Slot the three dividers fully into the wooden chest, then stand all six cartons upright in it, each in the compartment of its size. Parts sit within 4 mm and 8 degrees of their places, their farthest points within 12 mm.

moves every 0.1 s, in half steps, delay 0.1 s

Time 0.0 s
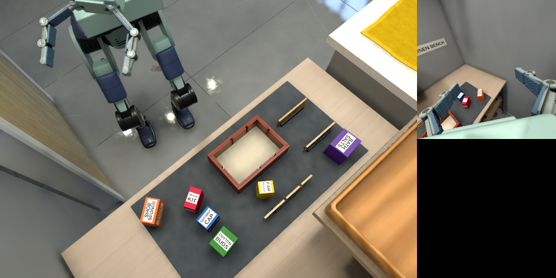C567 R432613336485537408401489512138e395536454

hold
B500501500
B502505500
B503511500
B505517500
B506522500
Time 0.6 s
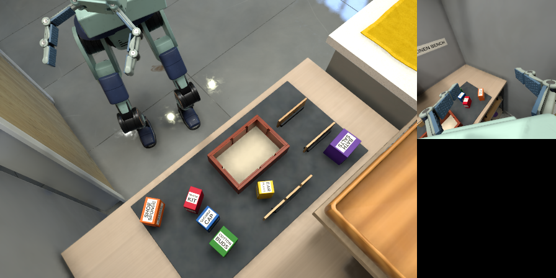C567 R434613336485537408401489512138e397536455

B508526500
B509529500
B510532499
B510535499
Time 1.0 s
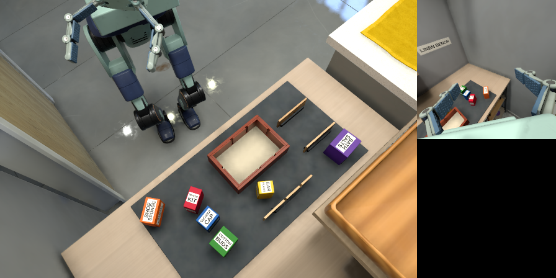C567 R445613338485537408401489512138e408536456

B510536500
B510537500
B511536500
B511535500
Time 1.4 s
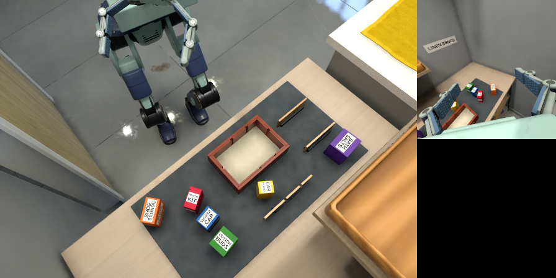C567 R460613341485537408401489512138e424536459

B510533500
B509530499
B507526499
B506522500
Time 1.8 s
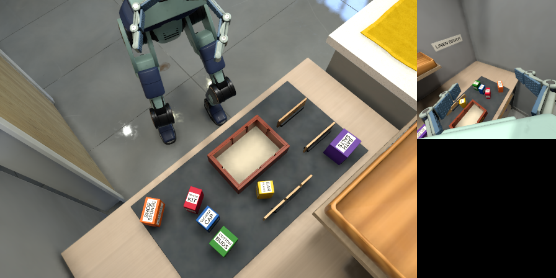C567 R476613343485537408401489512138e439536461

B505518500
B504513500
B502507500
hold
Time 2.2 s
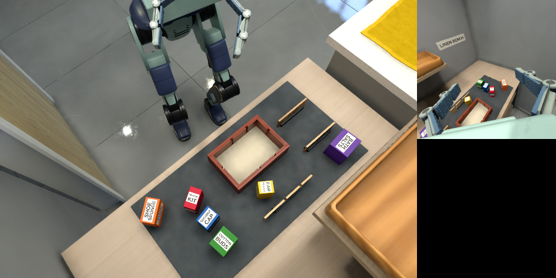C567 R484613344485537408401489512138e447536462

hold
hold
hold
R513508489506504496460
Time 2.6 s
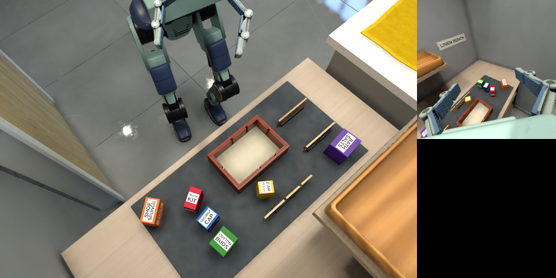C567 R484613344485537408401489512138e448536462

R525518475512508491460
R544538458523516483460
R557556447533522476460
R567572437539526472460
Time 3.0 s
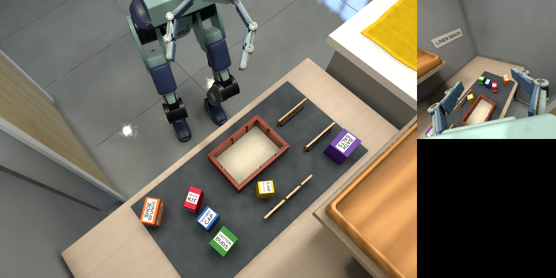C567 R489617339482547413402495518118e455534455

R569580435541528470460
R569586435542528468460
R567586437542526468460
R565586439540526468462
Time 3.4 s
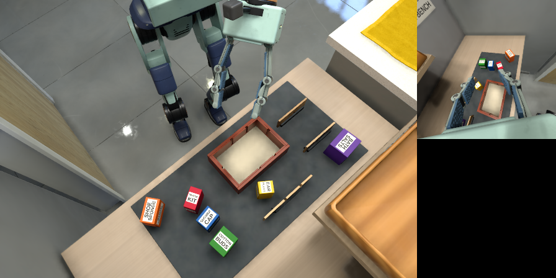C567 R504634325479574437408507539060e474538432

R565588439540528466500
R563590439542528468500
R563592439542526468500
R563594441537526470500
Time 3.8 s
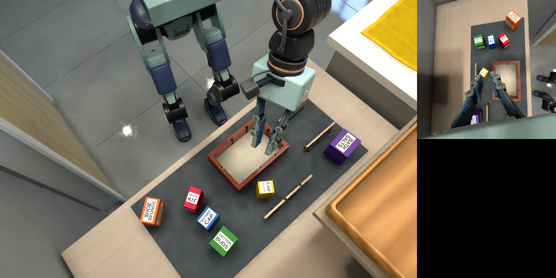C567 R518653312488593466422512561022e484552404

R559594445533524472500
R552592450523516479500
R544584456513508489500
R529564471504504494500
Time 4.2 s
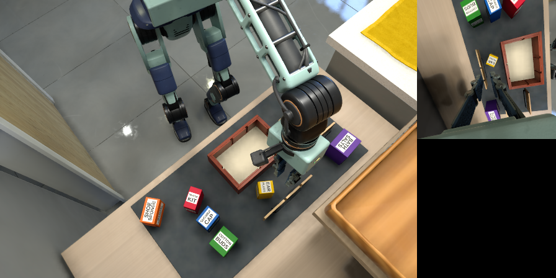C567 R531673300503600492435508576022e488578380

R515546487
R502522494
R500506498
hold
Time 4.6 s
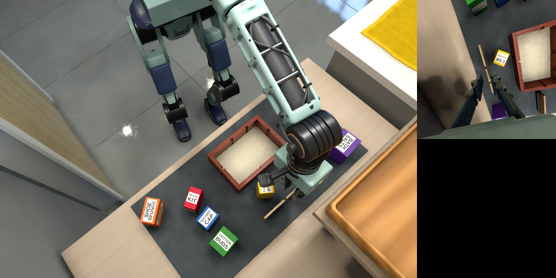C567 R535684296505600494437508577022e491590375

hold
R500514500
R500528500
R500542500
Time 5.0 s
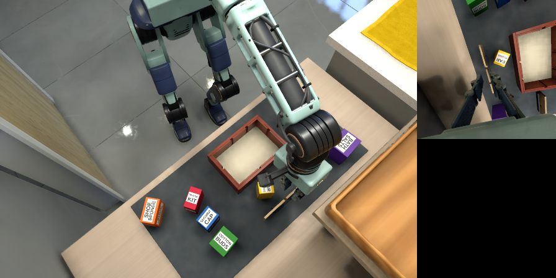C567 R535685296506600493437509577022e491590375

R502544498
R502546496
R502546496
R502540498
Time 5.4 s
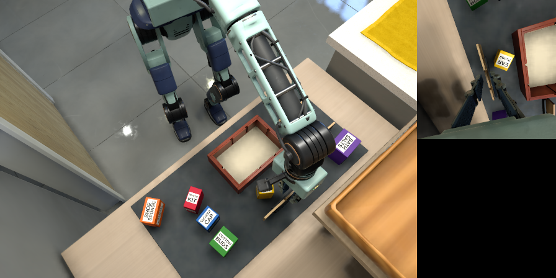C567 R535694295505600494437508577022e492595373

R502528498500500500500
R500514498
R500504500
hold
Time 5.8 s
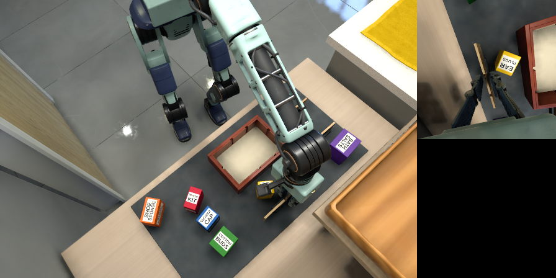C567 R536701295505600494437508577022e492600372

R500498500500500500478
hold
R500500500
hold
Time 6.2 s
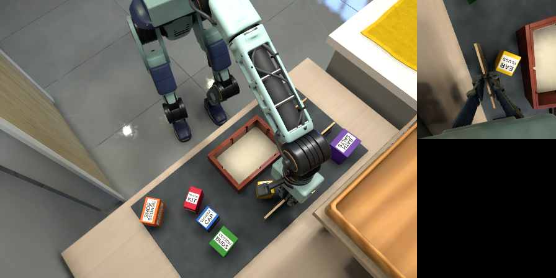C567 R536700295505600494437508577010e492600372

hold
hold
R502498498
R502486498
R502470498
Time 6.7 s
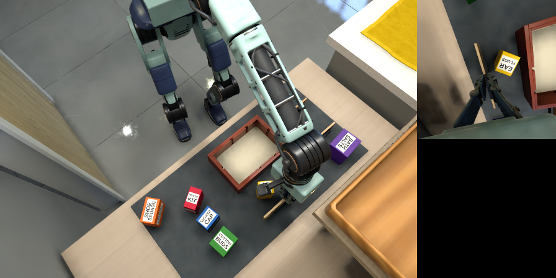C567 R535700295505600494436508577005e492600372

R502448498
R502436498
R498428504
R492426510502500502500
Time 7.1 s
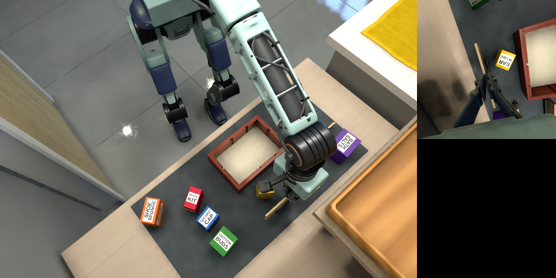C567 R536691295505600493437508577005e492594373

R479436527504500502500
R464452546506500504500
R449472566
R440488577506500504500
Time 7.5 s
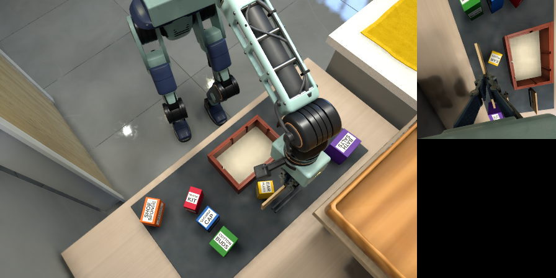C567 R531677301504600495437506577005e488582378

R434502583506500504500
R434514581506500504500
R440528577506498504500
R447538568506498504500
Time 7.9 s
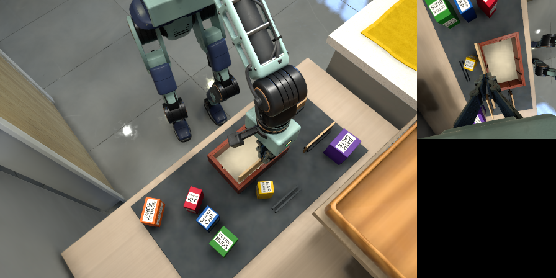C567 R518677318502600498436503577005e480565387

R466538544
R481534523
R494520510
hold
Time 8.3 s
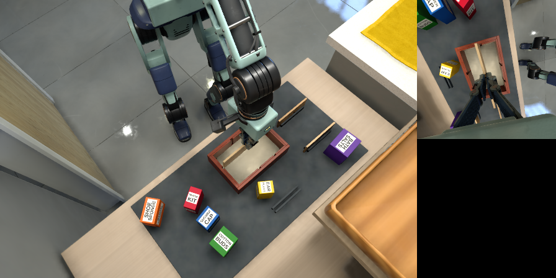C567 R510685328500600500436500577005e477561390

R500500500
hold
hold
R500504500502502500500
R502510502
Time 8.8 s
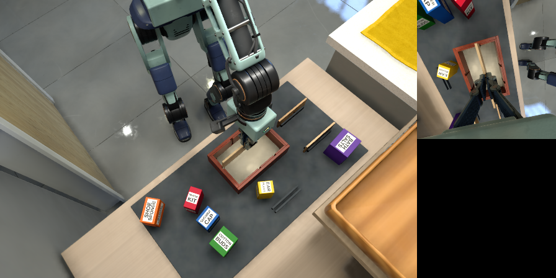C567 R510686329500600500436500577005e477561390

R502512502500500500500
R502510500
R500510500
R500514500
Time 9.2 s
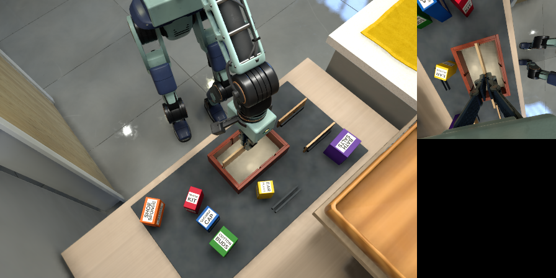C567 R510688329500600501436499577005e477563389

R500516500
R500518500
R502518502
R502518502
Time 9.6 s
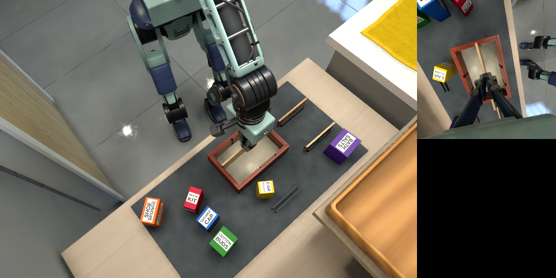C567 R510690329500600501436499577005e477564388

R502518502
R502518502
R502518502
R502518502
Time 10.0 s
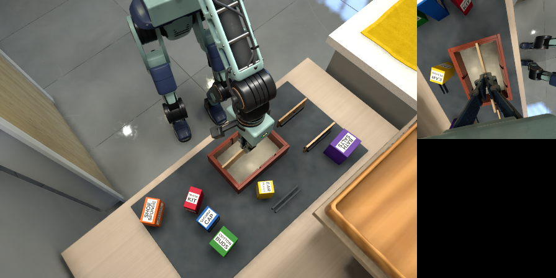C567 R510692329500600501436500577005e478565387

R502520502
R502520502
R500502500
hold
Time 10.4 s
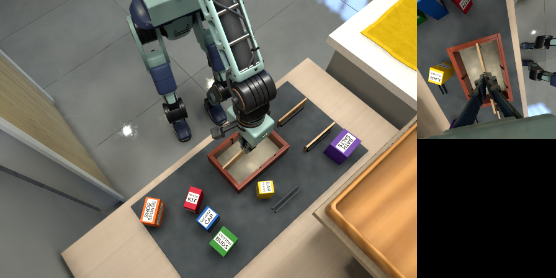C567 R510693329500600501436500577005e478565386

hold
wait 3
R500502502
R502506502
R502512502
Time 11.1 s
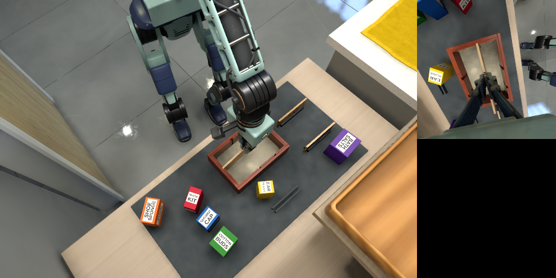C567 R510693329500600501436500577005e478565386

R500516502
R500522502
R500526502
R502530502
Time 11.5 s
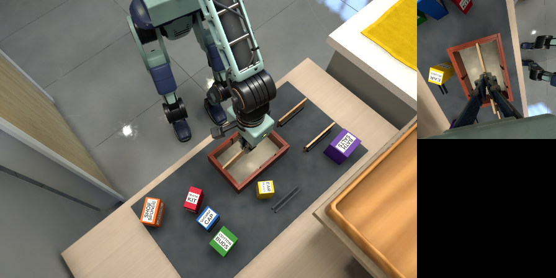C567 R510693329500600500436500577005e478565386

R502536502
R502504496
R502504500
hold
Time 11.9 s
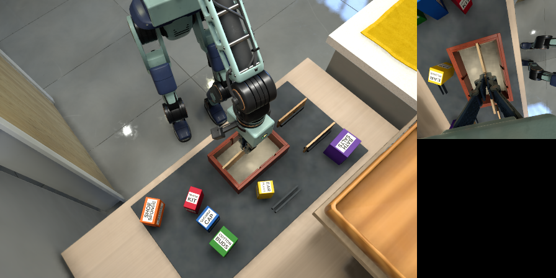C567 R510693329500600501436499577005e478566386

hold
hold
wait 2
R500508502
R500512502
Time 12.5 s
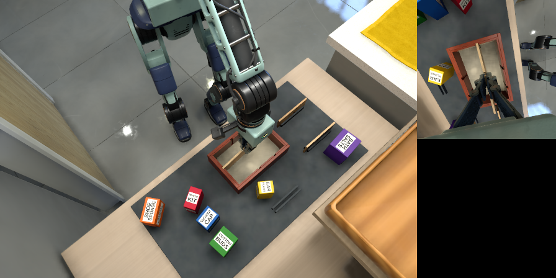C567 R510693329500600501436499577005e478565386

R502516502
R502522502
R502526502
R500532502
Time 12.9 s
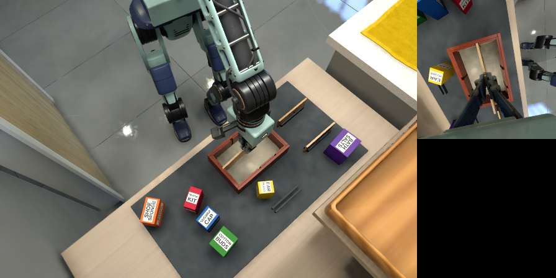C567 R510693329500600500436500577005e478566386

R500536502
R500542502
R502546502
R502552502
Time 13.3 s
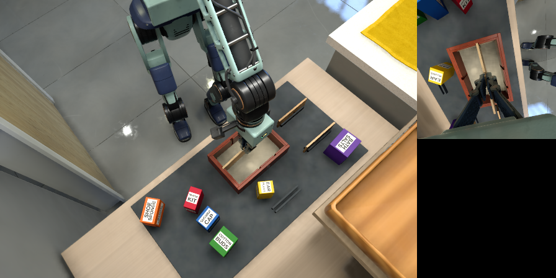C567 R510694329501600500436500577005e478566386

R502500496500500500500
R500488498
R500490500500500500500
R500500502
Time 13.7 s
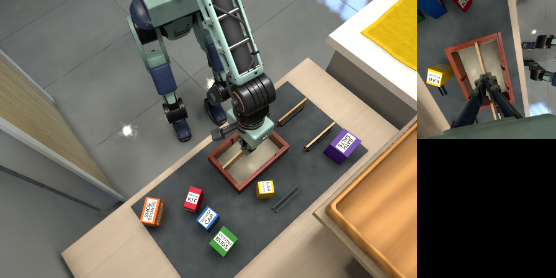C567 R510695328501600500436500577005e478566385

hold
hold
R500496504498500504500
R500494504496500506500
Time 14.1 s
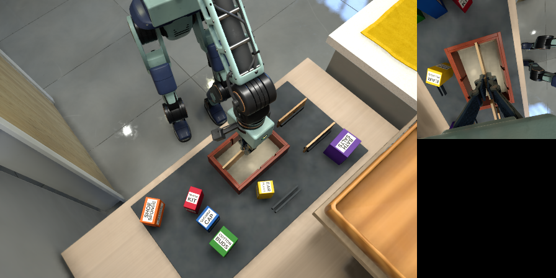C567 R510695328500600500436500577005e478566385

R500490502492500510500
R498488500489500514500
R500486498489502516500
R500486498487500515500
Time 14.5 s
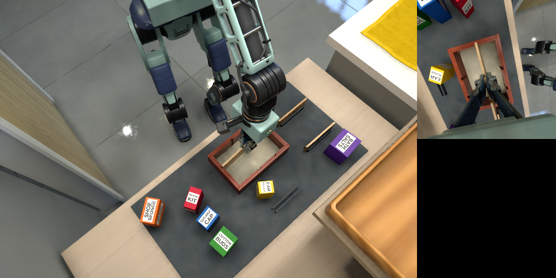C567 R510693329492600494436499577005e483564389

R500490500487500515500
R500490500489500514500
R500492498491500512500
R500494498494500510500
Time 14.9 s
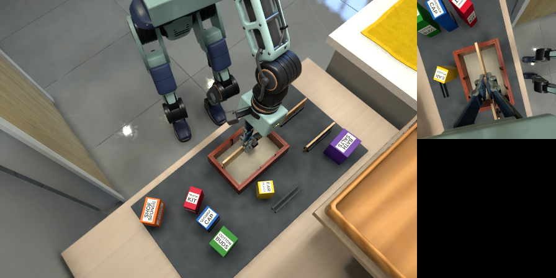C567 R510691329482597486436499577005e490563394

R500496500496500506500
hold
hold
hold
hold
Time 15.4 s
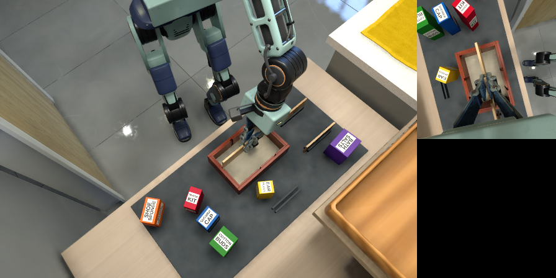C567 R510690328478596483436499577005e493562396

hold
R500504500
R500508500
R500510500
R500510500
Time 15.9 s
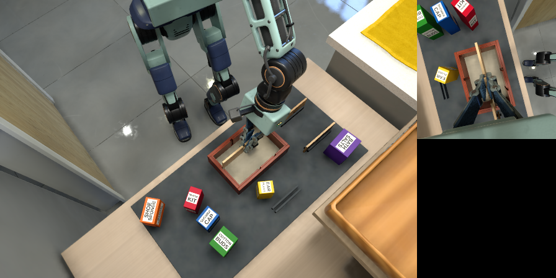C567 R510691328478596483436499577005e493563396

R500510500
R500510500
R500510500
hold
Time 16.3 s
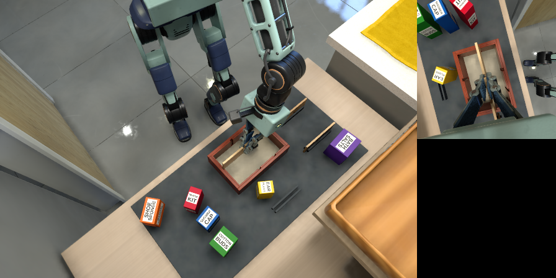C567 R510693328478596483436499577005e494564395

R500502500
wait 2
R500502500
R500506500
R500510500
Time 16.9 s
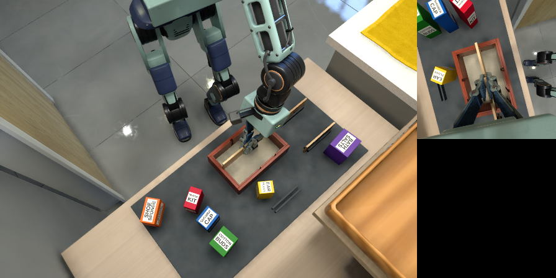C567 R510694328478596483436499577005e494564395

R500512500
R500510500
R500510500
R500512500
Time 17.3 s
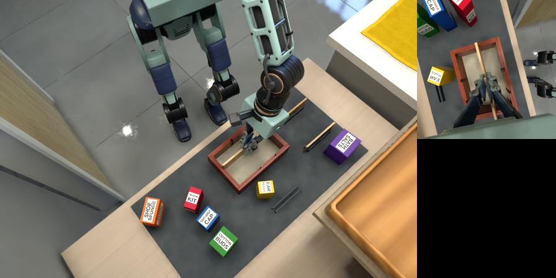C567 R510696328478596483436499577005e495566394

R500512500
R500512500
R500512500
R500512500
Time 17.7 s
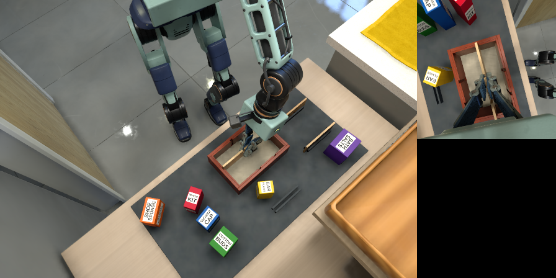C567 R510699328478596483436499577005e496567393

R500510500
R500510500
R500512500
R500512500
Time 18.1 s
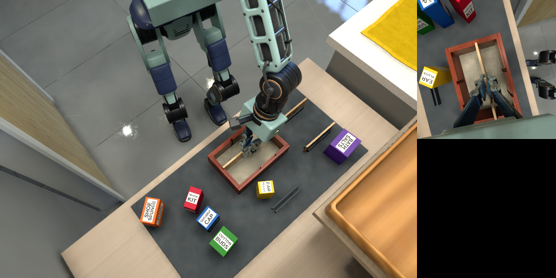C567 R509701328478596483436499577005e496568392

R502510500
R502510500
R500510500
R500508500
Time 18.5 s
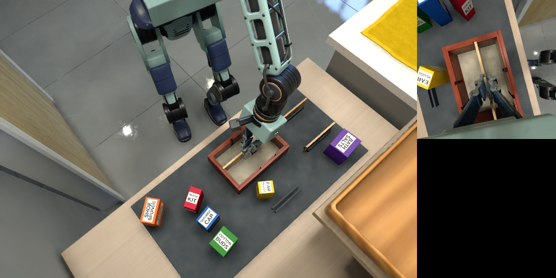C567 R510703328478596483436499577005e497570391

hold
hold
R500504500500500500511
R500500500
R500488500
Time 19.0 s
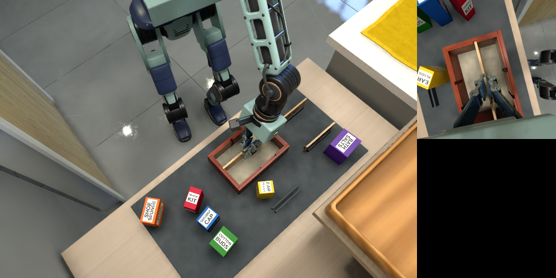C567 R510703328478596483436499577007e497570391

R498476502
R500458500
R502446502
R508448504500498498500
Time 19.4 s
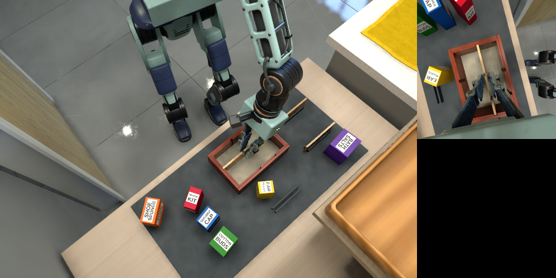C567 R510697328478596483436499577017e495567393

R518458507498498496500
R545466516496498490500
R575474526495496482500
R593482532493496476500
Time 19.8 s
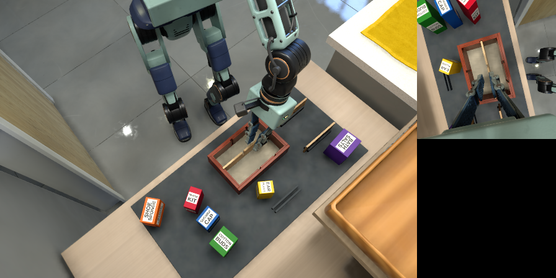C567 R517688331484597481435505576017e493561398

R597490533491496474500
R599494533491496472500
R601500533491496472500
R603504533491496472500
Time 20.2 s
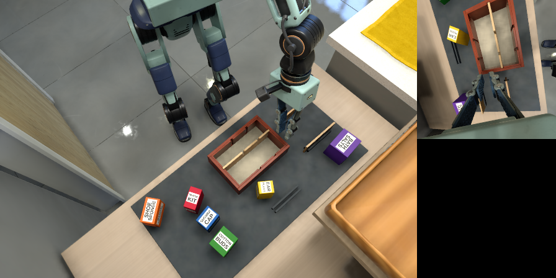C567 R538686338504597474435522573017e494557403

R603508531491498472500
R595516526493498474500
R583520520493500478500
R560524509495500486500
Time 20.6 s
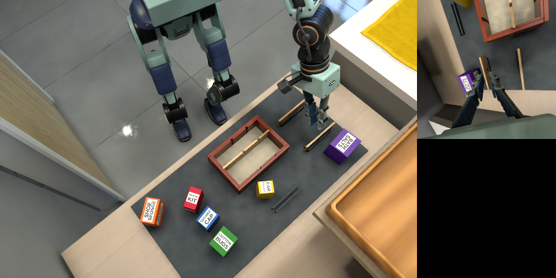C567 R559689344523592468440539570017e499558406

R534524500
R512516497500500496500
hold
hold
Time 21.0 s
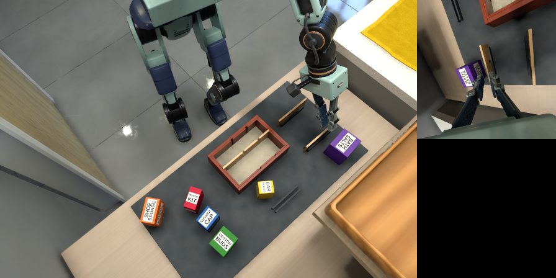C567 R566693344527590467442543570017e505562406

R500500500
R500502498500500502500
R498502494506500506500
R498504490513500513500
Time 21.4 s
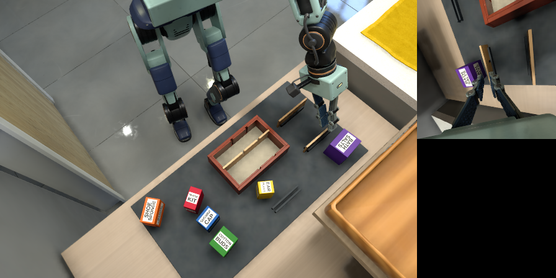C567 R566693344527591467442542570017e505562406

R497506484527500523500e490534449
R497508488537500530500
R498508490539500530500
R496508492533500526500
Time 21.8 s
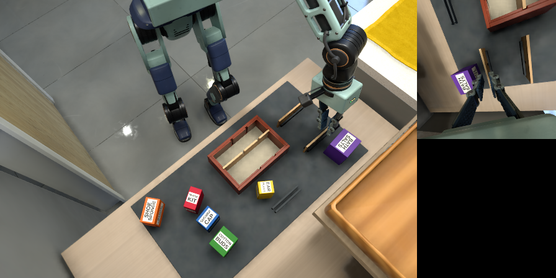C567 R565694341510599487437516576017e504569396

R496510494519500517500
R498512498508500508500
R500512500502500502500
R500514498
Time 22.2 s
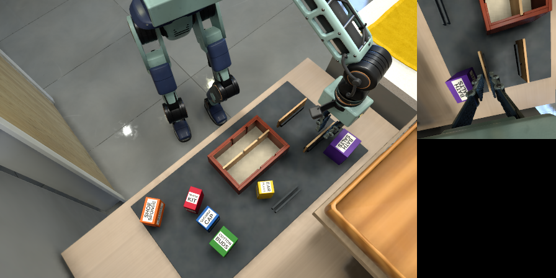C567 R565696340499600501436499577017e507581389

R500516498
R500516500
R500514500
R500512500500500500483
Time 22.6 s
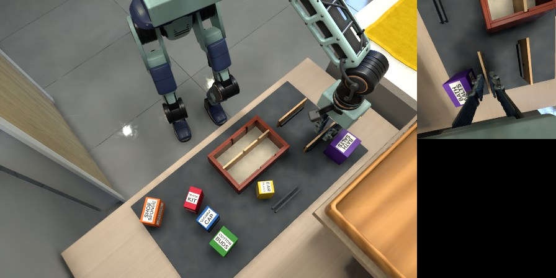C567 R565699340499600501436499577017e508583389

hold
R500502500
hold
R500498500
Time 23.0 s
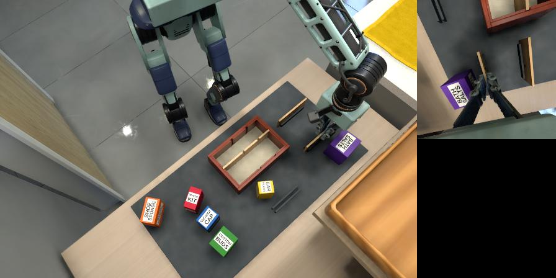C567 R565701340499600501436499577005e508584388

R500486500
R500472500
R498456500500502500500
R494448500500506500500
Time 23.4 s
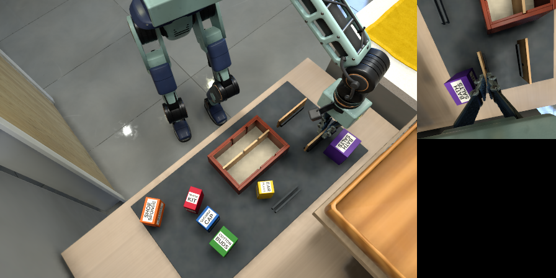C567 R565696340500600500436500577005e508582389

R478448493500518500500
R459454486500532500500
R443462481502546500500
R433470477502558500500
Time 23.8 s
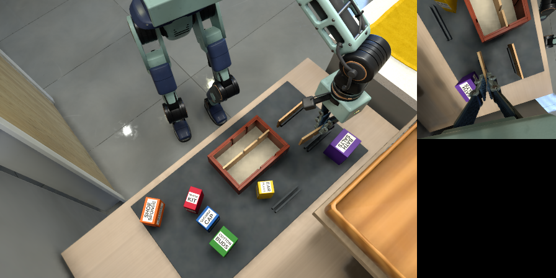C567 R559686338500600500451500587005e503575391

R429478475502562500500
R427484475500564502500
R427488477500564502500
R427490477500562500500
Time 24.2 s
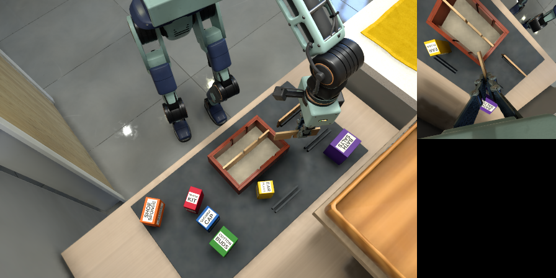C567 R543681333500600500496500600005e497568393

R425494474500562500500
R425498474502562502500
R427502475500562502500
R427504475500560500500
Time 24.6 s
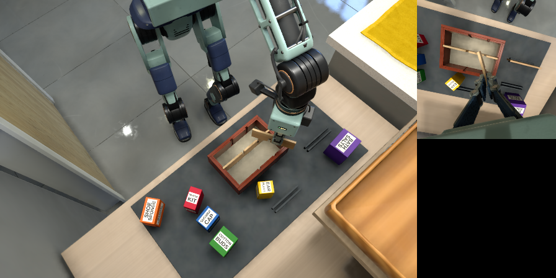C567 R527680328499600501542499591005e492564393

R429510477500554500500
R433518477500548500500
R453524484500532502500
R476524493500516502500
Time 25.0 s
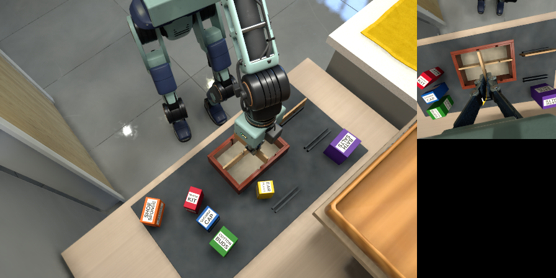C567 R512683323500600501573499568005e488564392

R490516498
hold
hold
hold
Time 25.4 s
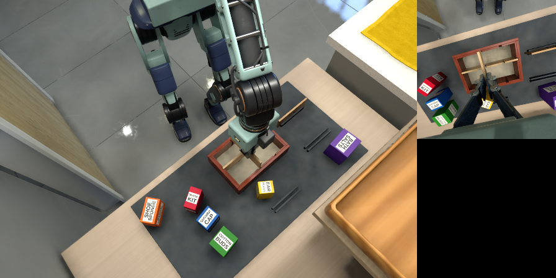C567 R510686322499600501576500565005e488565390

hold
R502504498
R502508498
R502510500500502500500
R500512500
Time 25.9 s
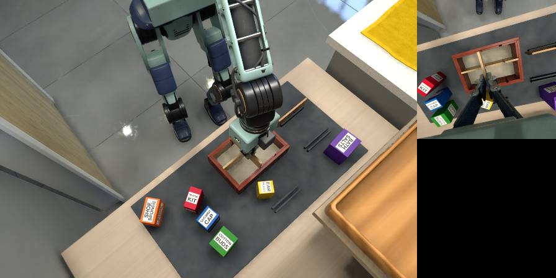C567 R511687322499600501576500565005e489566390

R500512500
R500512500
R500512500
R500512500
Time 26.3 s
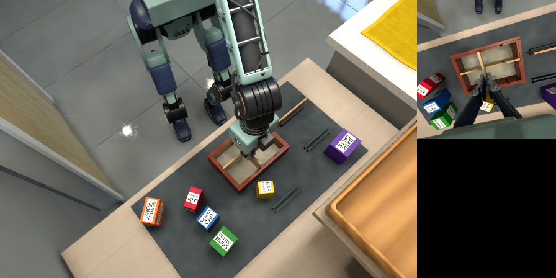C567 R511689322499600501577500564005e489567389

R500512500
R500514500
R500514500
R500514500
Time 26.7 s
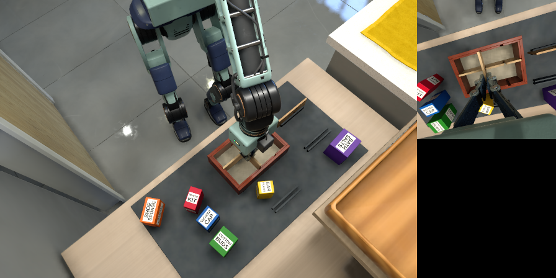C567 R510692322499600501577500564005e489568388

R500514500
R500514500
R502514500
R502514500
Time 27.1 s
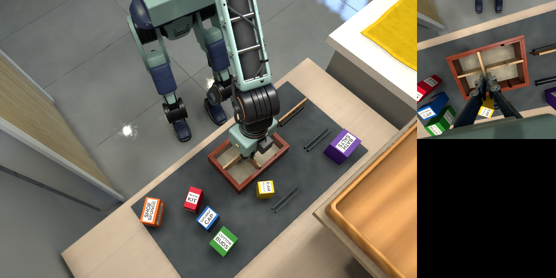C567 R510694322499600501577500564005e490569387

R500514500
R500514500
R500514500
R502514500
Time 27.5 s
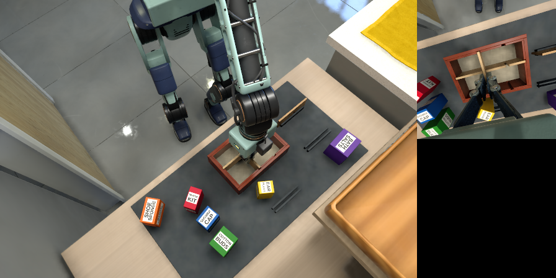C567 R510697322499600501577500564005e490570387

R502514500
R500514500
R500514500
R500516500
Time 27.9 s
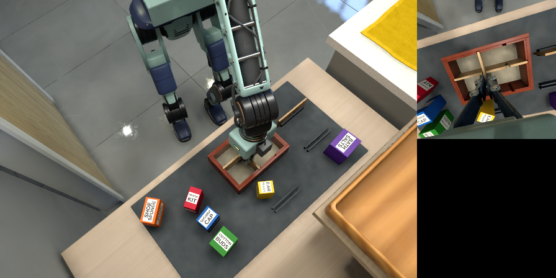C567 R510698322499600501577500564005e490572386

R500502498
hold
hold
hold
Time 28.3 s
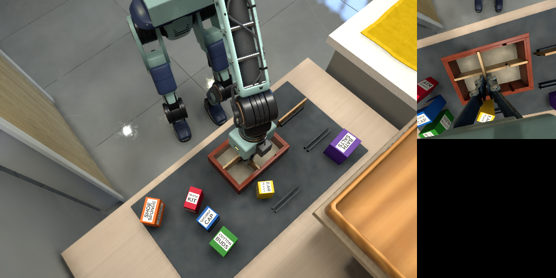C567 R510698322499600501577500564005e490571386

hold
hold
R500502500500500500511
hold
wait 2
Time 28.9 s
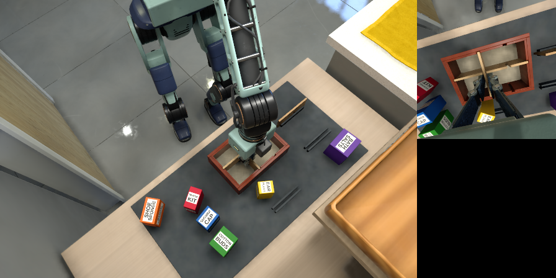C567 R510699322499600501577500564016e490572386

R502498500
R502490500
R500474500500500500505
R502462502
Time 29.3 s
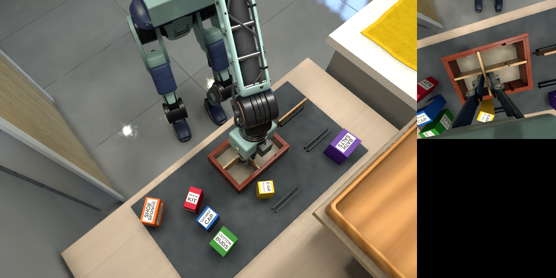C567 R511697322499600501577500564017e490571386

R506458506500504500500
R515462517500516500500
R527472531500532500500
R538480540500546500500
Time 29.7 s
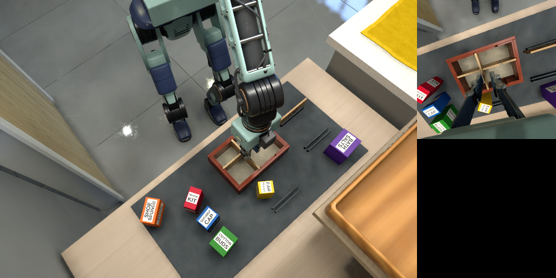C567 R513689325500600500582500558022e490566390

R542486544500556500500
R540490544500562500500
R540494544500564500500
R542496546502564500500
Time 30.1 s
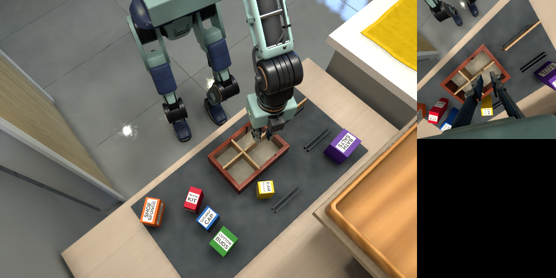C567 R522686334499600500598501519022e496562398

R542500546502564500500
R542502546500564500500
R542504546500564500500
R542506546500564498500
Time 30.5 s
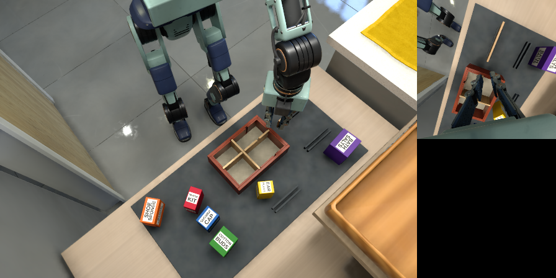C567 R531686344499600500596501471022e503561406

R540508544500562498500
R540514544500558500500
R540520542500550500500
R530526533502538500500
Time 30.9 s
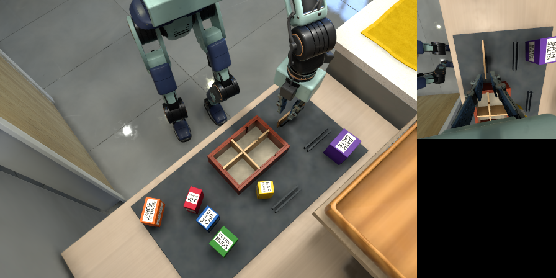C567 R540688353500600500574500433022e510561414

R517526519500520500500
R508520508500508500500
hold
hold
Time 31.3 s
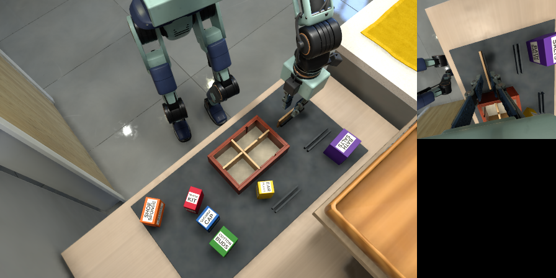C567 R543693357499600500563501423022e515564416

R500500498
hold
R500504500
R500518500
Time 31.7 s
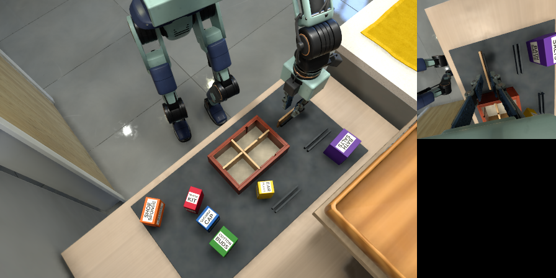C567 R543693357499600500564501423022e515564416

R500532500
R500536498
R500530500500500498478
hold
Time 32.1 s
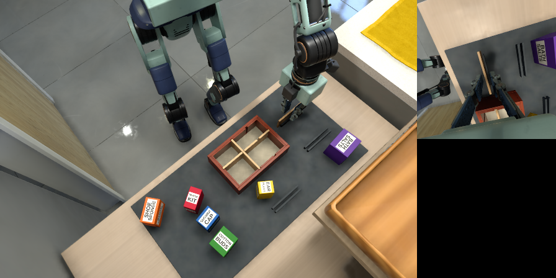C567 R543699357499600500564501423022e517567414

R500504500500500500500
hold
hold
hold
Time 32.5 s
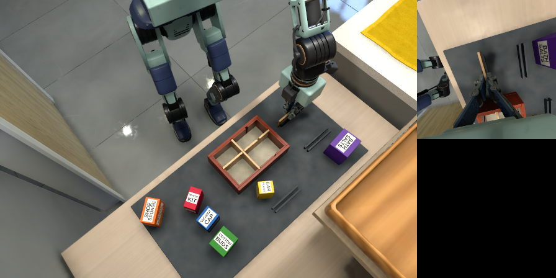C567 R543700357500600501564501423005e517568413

R500498500
R500484500
R498468500500498500500
R494456496500492500500
R490452490500480500500
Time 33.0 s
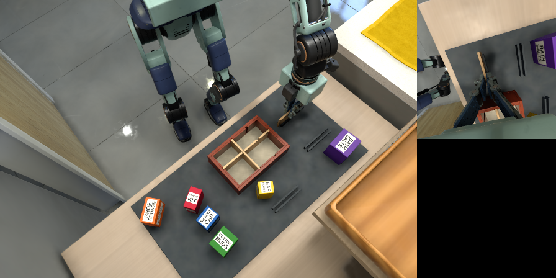C567 R543697357500600500564500423005e516566414

R485454481500462500500
R479458475500446500500
R473464469500438500500
R470468465500434500500
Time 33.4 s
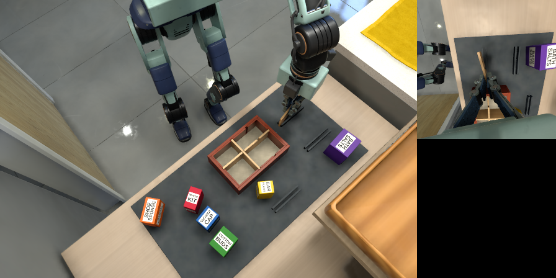C567 R540687353500600500582500443005e510561414

R470474463500432500500e473492479
R470478463500432502500e473496477
R468482460500432502500e469498473
R466486458500432500500
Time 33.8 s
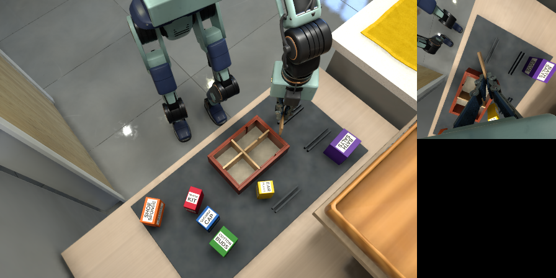C567 R533681346500600501599500490005e503558409

R466492460500432500500
R468498460500434500500
R468512462500440500500
R470522465498446500500
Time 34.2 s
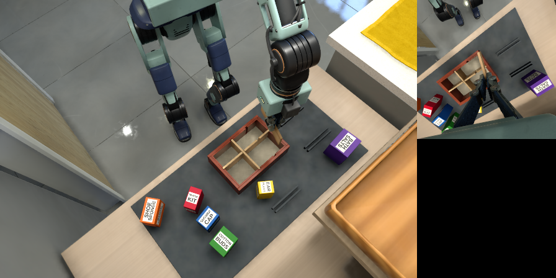C567 R526679337500600501592500539005e496559402

R481532477498464500500
R493530488500482500500
R498520496500492500500
hold
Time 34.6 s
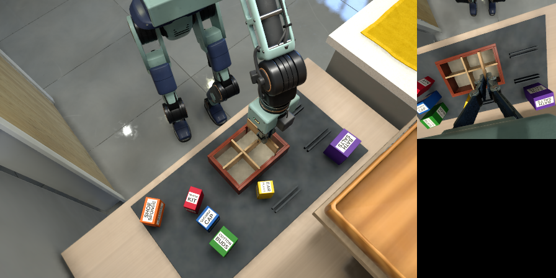C567 R522685332500600501577500564005e493563396

hold
hold
hold
R500504500
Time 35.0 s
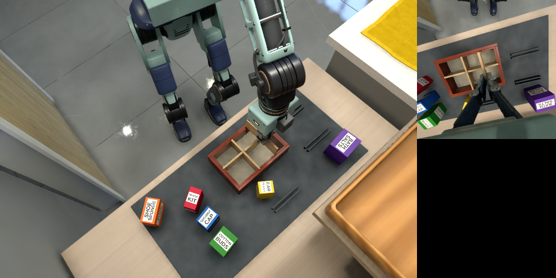C567 R521686332500600501576500565005e493563396

R498508500
R498510500
R500510500
R500512500
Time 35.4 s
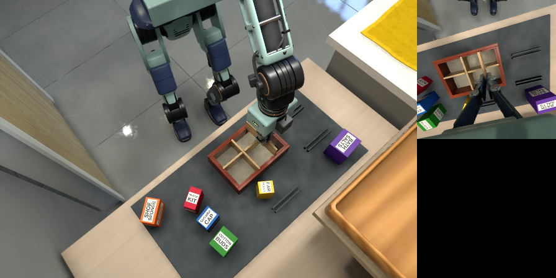C567 R521687332500600501576500565005e493563395

R500512500
R500512500
R500512500
R500514500
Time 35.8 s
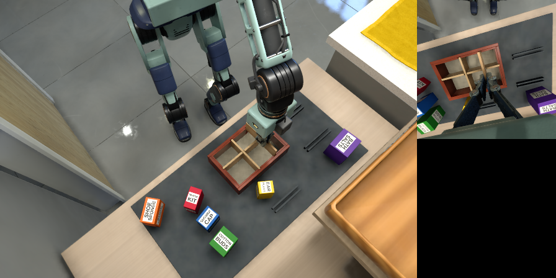C567 R521690332500600501576500565005e494564394

R500514500
R500514500
R500512500
R500512500
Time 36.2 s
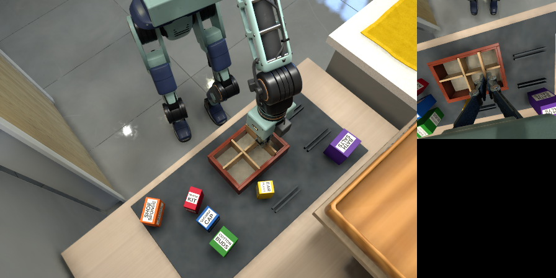C567 R521692332500600501576500564005e494566393

R500514500
R500514500
R500512500
R500512500
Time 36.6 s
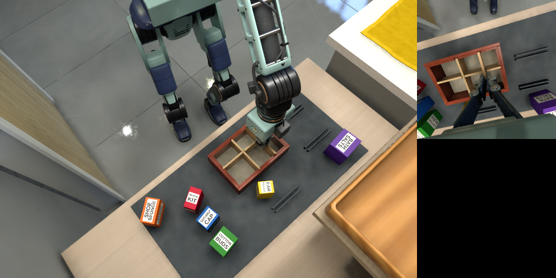C567 R521695332500600501576500565005e495567392

R500514500
R500514500
R500514500
R500512500
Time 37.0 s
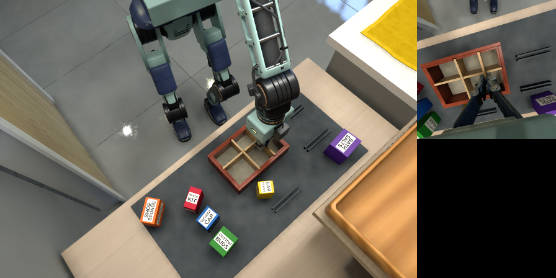C567 R521697332500600501576500565005e495568391

R500512500
R500512500
R500516500
hold
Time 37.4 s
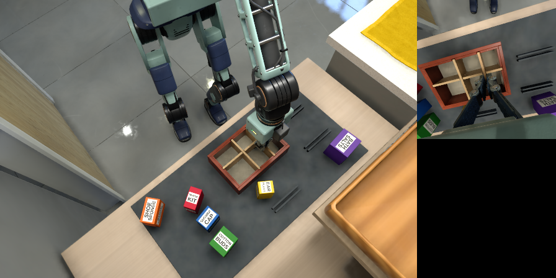C567 R521698332500600501576500565005e495569391

R500502500
hold
hold
hold
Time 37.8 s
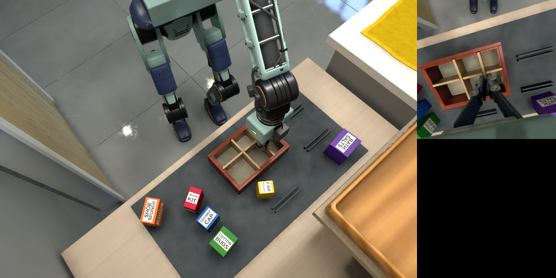C567 R521698332500600500576500564005e495569391

hold
hold
R500502500500500500511
hold
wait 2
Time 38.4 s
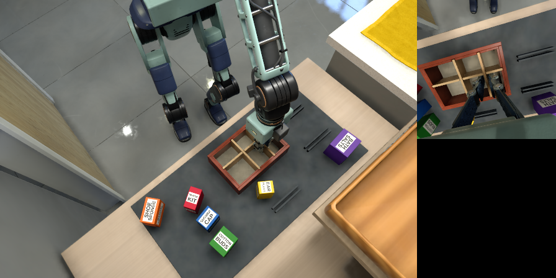C567 R521699332500600501576500564017e495569391

R502490498
R502474500
R496460498500500500540
R486458495498504498540
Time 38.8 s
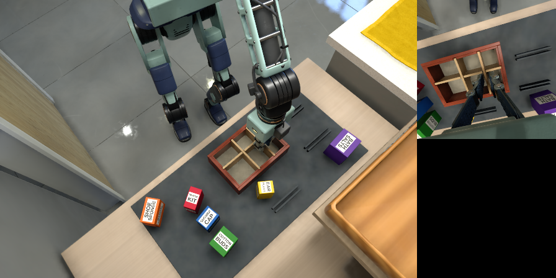C567 R521695332500600500576500565017e495568392

R467460486492512494540
R439468475485520487534
R414472464475530483500
R394478455469536483500
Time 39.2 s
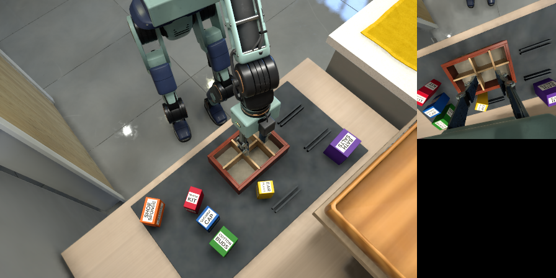C567 R512687328506599491583500556057e488560395

R386482453467540482500
R384486451465540484500
R382488448463542488500
R386490449460540492500
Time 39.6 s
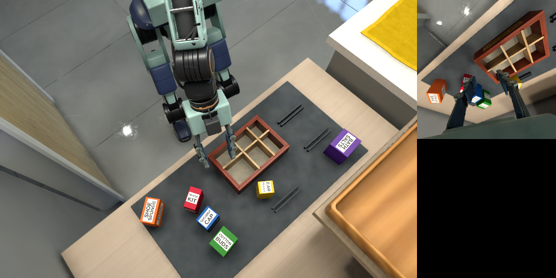C567 R487684317512592463596499529059e472552399

R386494447460540494500
R382496444460540496500
R388500445462538500500
R402506447466534502500
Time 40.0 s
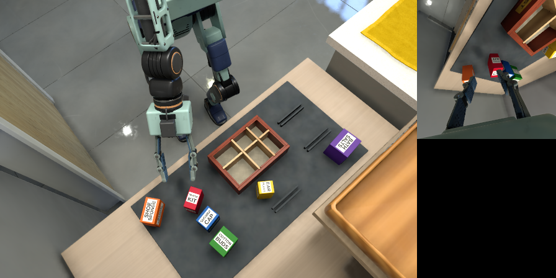C567 R462683306499577436600500499059e456553397

R424510450474526503500
R454514460484516503500
R479512475
R494508490
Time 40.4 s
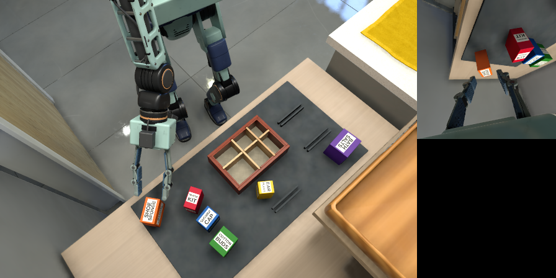C567 R448685297487566426598500482059e452560389

hold
hold
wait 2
R498508490
R497518480
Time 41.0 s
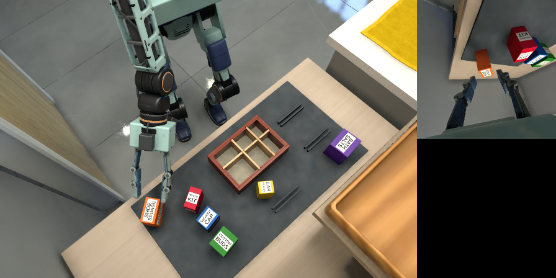C567 R448685296486566426598500482059e452561388

R495526470
R494526468
R495524474
R497518480498500500477
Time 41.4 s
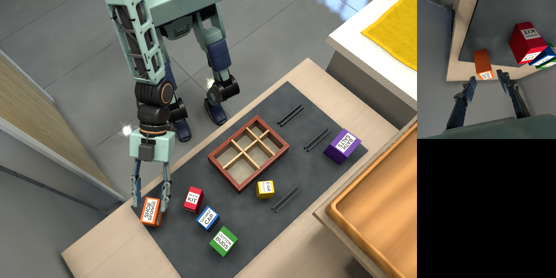C567 R447690290486566426598500482059e451566383

R498508490
hold
R500500500
R500498500
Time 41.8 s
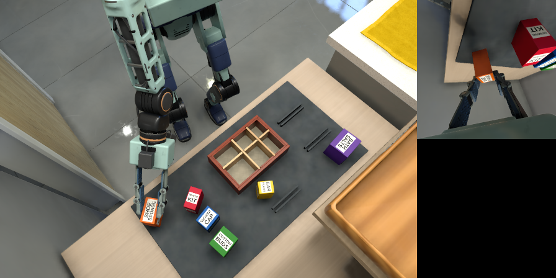C567 R446693288486565425598500482039e451569381

R500484500
R500468500
R502452502498502498500e499468526
R506442504496504498500
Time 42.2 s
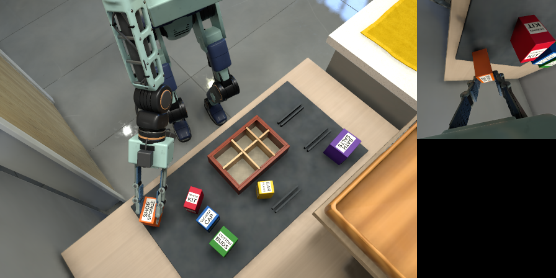C567 R446689288486565425598500482038e451567382

R521438515488512493500
R543446528478520491500
R564454543474526489500
R581460558477530485500
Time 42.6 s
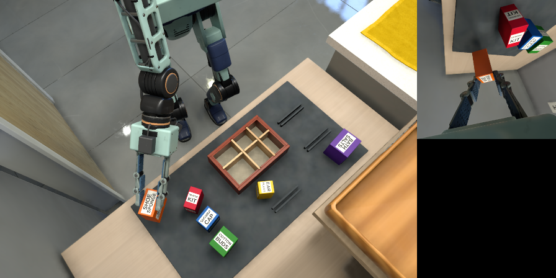C567 R451677291483559421596494474038e455559389

R589468564481532485500
R589478566488532489500e565494517
R591488566500532494500
R591496568510532496500
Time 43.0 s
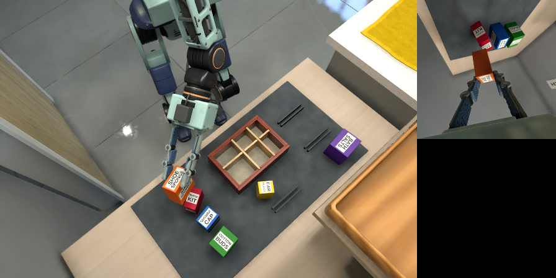C567 R469670304469550419587480455038e469556393

R595504569518532499500
R593514568526530503500
R581526560530528505500e545534480
R566534549528524507500
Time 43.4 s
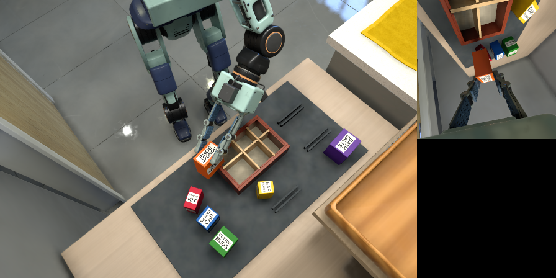C567 R488670319452558434574487434038e482557396

R539536528520516505500
R521532513510508502500
R506520504
hold
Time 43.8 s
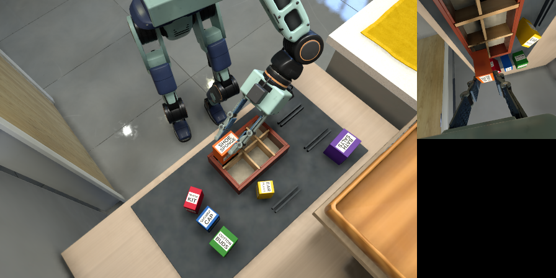C567 R498677326442565450565500424038e489565391

hold
hold
R500502498
R500504498502500500500
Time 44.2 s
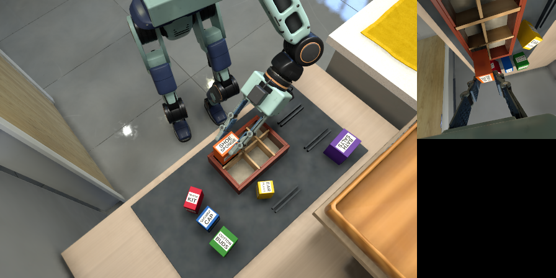C567 R498678326442565450565500424038e489566390

R498508498
R500510500
R500512500
R500512500
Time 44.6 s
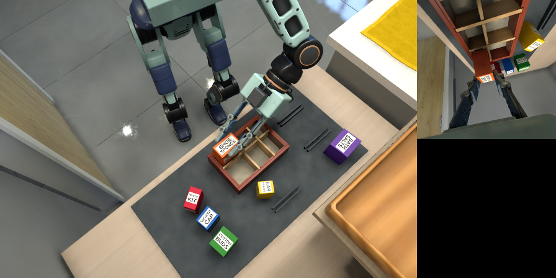C567 R498680326442565451565501424038e489567389

R500512500
R500510500
R500510500
R500510500
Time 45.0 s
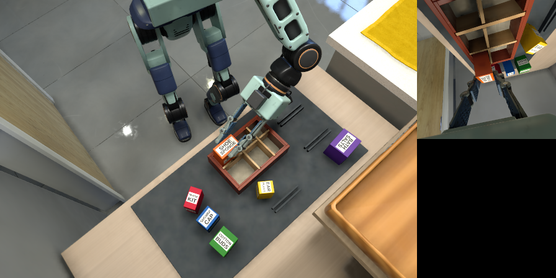C567 R498682326442565451565501424038e490568388

R502512500
R502512500
R500512500
R498510500
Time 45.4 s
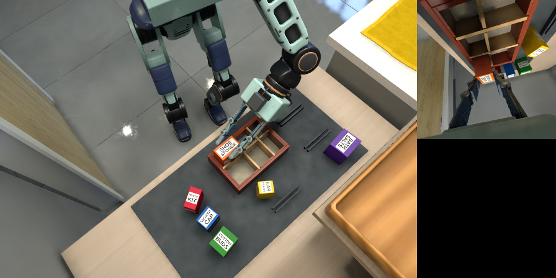C567 R498685326442565451565501424038e491570387

R500510500
R500512500
R500512500
R500510500
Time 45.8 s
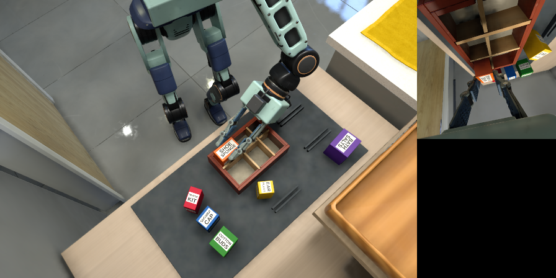C567 R498687326442565451565501424038e492572386

R500510500
R500512500
R500510500
hold
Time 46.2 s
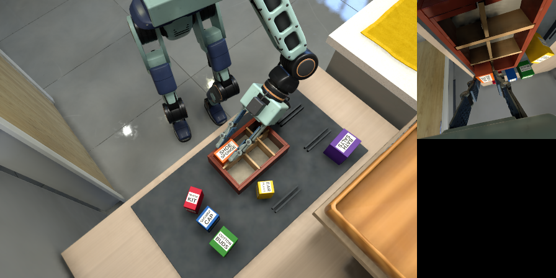C567 R498690326442565451565501424038e493573386

hold
R500500502500502500509
hold
R500500500500500500500
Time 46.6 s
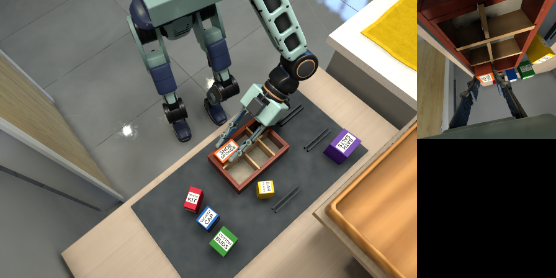C567 R498690326441565451564501423043e493574385

hold
hold
R504492502
R508478506
R516466509500498500500
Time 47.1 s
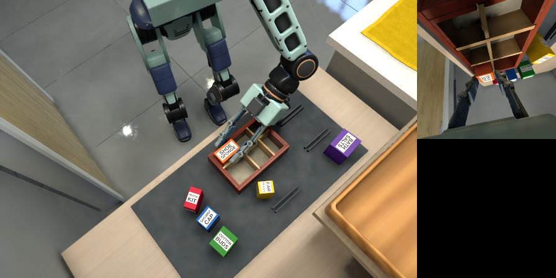C567 R498690326442565451565501424048e493573386

R520462507500494500500
R528468495500482500500
R537478480500466500500
R541488470500450498500
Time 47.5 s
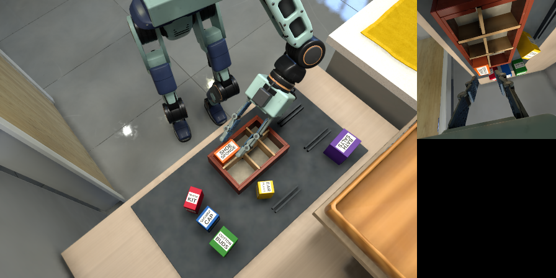C567 R502682327445565447569500428048e492568389

R544496464502438498500
R542500462502434500500
R540504462502432500500
R538508462502438498500e456486494
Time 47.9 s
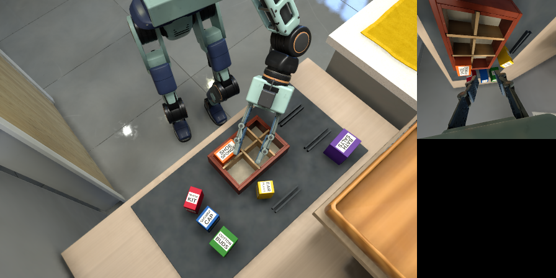C567 R512681319472566430593501463048e487562393

R534512462502444498500e455498482
R528516463502458498500
R518520467500476500500
R509516476500490500500
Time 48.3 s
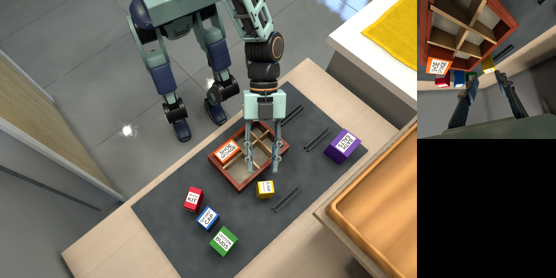C567 R519683311502567426600500503048e479562390

R504506490500496498500
hold
hold
R500502498
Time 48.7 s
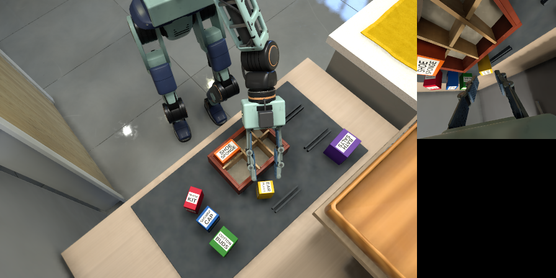C567 R520685308506567426600500508048e478564388

R500508492
R501514484
R501520476
R501522474
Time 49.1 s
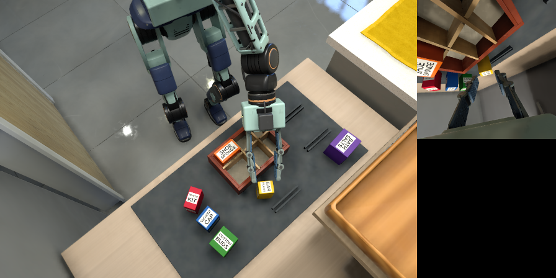C567 R520687307506567426600500507048e479565386

R501520478
R501514484500498500488
R500506492
R500502498500500500500
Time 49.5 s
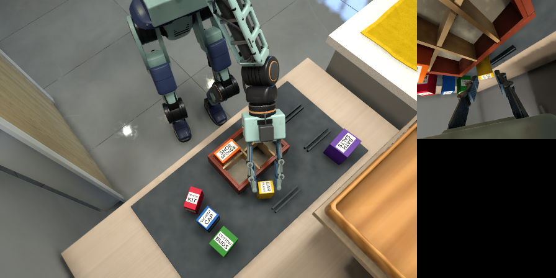C567 R521691302506567426600500508046e479570383

hold
R500498500
R500484500
R500464500
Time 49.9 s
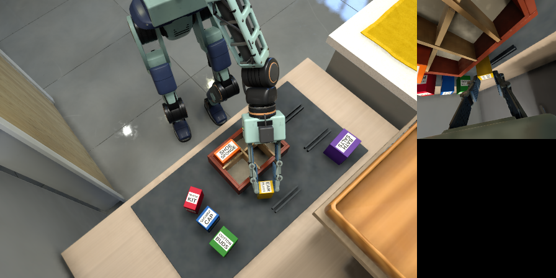C567 R521691302506567426600500508038e479570383

R500438502500502500500
R500422504500508500500
R501424520500524500500e516456551
R500438540500540500500
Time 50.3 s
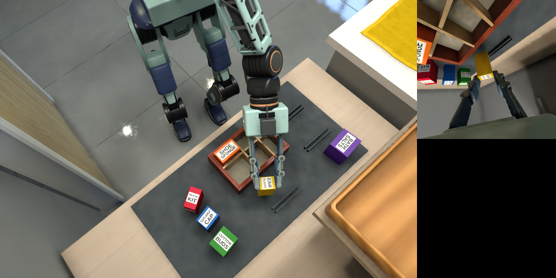C567 R520679302504567426600500506038e479562390

R499456572500554500500
R497470602500564502500
R498490618500568502500
R498506622500568502500
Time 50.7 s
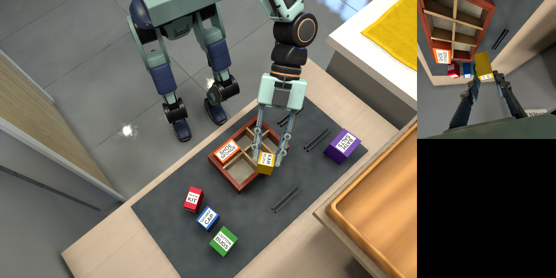C567 R520668316478567429595499469038e487556399

R497522612502562502500
R497532598502556502500
R499538566500538502500
R500536536500522500500
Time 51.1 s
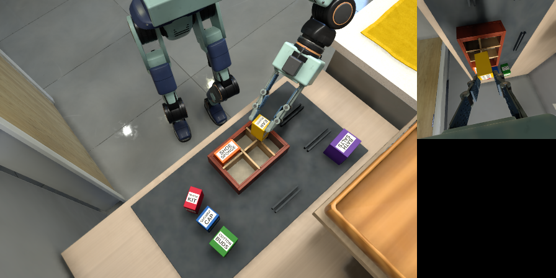C567 R520671340448567447572500430038e499562401

R497522514
hold
hold
hold
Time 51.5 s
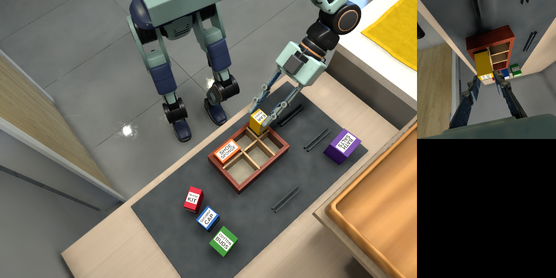C567 R520676344443567452565500424038e502566399

R500502500
R500506500502500502500
R498510498
R500512498
R500510500
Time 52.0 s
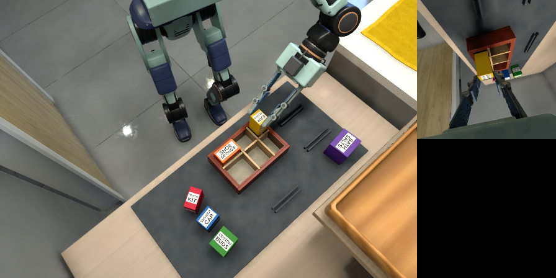C567 R520677344443567452565501424038e503567398

R500510500
R500512500
R500512500
R500512500
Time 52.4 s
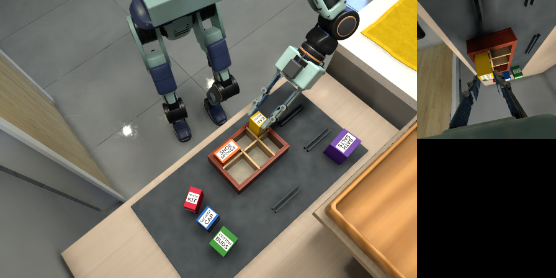C567 R520680344443567452565501424038e504568398

R500510500
R500510500
R500512500
R500512500
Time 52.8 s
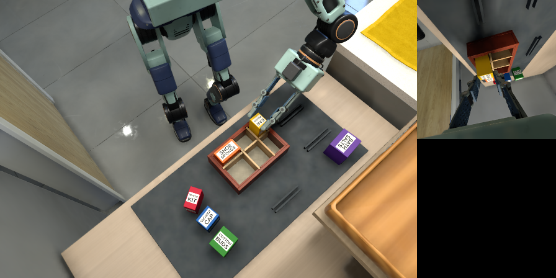C567 R520682344443567452565501424038e505570397

R500512500502500500500
R500510500
R500510500
R500512500
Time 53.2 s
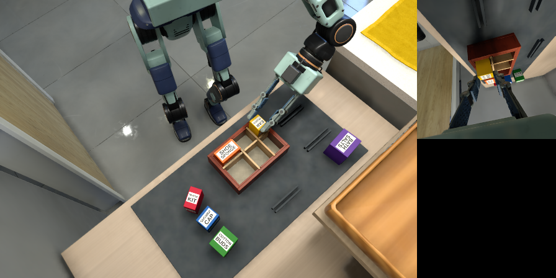C567 R520685344443567453565502424038e505571396

R500512500
R500512500
R500512500
R500510500
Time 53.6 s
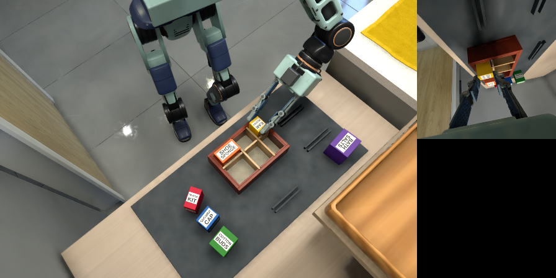C567 R519687344443567453565502424038e506573395

hold
hold
R500500500500500500510
hold
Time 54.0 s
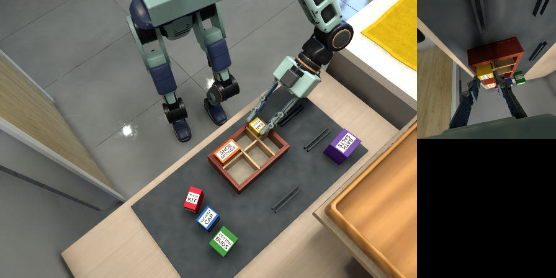C567 R519689344443567453565502424038e507574395

hold
hold
hold
R504492502
R510476506500500500493
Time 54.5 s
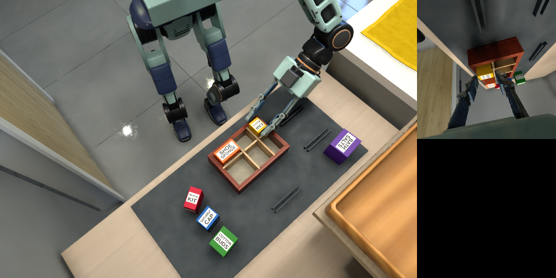C567 R519689344443567453565502424048e507574395

R506466504500498500500
R492466496500494500500
R469472475498490500500
R444478453498482500500
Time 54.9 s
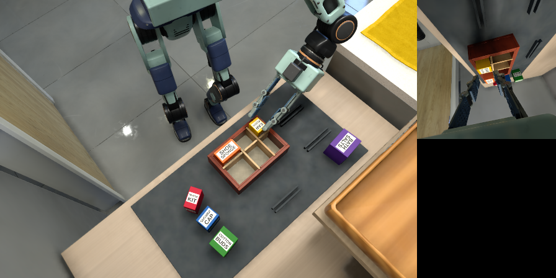C567 R520683344444567452566502425041e505569397

R429486437500476500500
R421492430500472500500
R419498428498472500500
R419502428498472500500
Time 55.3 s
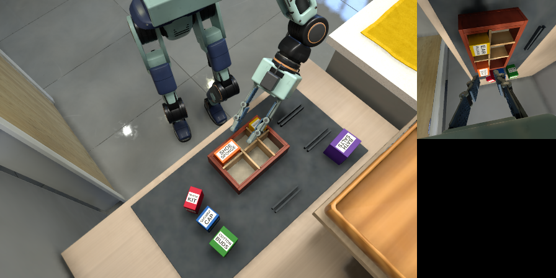C567 R506679332453567443578501437041e494562397

R421504426500470500500
R423508428500470500500e443490485
R427512431498474500500e445500477
R429518431498478500500
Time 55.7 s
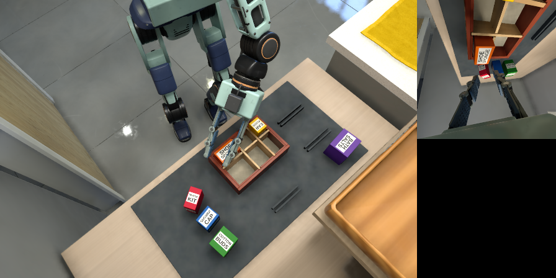C567 R489680317466567434590501456041e482558395

R447520439500482500500
R466518456500490498500
R485512475
R496506490498498500500
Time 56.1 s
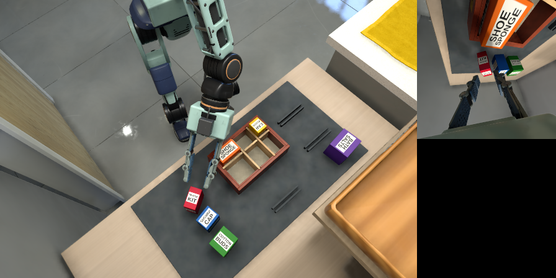C567 R477685304475567430595500467041e474560390

hold
hold
R500498500500500500504
hold
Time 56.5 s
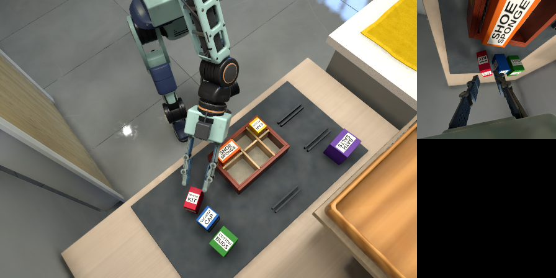C567 R476685303476567429595500468041e473561389

R500498498500502500500
R500500498
hold
hold
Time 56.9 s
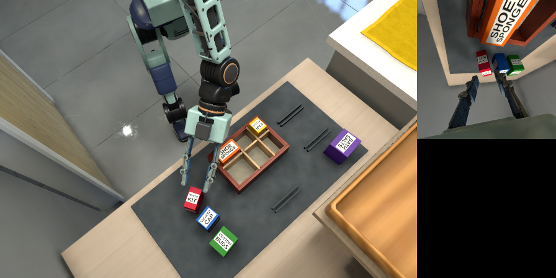C567 R477685303476567429595500468045e473561389

hold
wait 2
R496508492
R493518482
R489528473
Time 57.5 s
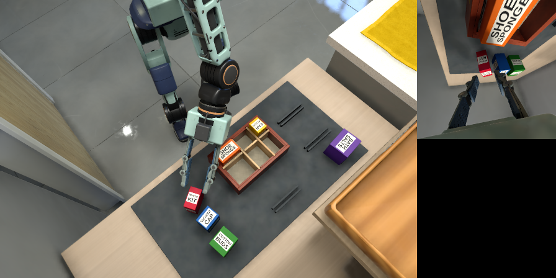C567 R476686302475567430595500467045e473562388

R491528470
R493524476
R495516482
R496508490
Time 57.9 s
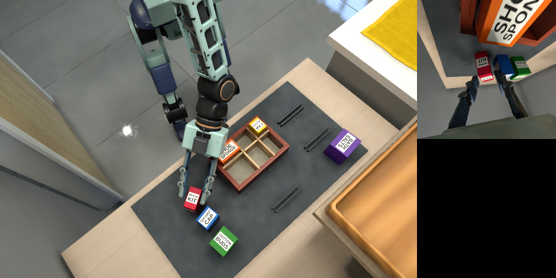C567 R474692296475567430594500467045e473567383

hold
hold
R500500500500498500484
hold
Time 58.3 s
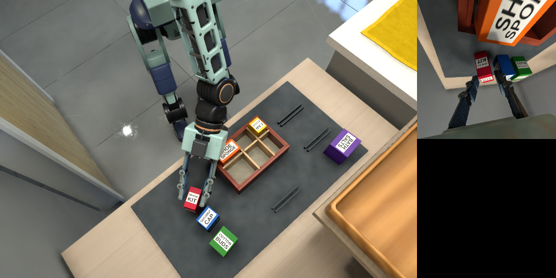C567 R474693295476567429595500468045e473568382

R500500500500500500500
hold
R500496500
R500482500
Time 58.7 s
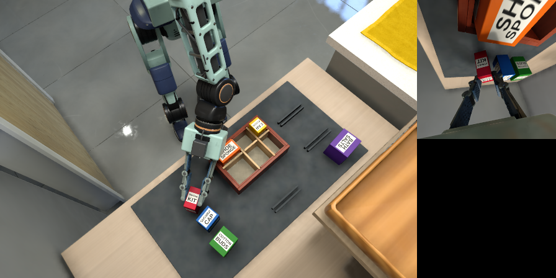C567 R474693295476567429595500468032e473568382

R500464500
R500442500
R504424502500496500500
R517418513500488500500
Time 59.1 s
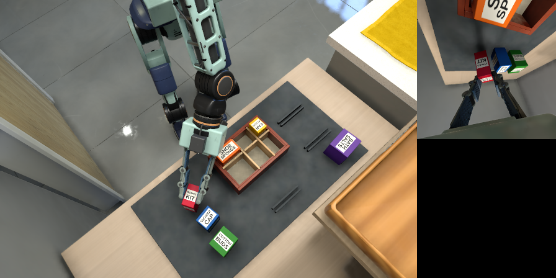C567 R474683295476567429595500468032e473563387

R533420526500480500500e481444561
R550428536500472500500
R562436545500466500500
R572442551500462500500
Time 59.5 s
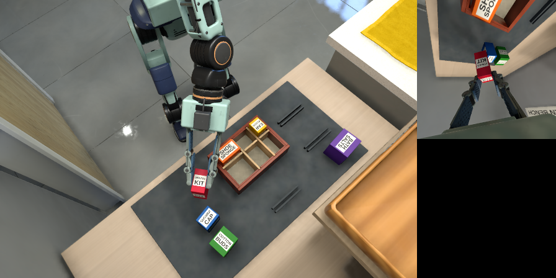C567 R482667301489567426599500485032e469551400

R573446555500462500500
R575454556500464500500
R581458558500462500500
R583464562500462500500
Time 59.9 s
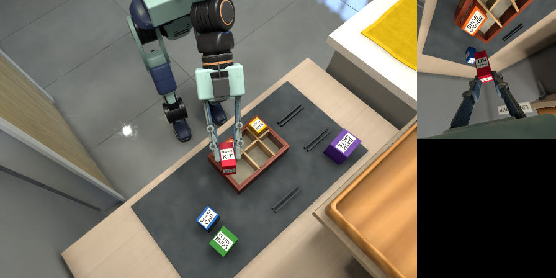C567 R499656313510566426599500513032e466543414

R581470562500462500500
R583482562500464500500
R581496560502464500500
R568514549502462500500
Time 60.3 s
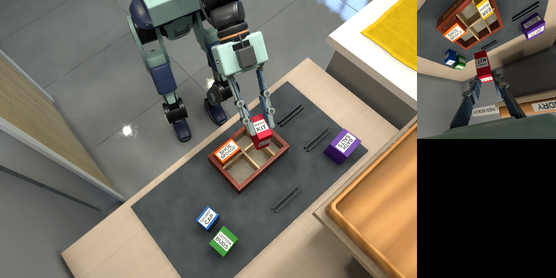C567 R517650327530567432592500540032e464539424

R550532536500464500500e456516452
R531556519500468498500e450530422
R514574507500476498500e456542406
R506588502500486498500
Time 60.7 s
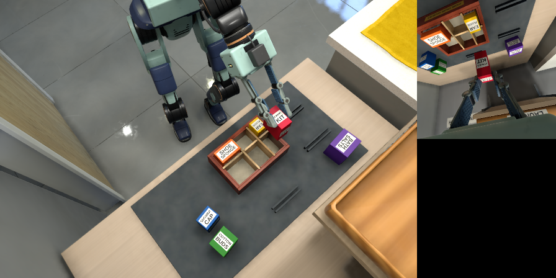C567 R526659334545567441579500561032e457542416

R502590500
R500574502
R498550500
R498526500
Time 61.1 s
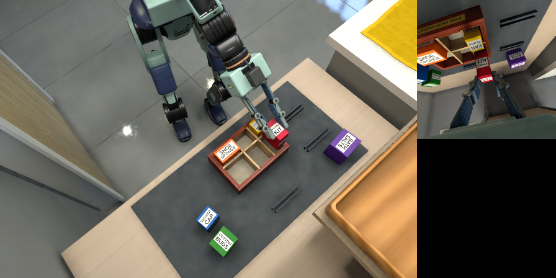C567 R527676334548566443576500564032e454552397

hold
hold
hold
R500502500
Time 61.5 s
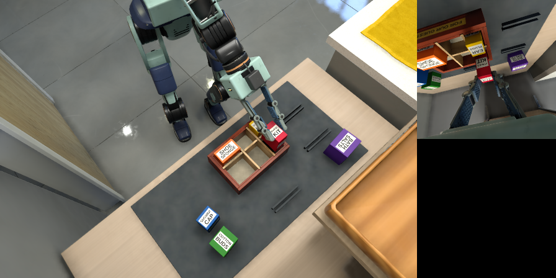C567 R526678334548567443577500564032e455555394

R500504502502500502500
R500508502
R500510500
R498512500
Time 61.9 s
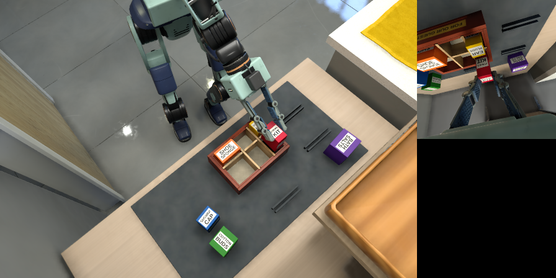C567 R526679334547567444577500564032e455555394

R498512500
R500510500
R500510500
R500512500
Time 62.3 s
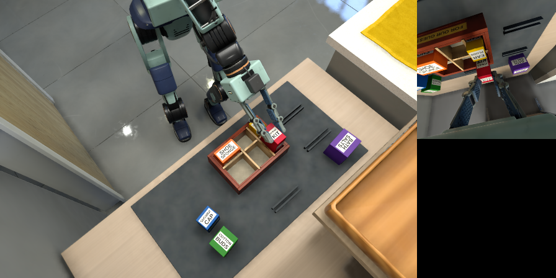C567 R526682334548567444577500564032e455557392

R500512500
R500510500
R500510500
R500512500
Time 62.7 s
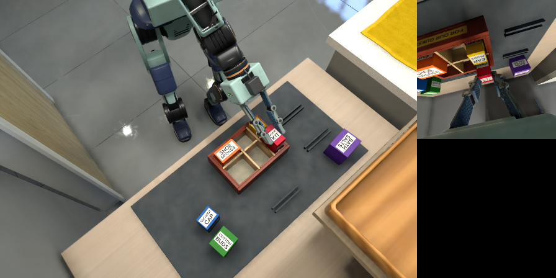C567 R526684334548567444577500564032e456558390

R500512500
R500512500
R500510500
R500510500
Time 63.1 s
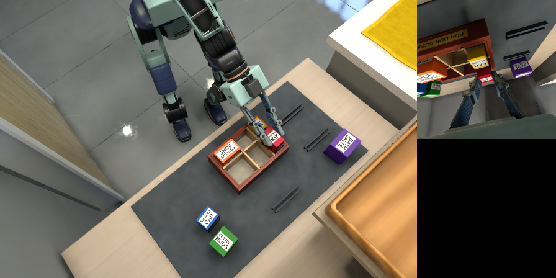C567 R526687334547567443577500564032e456561388

R500512500
R500512500
R500510500
R500510500
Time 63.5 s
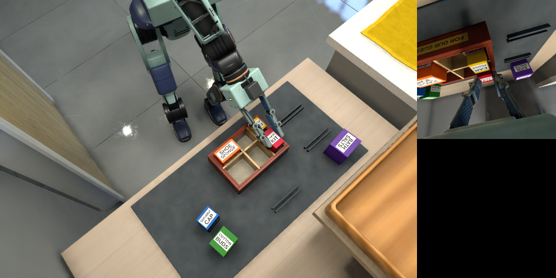C567 R526689334548567443576500564032e456563386

hold
hold
hold
R500500500500500500510
hold
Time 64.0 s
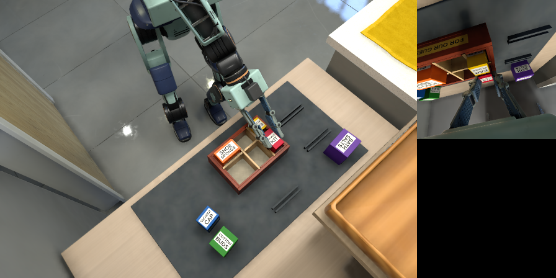C567 R526690334548567444576500564032e456564385

hold
hold
R498496502
R496484506
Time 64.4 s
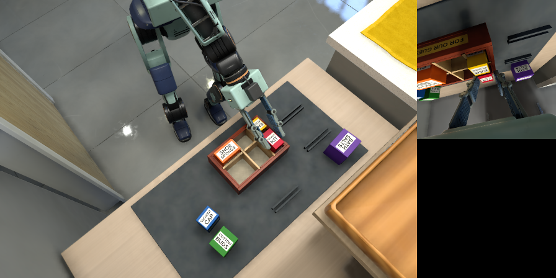C567 R526690334548567444576500564042e456564385

R494470510
R495464514
R507462516500498500540
R535468516498498500540
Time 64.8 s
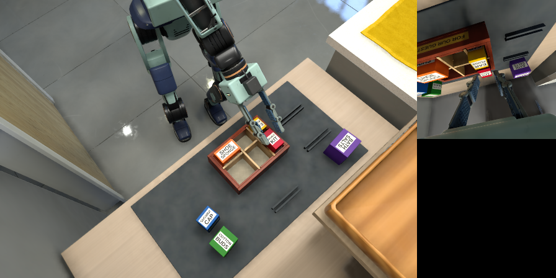C567 R525685336548567443577500564042e456559390

R563478515498496498540
R588488512498494498533e548504498
R598496509498494498500e555514489
R606504507498494498500
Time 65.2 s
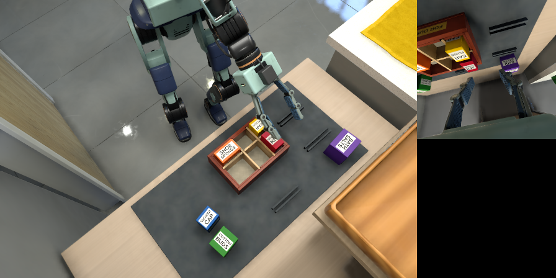C567 R537680339550566444575500567079e463556393

R604510503498494496500
R596516496498494496500
R584520492
R561520489
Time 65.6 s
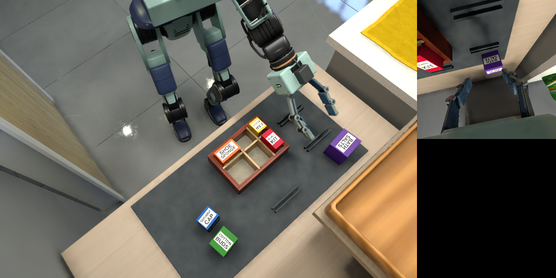C567 R559682339553565445572500570085e477562389

R535518488500498500500
R512510491
R502502496
hold
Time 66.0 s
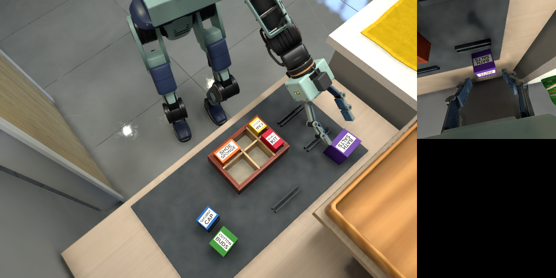C567 R569686337554565446571500571085e484567387

hold
R506510492
R515518485
R523526479
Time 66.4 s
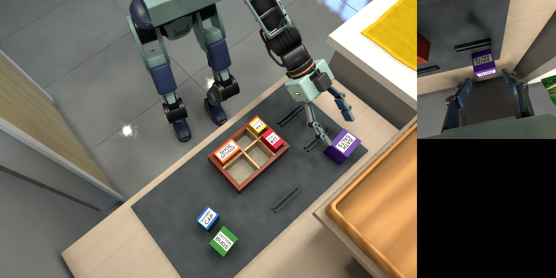C567 R569686337554564446571499571085e484568386

R525526475498500500500
R521524479
R515518485
R506508492
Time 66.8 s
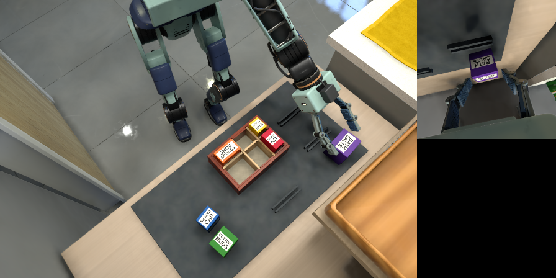C567 R574692332554564446571500571085e488574383

hold
hold
R500500500500500500476
hold
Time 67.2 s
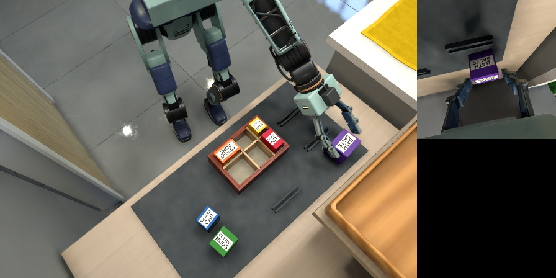C567 R575693331554564446571500571085e489575382

hold
hold
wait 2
R500496500500500500496
R500484500
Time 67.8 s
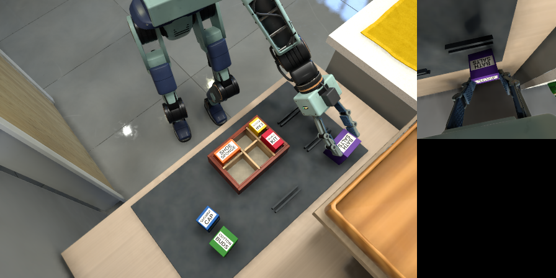C567 R575693331554564446571500571064e489575382

R500466500
R498448500
R492438500
R470438495e463456524
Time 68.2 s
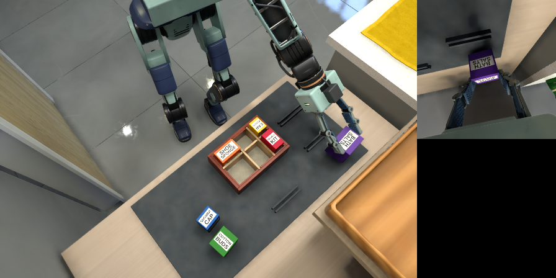C567 R575687331554564446571500571064e488570385

R447446487500502498500
R423456480500504498500
R411462480
R405472480500502500500
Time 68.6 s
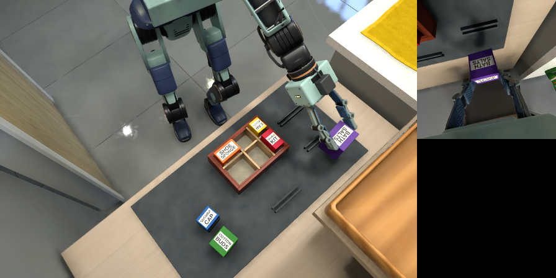C567 R564675328554564445572499570064e477561390

R401478477498504500500
R401486477498504500500
R401490477500504500500
R399494477e412500504
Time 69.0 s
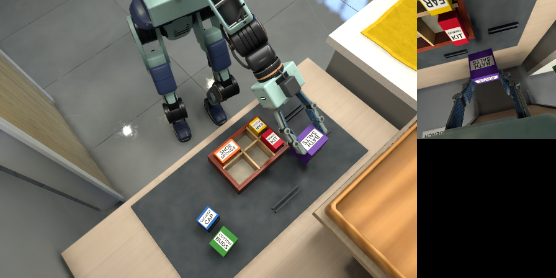C567 R543670324553564444573500568064e461556392

R399498477500504500500e412506504
R401504477
R403510477500504500500
R411518480
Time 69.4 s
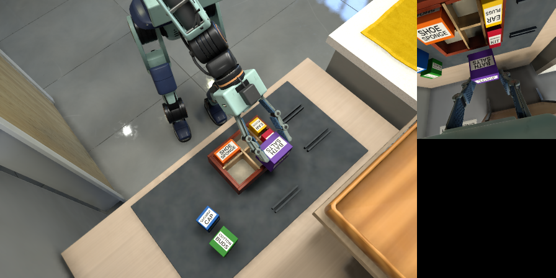C567 R521670319551564443575499566064e442557394

R425528484
R450532490498502500500
R478530495
R494518500
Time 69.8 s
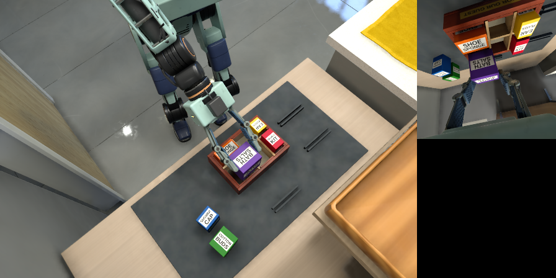C567 R505676316551564442576499565064e428563393

hold
hold
hold
hold
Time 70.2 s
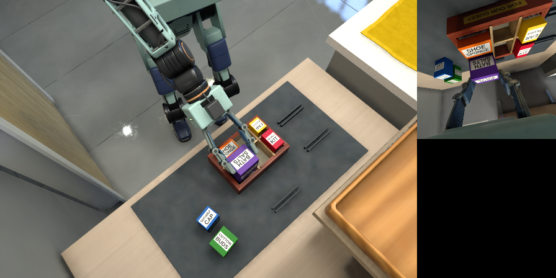C567 R505678316550564442576500565064e427564391

R500502500
R500506500502500500500
R500508500
R500508500
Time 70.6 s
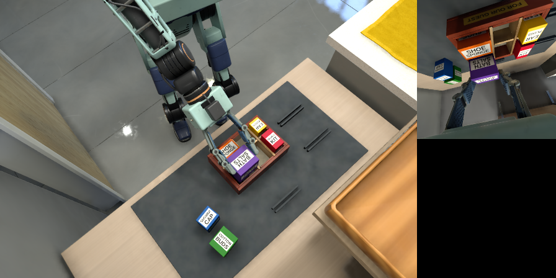C567 R505679316550564442576499565064e428565391

R500510500
R500510500
R500510502
R500510502
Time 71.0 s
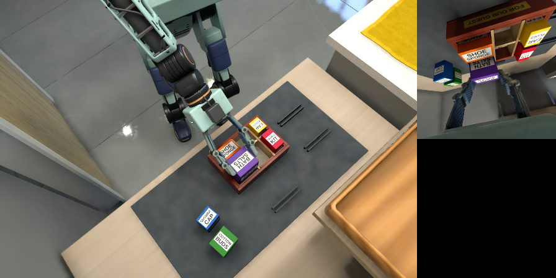C567 R505682316550564442576499565064e428566389

R500510502
R498510500
R498510500
R500510500
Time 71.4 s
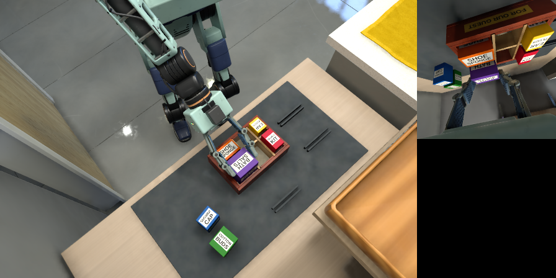C567 R505684316550564442576499565064e428568388

R500510500
R500510502
R500510502
R500510502
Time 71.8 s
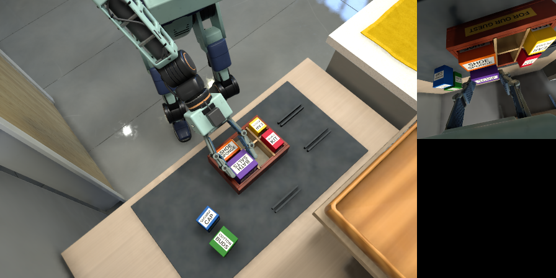C567 R505687316550564442576499565064e427570386

R500508500
R500510500
R500510500
R500510500
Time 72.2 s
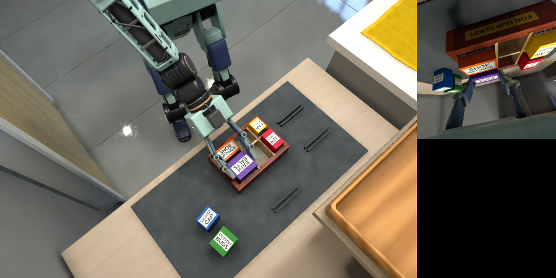C567 R505689316550564442576499565064e427572385

R498506500
hold
hold
hold
R500500500500500500510
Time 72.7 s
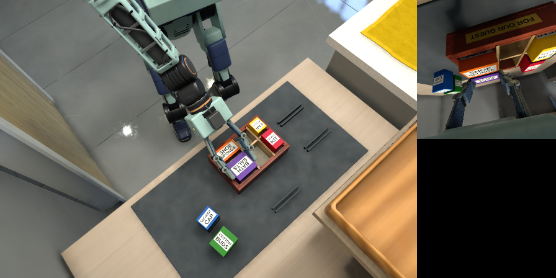C567 R505690316550564442576499565064e427573384

hold
hold
hold
R500498502
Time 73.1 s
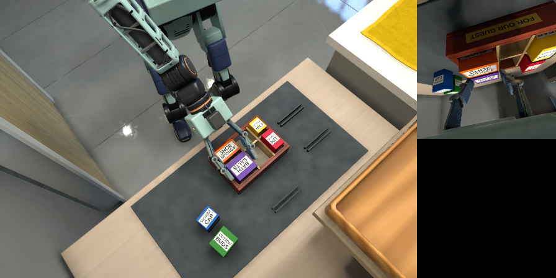C567 R505690316550564442576499565074e427573384

R496484508
R490468510
R484462507500500500503
R478462493500498500503
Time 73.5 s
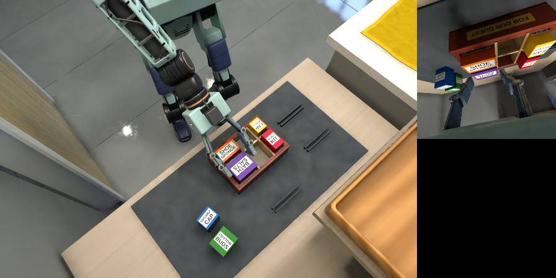C567 R503686317550564442576499565074e427570386

R468470464500496500503
R457478434498492500500
R450490416498490498500
R448496405498490498500
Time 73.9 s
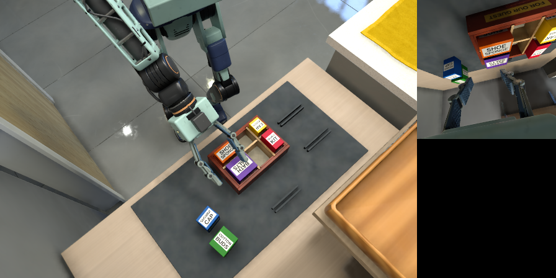C567 R496680308552564444573500568077e419570391

R453502402498490498500
R459508400498490498500
R466516404500492498500
R476520413500494500500
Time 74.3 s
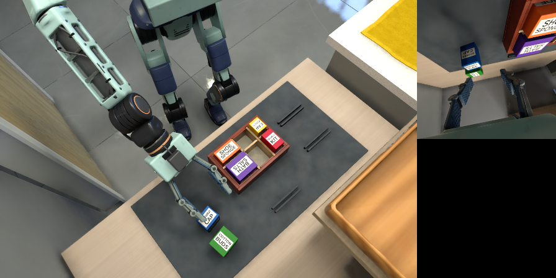C567 R486681286558563448568499574077e403592388

R495522438498496500500
R506520462
R509510484498500500500
hold
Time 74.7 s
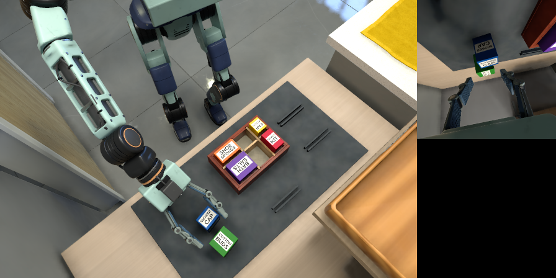C567 R485685274560563450565499576077e404608381

hold
hold
hold
R502500498
R508508492
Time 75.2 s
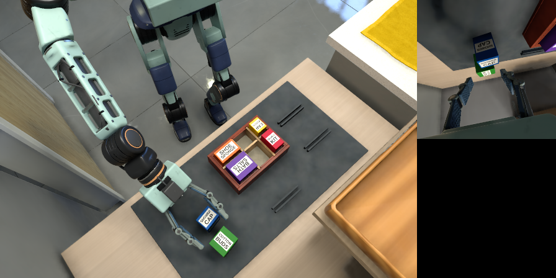C567 R485685274559563449565499576077e404608381

R517518487
R523524481
R525526477
R523524481
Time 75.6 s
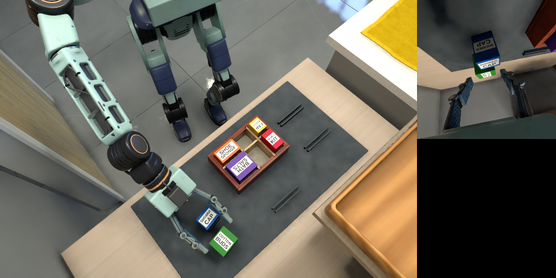C567 R488688271559563450565499576077e407611378

R517518487500500500476
R508510492
hold
hold
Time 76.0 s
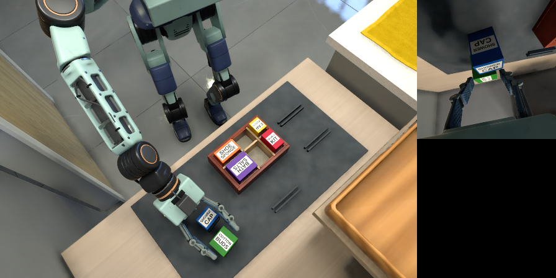C567 R492692268560563450565499576067e411615375

hold
hold
R500496500498500500497
R500482500
R500460500
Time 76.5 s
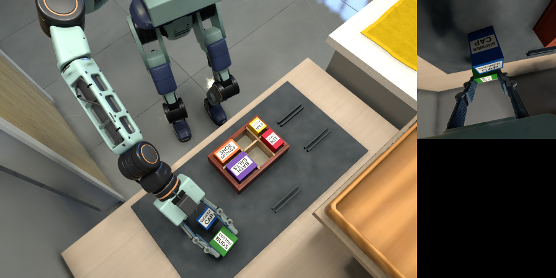C567 R492692268560562449565500576055e411615375

R500432500502502500500
R500412502504504500500
R505406512510514500500
R513414527516526501500
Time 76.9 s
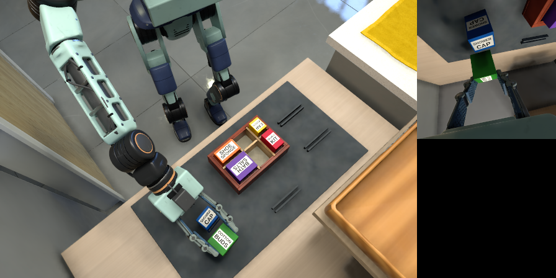C567 R492677268558563449567498574055e411604377

R526422541524538503500
R529430555530548507500e620338546
R535436566530552511500e649348561
R535440574525554513500e665370574
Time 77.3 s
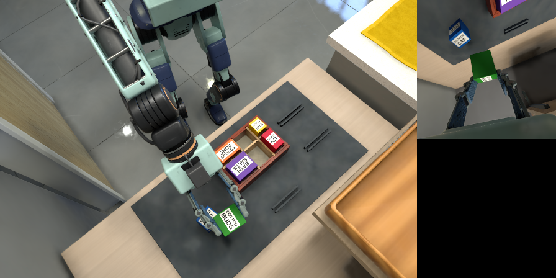C567 R497661278539575447587489549055e429573384

R539442576519554515500e660402580
R538448578515554517500e640432579
R538456578511552519500
R540462582505552520500
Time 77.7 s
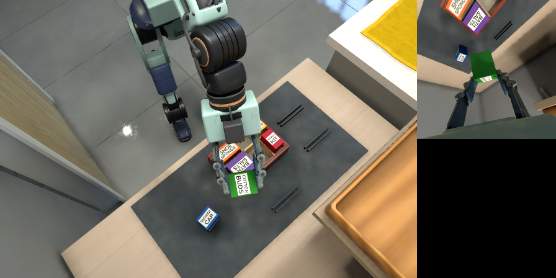C567 R504649295509585448599495510055e461550400

R544468586497552520500
R546474590491554520500
R544488586485556519500
R542508580479556517500
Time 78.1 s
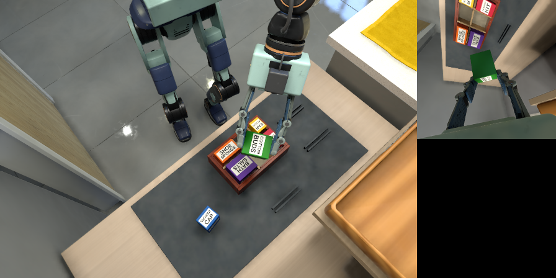C567 R513642313477582447595508471055e480546413

R535530564473558515500
R520550541469556511500
R509574520472548507500e587568472
R504592508478534505500e574572465
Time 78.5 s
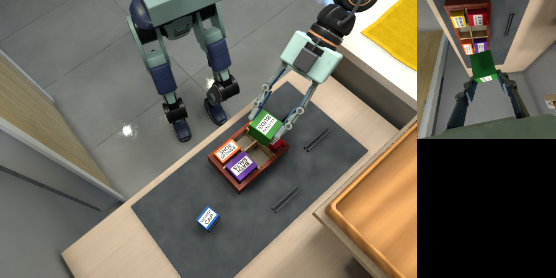C567 R519649325448567448574505433055e500554414

R500602502488520501500
R500604500494508500500
R500588500
R500564500
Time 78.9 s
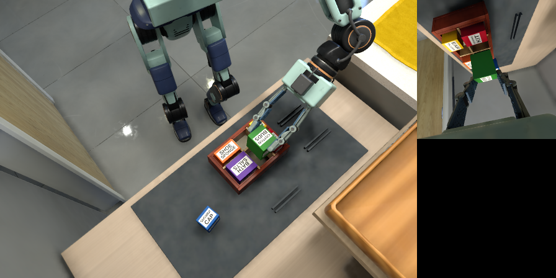C567 R519671326440562450564500423055e513568407

R500536500
hold
hold
hold
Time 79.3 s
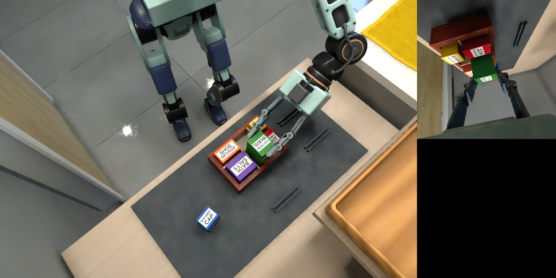C567 R519678326440562449565500424055e516573406

hold
R500502500
R500504500502500500500
R500508498
R500510498
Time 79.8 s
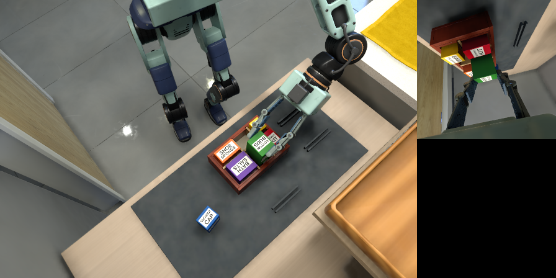C567 R519678326440562450565501424055e516573405

R500510500
R502510500
R502512500
R500512500
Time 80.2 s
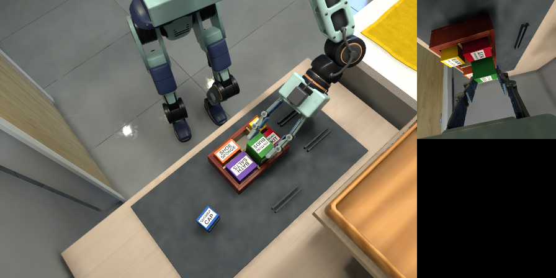C567 R519680325440563450565501424055e517574405

R498512500
R500510500
R500510500
R500510500
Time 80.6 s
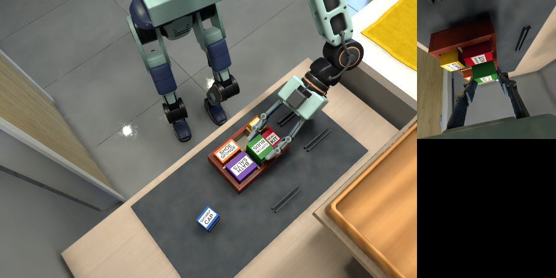C567 R519683325440563450565501424055e518576404

R500512500
R500512500
R500512500
R500510500
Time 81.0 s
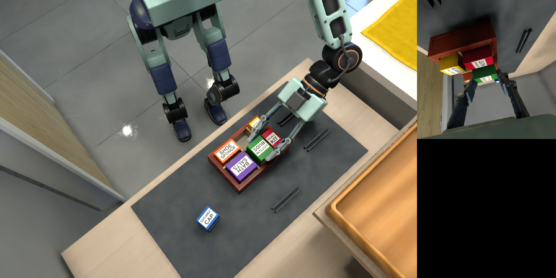C567 R519685325440563450565501424055e519578404

R500510500
R500512500
R500512500
R500510500
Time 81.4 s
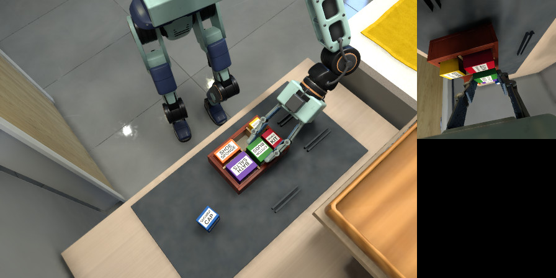C567 R519688325440562450565501424055e520579403

R500510500
R500508500
R500504500
hold
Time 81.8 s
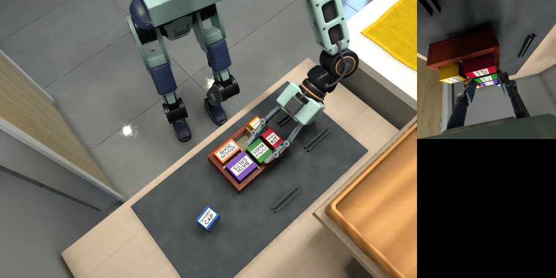C567 R519690325440562450565501424055e520581403

hold
R500500500500500500510
hold
hold
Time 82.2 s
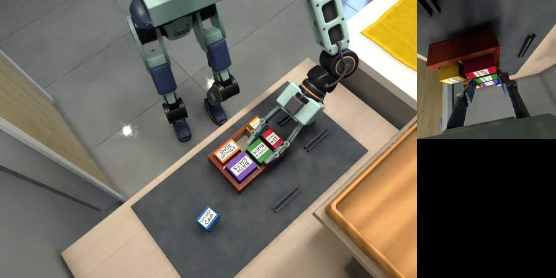C567 R519690325440562450565501424061e520581403

hold
R500498502
R506486504
R510472508
R510464506
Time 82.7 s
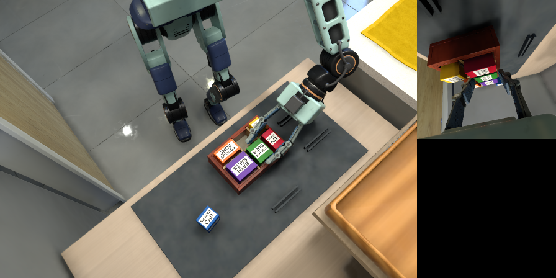C567 R520689326440562450565501424066e520580403

R502462500502500500494
R485468479502498500500e476478491
R464478456500494500500
R449488438500492498500
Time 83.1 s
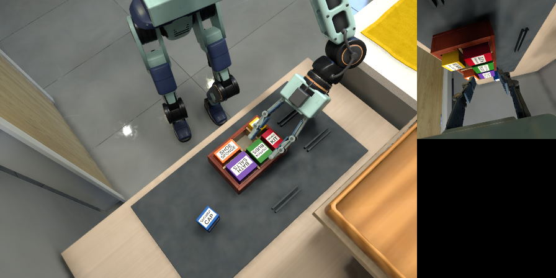C567 R520681325441563450565501424060e517575404

R439494427500490498500
R435498425500490498500
R435502425502490498500
R437506425502488498500
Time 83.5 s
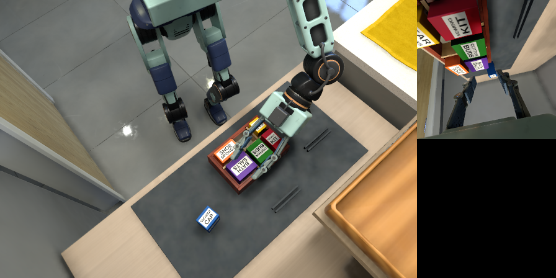C567 R507680310445564446570501429060e510573399

R438510423500488500500
R439516427500490500500e468516462
R447518437500492498500e470516465
R460520454e481518473
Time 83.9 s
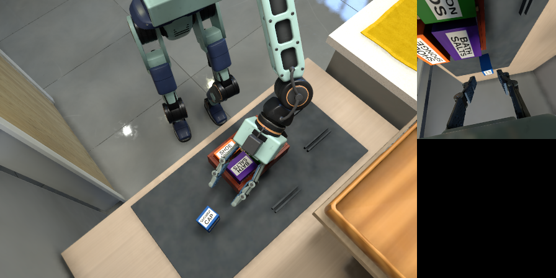C567 R494682294449565443575501434060e503575391

R477516473e493516482
R493510488
hold
hold
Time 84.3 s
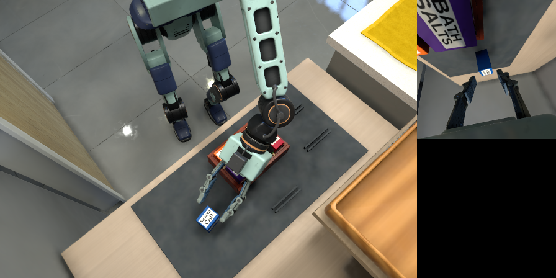C567 R488685287451565442577501436060e501578387

hold
R496506494
R491512488
R485518483500498500500
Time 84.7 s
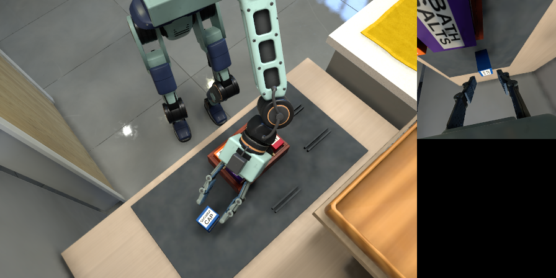C567 R487686286451565442577501436060e501578386

R485518483
R489516485
R491512488
hold
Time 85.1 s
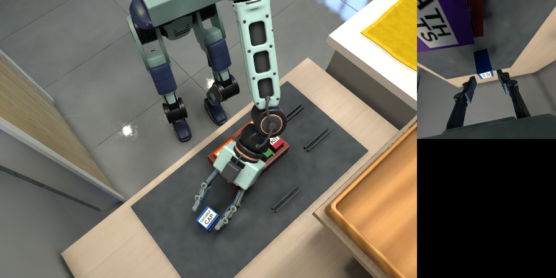C567 R484690283452565442577500436060e500582384

R498502498
hold
R500500500500500500476
hold
hold
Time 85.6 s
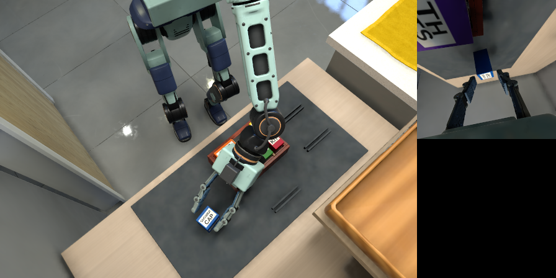C567 R484690282452565442577501436059e500583383

hold
hold
hold
R500498500
R500486500
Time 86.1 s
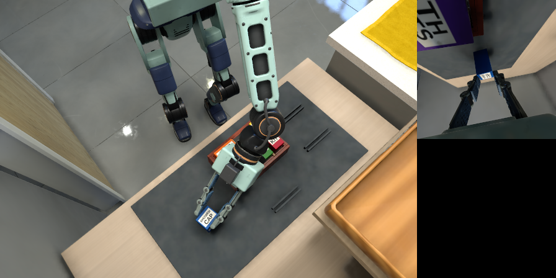C567 R484690282451565442577501436038e500583383

R502468502
R506454510500502500500
R511444523
R520440545500504500500
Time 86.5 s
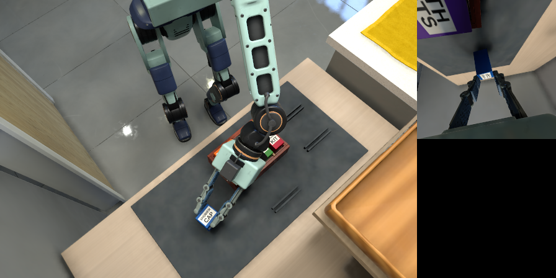C567 R484684283451565442577500436038e499578385

R529442563500506500500
R537448576500508502500
R540456582500508502500e506458548
R542462584500508500500
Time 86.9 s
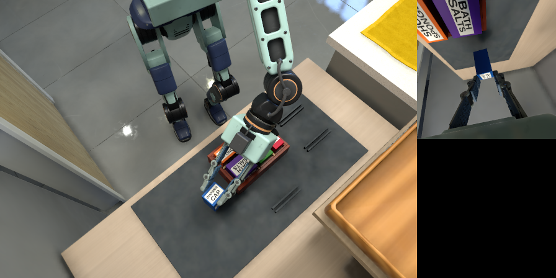C567 R490672296449565443575500434038e500567395

R542466588500510500500
R542472588502510500500
R544478590502510502500
R542486590500510502500
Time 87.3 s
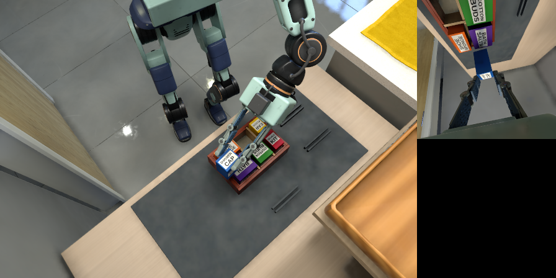C567 R499664314446565446571500429038e501559406

R542496588500508500500
R537510576502508500500
R527524557502508500500
R516544533
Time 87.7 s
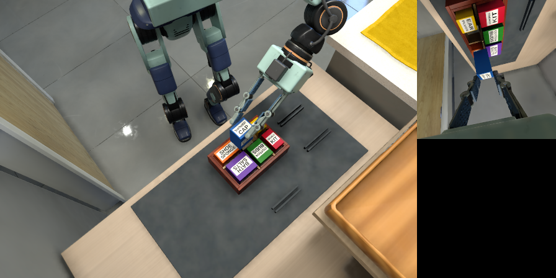C567 R508663332443565449567500426038e504556414

R507552512500504500500
R500550504
R500540500
R500520500
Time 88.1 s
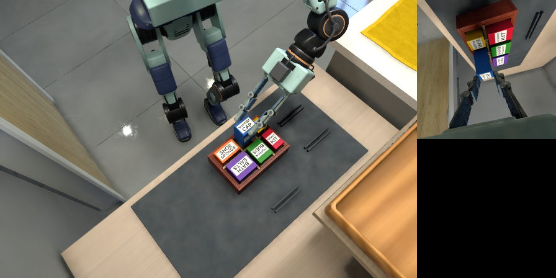C567 R510673337441565451564500423038e510562412

hold
hold
R500500500
R500504500502498500500
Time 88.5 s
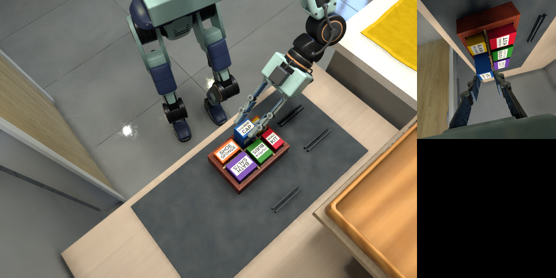C567 R510675337441565451564500423038e511563411

R500508498502498502500
R500510498
R502512498e500506490
R500512500
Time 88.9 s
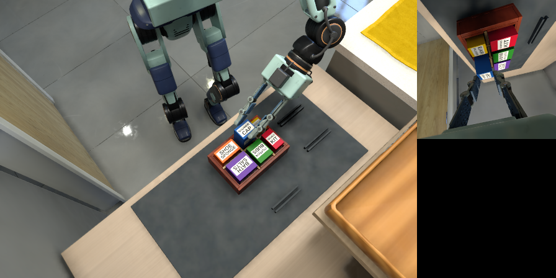C567 R510677336441565451565502424038e511564411

R498512502
R500510502498500498500
R500510502
R498512502498500498500
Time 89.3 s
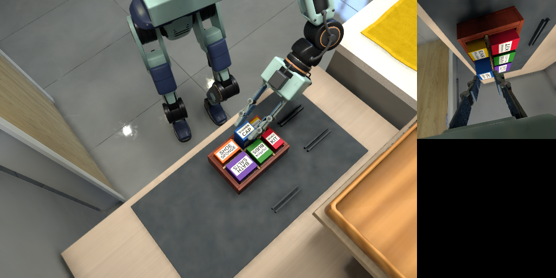C567 R510680337442565451565500424038e512565409

R498512502498500498500
R500510502498500498500
R500510502498500498500
R498512502498500498500
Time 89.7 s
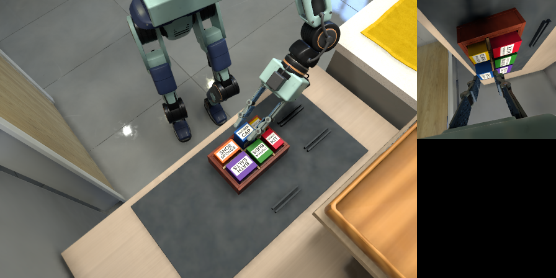C567 R510682337443565450565498424038e513566410

R498512502498500498500
R500512502496500498500
R500510500
R500510500
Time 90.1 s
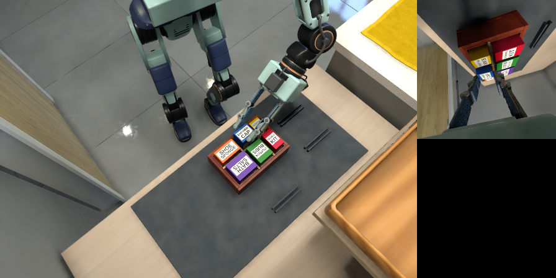C567 R510685337444564448565496424038e514567410

R500510498
R500512498
R500512500
R500508500
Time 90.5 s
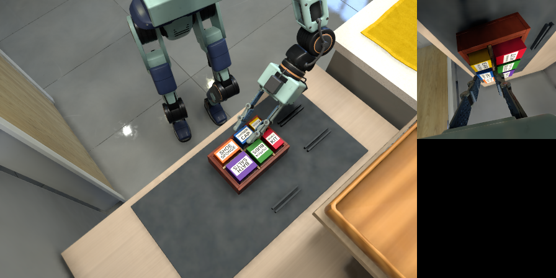C567 R509687337444564448565496424038e515569409

hold
hold
R500500500500500498504
hold
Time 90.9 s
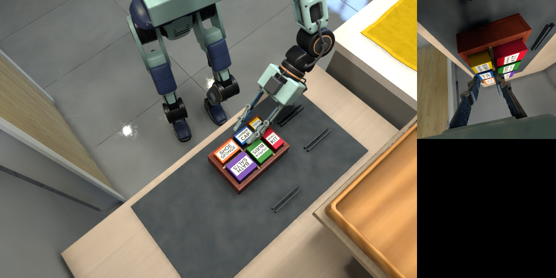C567 R509688337444564448565496424038e516569409

R500500500500500500500
R502492502
R508478506500500500540
R515460515500500500540
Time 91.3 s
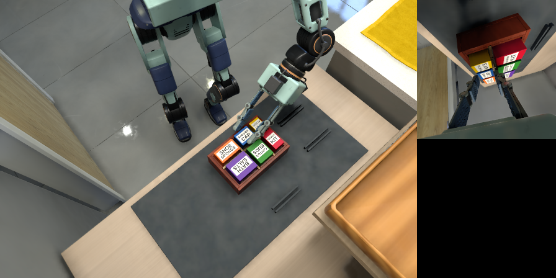C567 R510686337444565448565495424044e515569409

R525446523500500500540
R531438527500500500540
R535436530500500500540
R529446525500500502540
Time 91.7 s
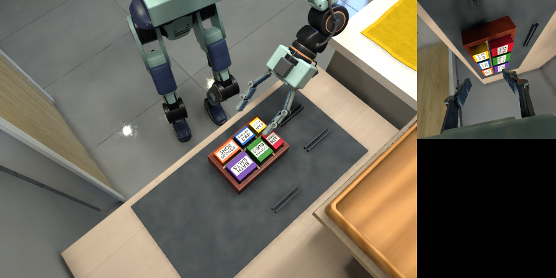C567 R515675343444565448565495424094e512562414

R521462517500500502537
R512482509
R504494502
hold
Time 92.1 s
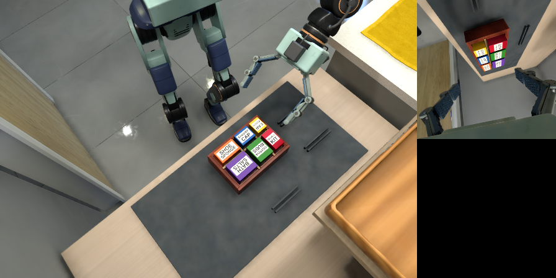C567 R519668346444565448565496424138e510558418

hold
hold
hold
hold
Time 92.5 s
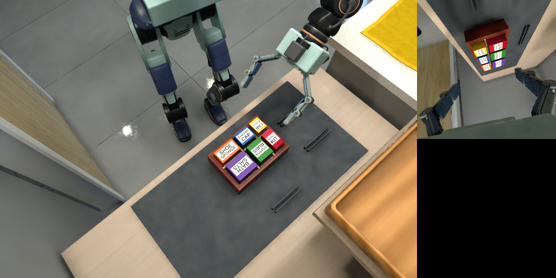C567 R519668346444565448565496424138e510559418

hold
hold
hold
hold
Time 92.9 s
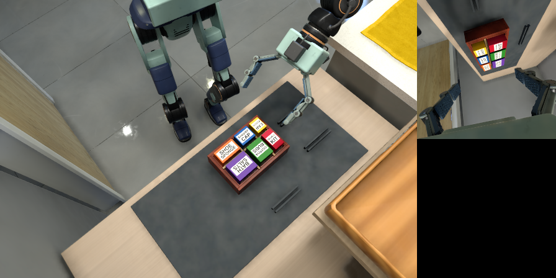C567 R519668346444564448565496424138e510559418

done
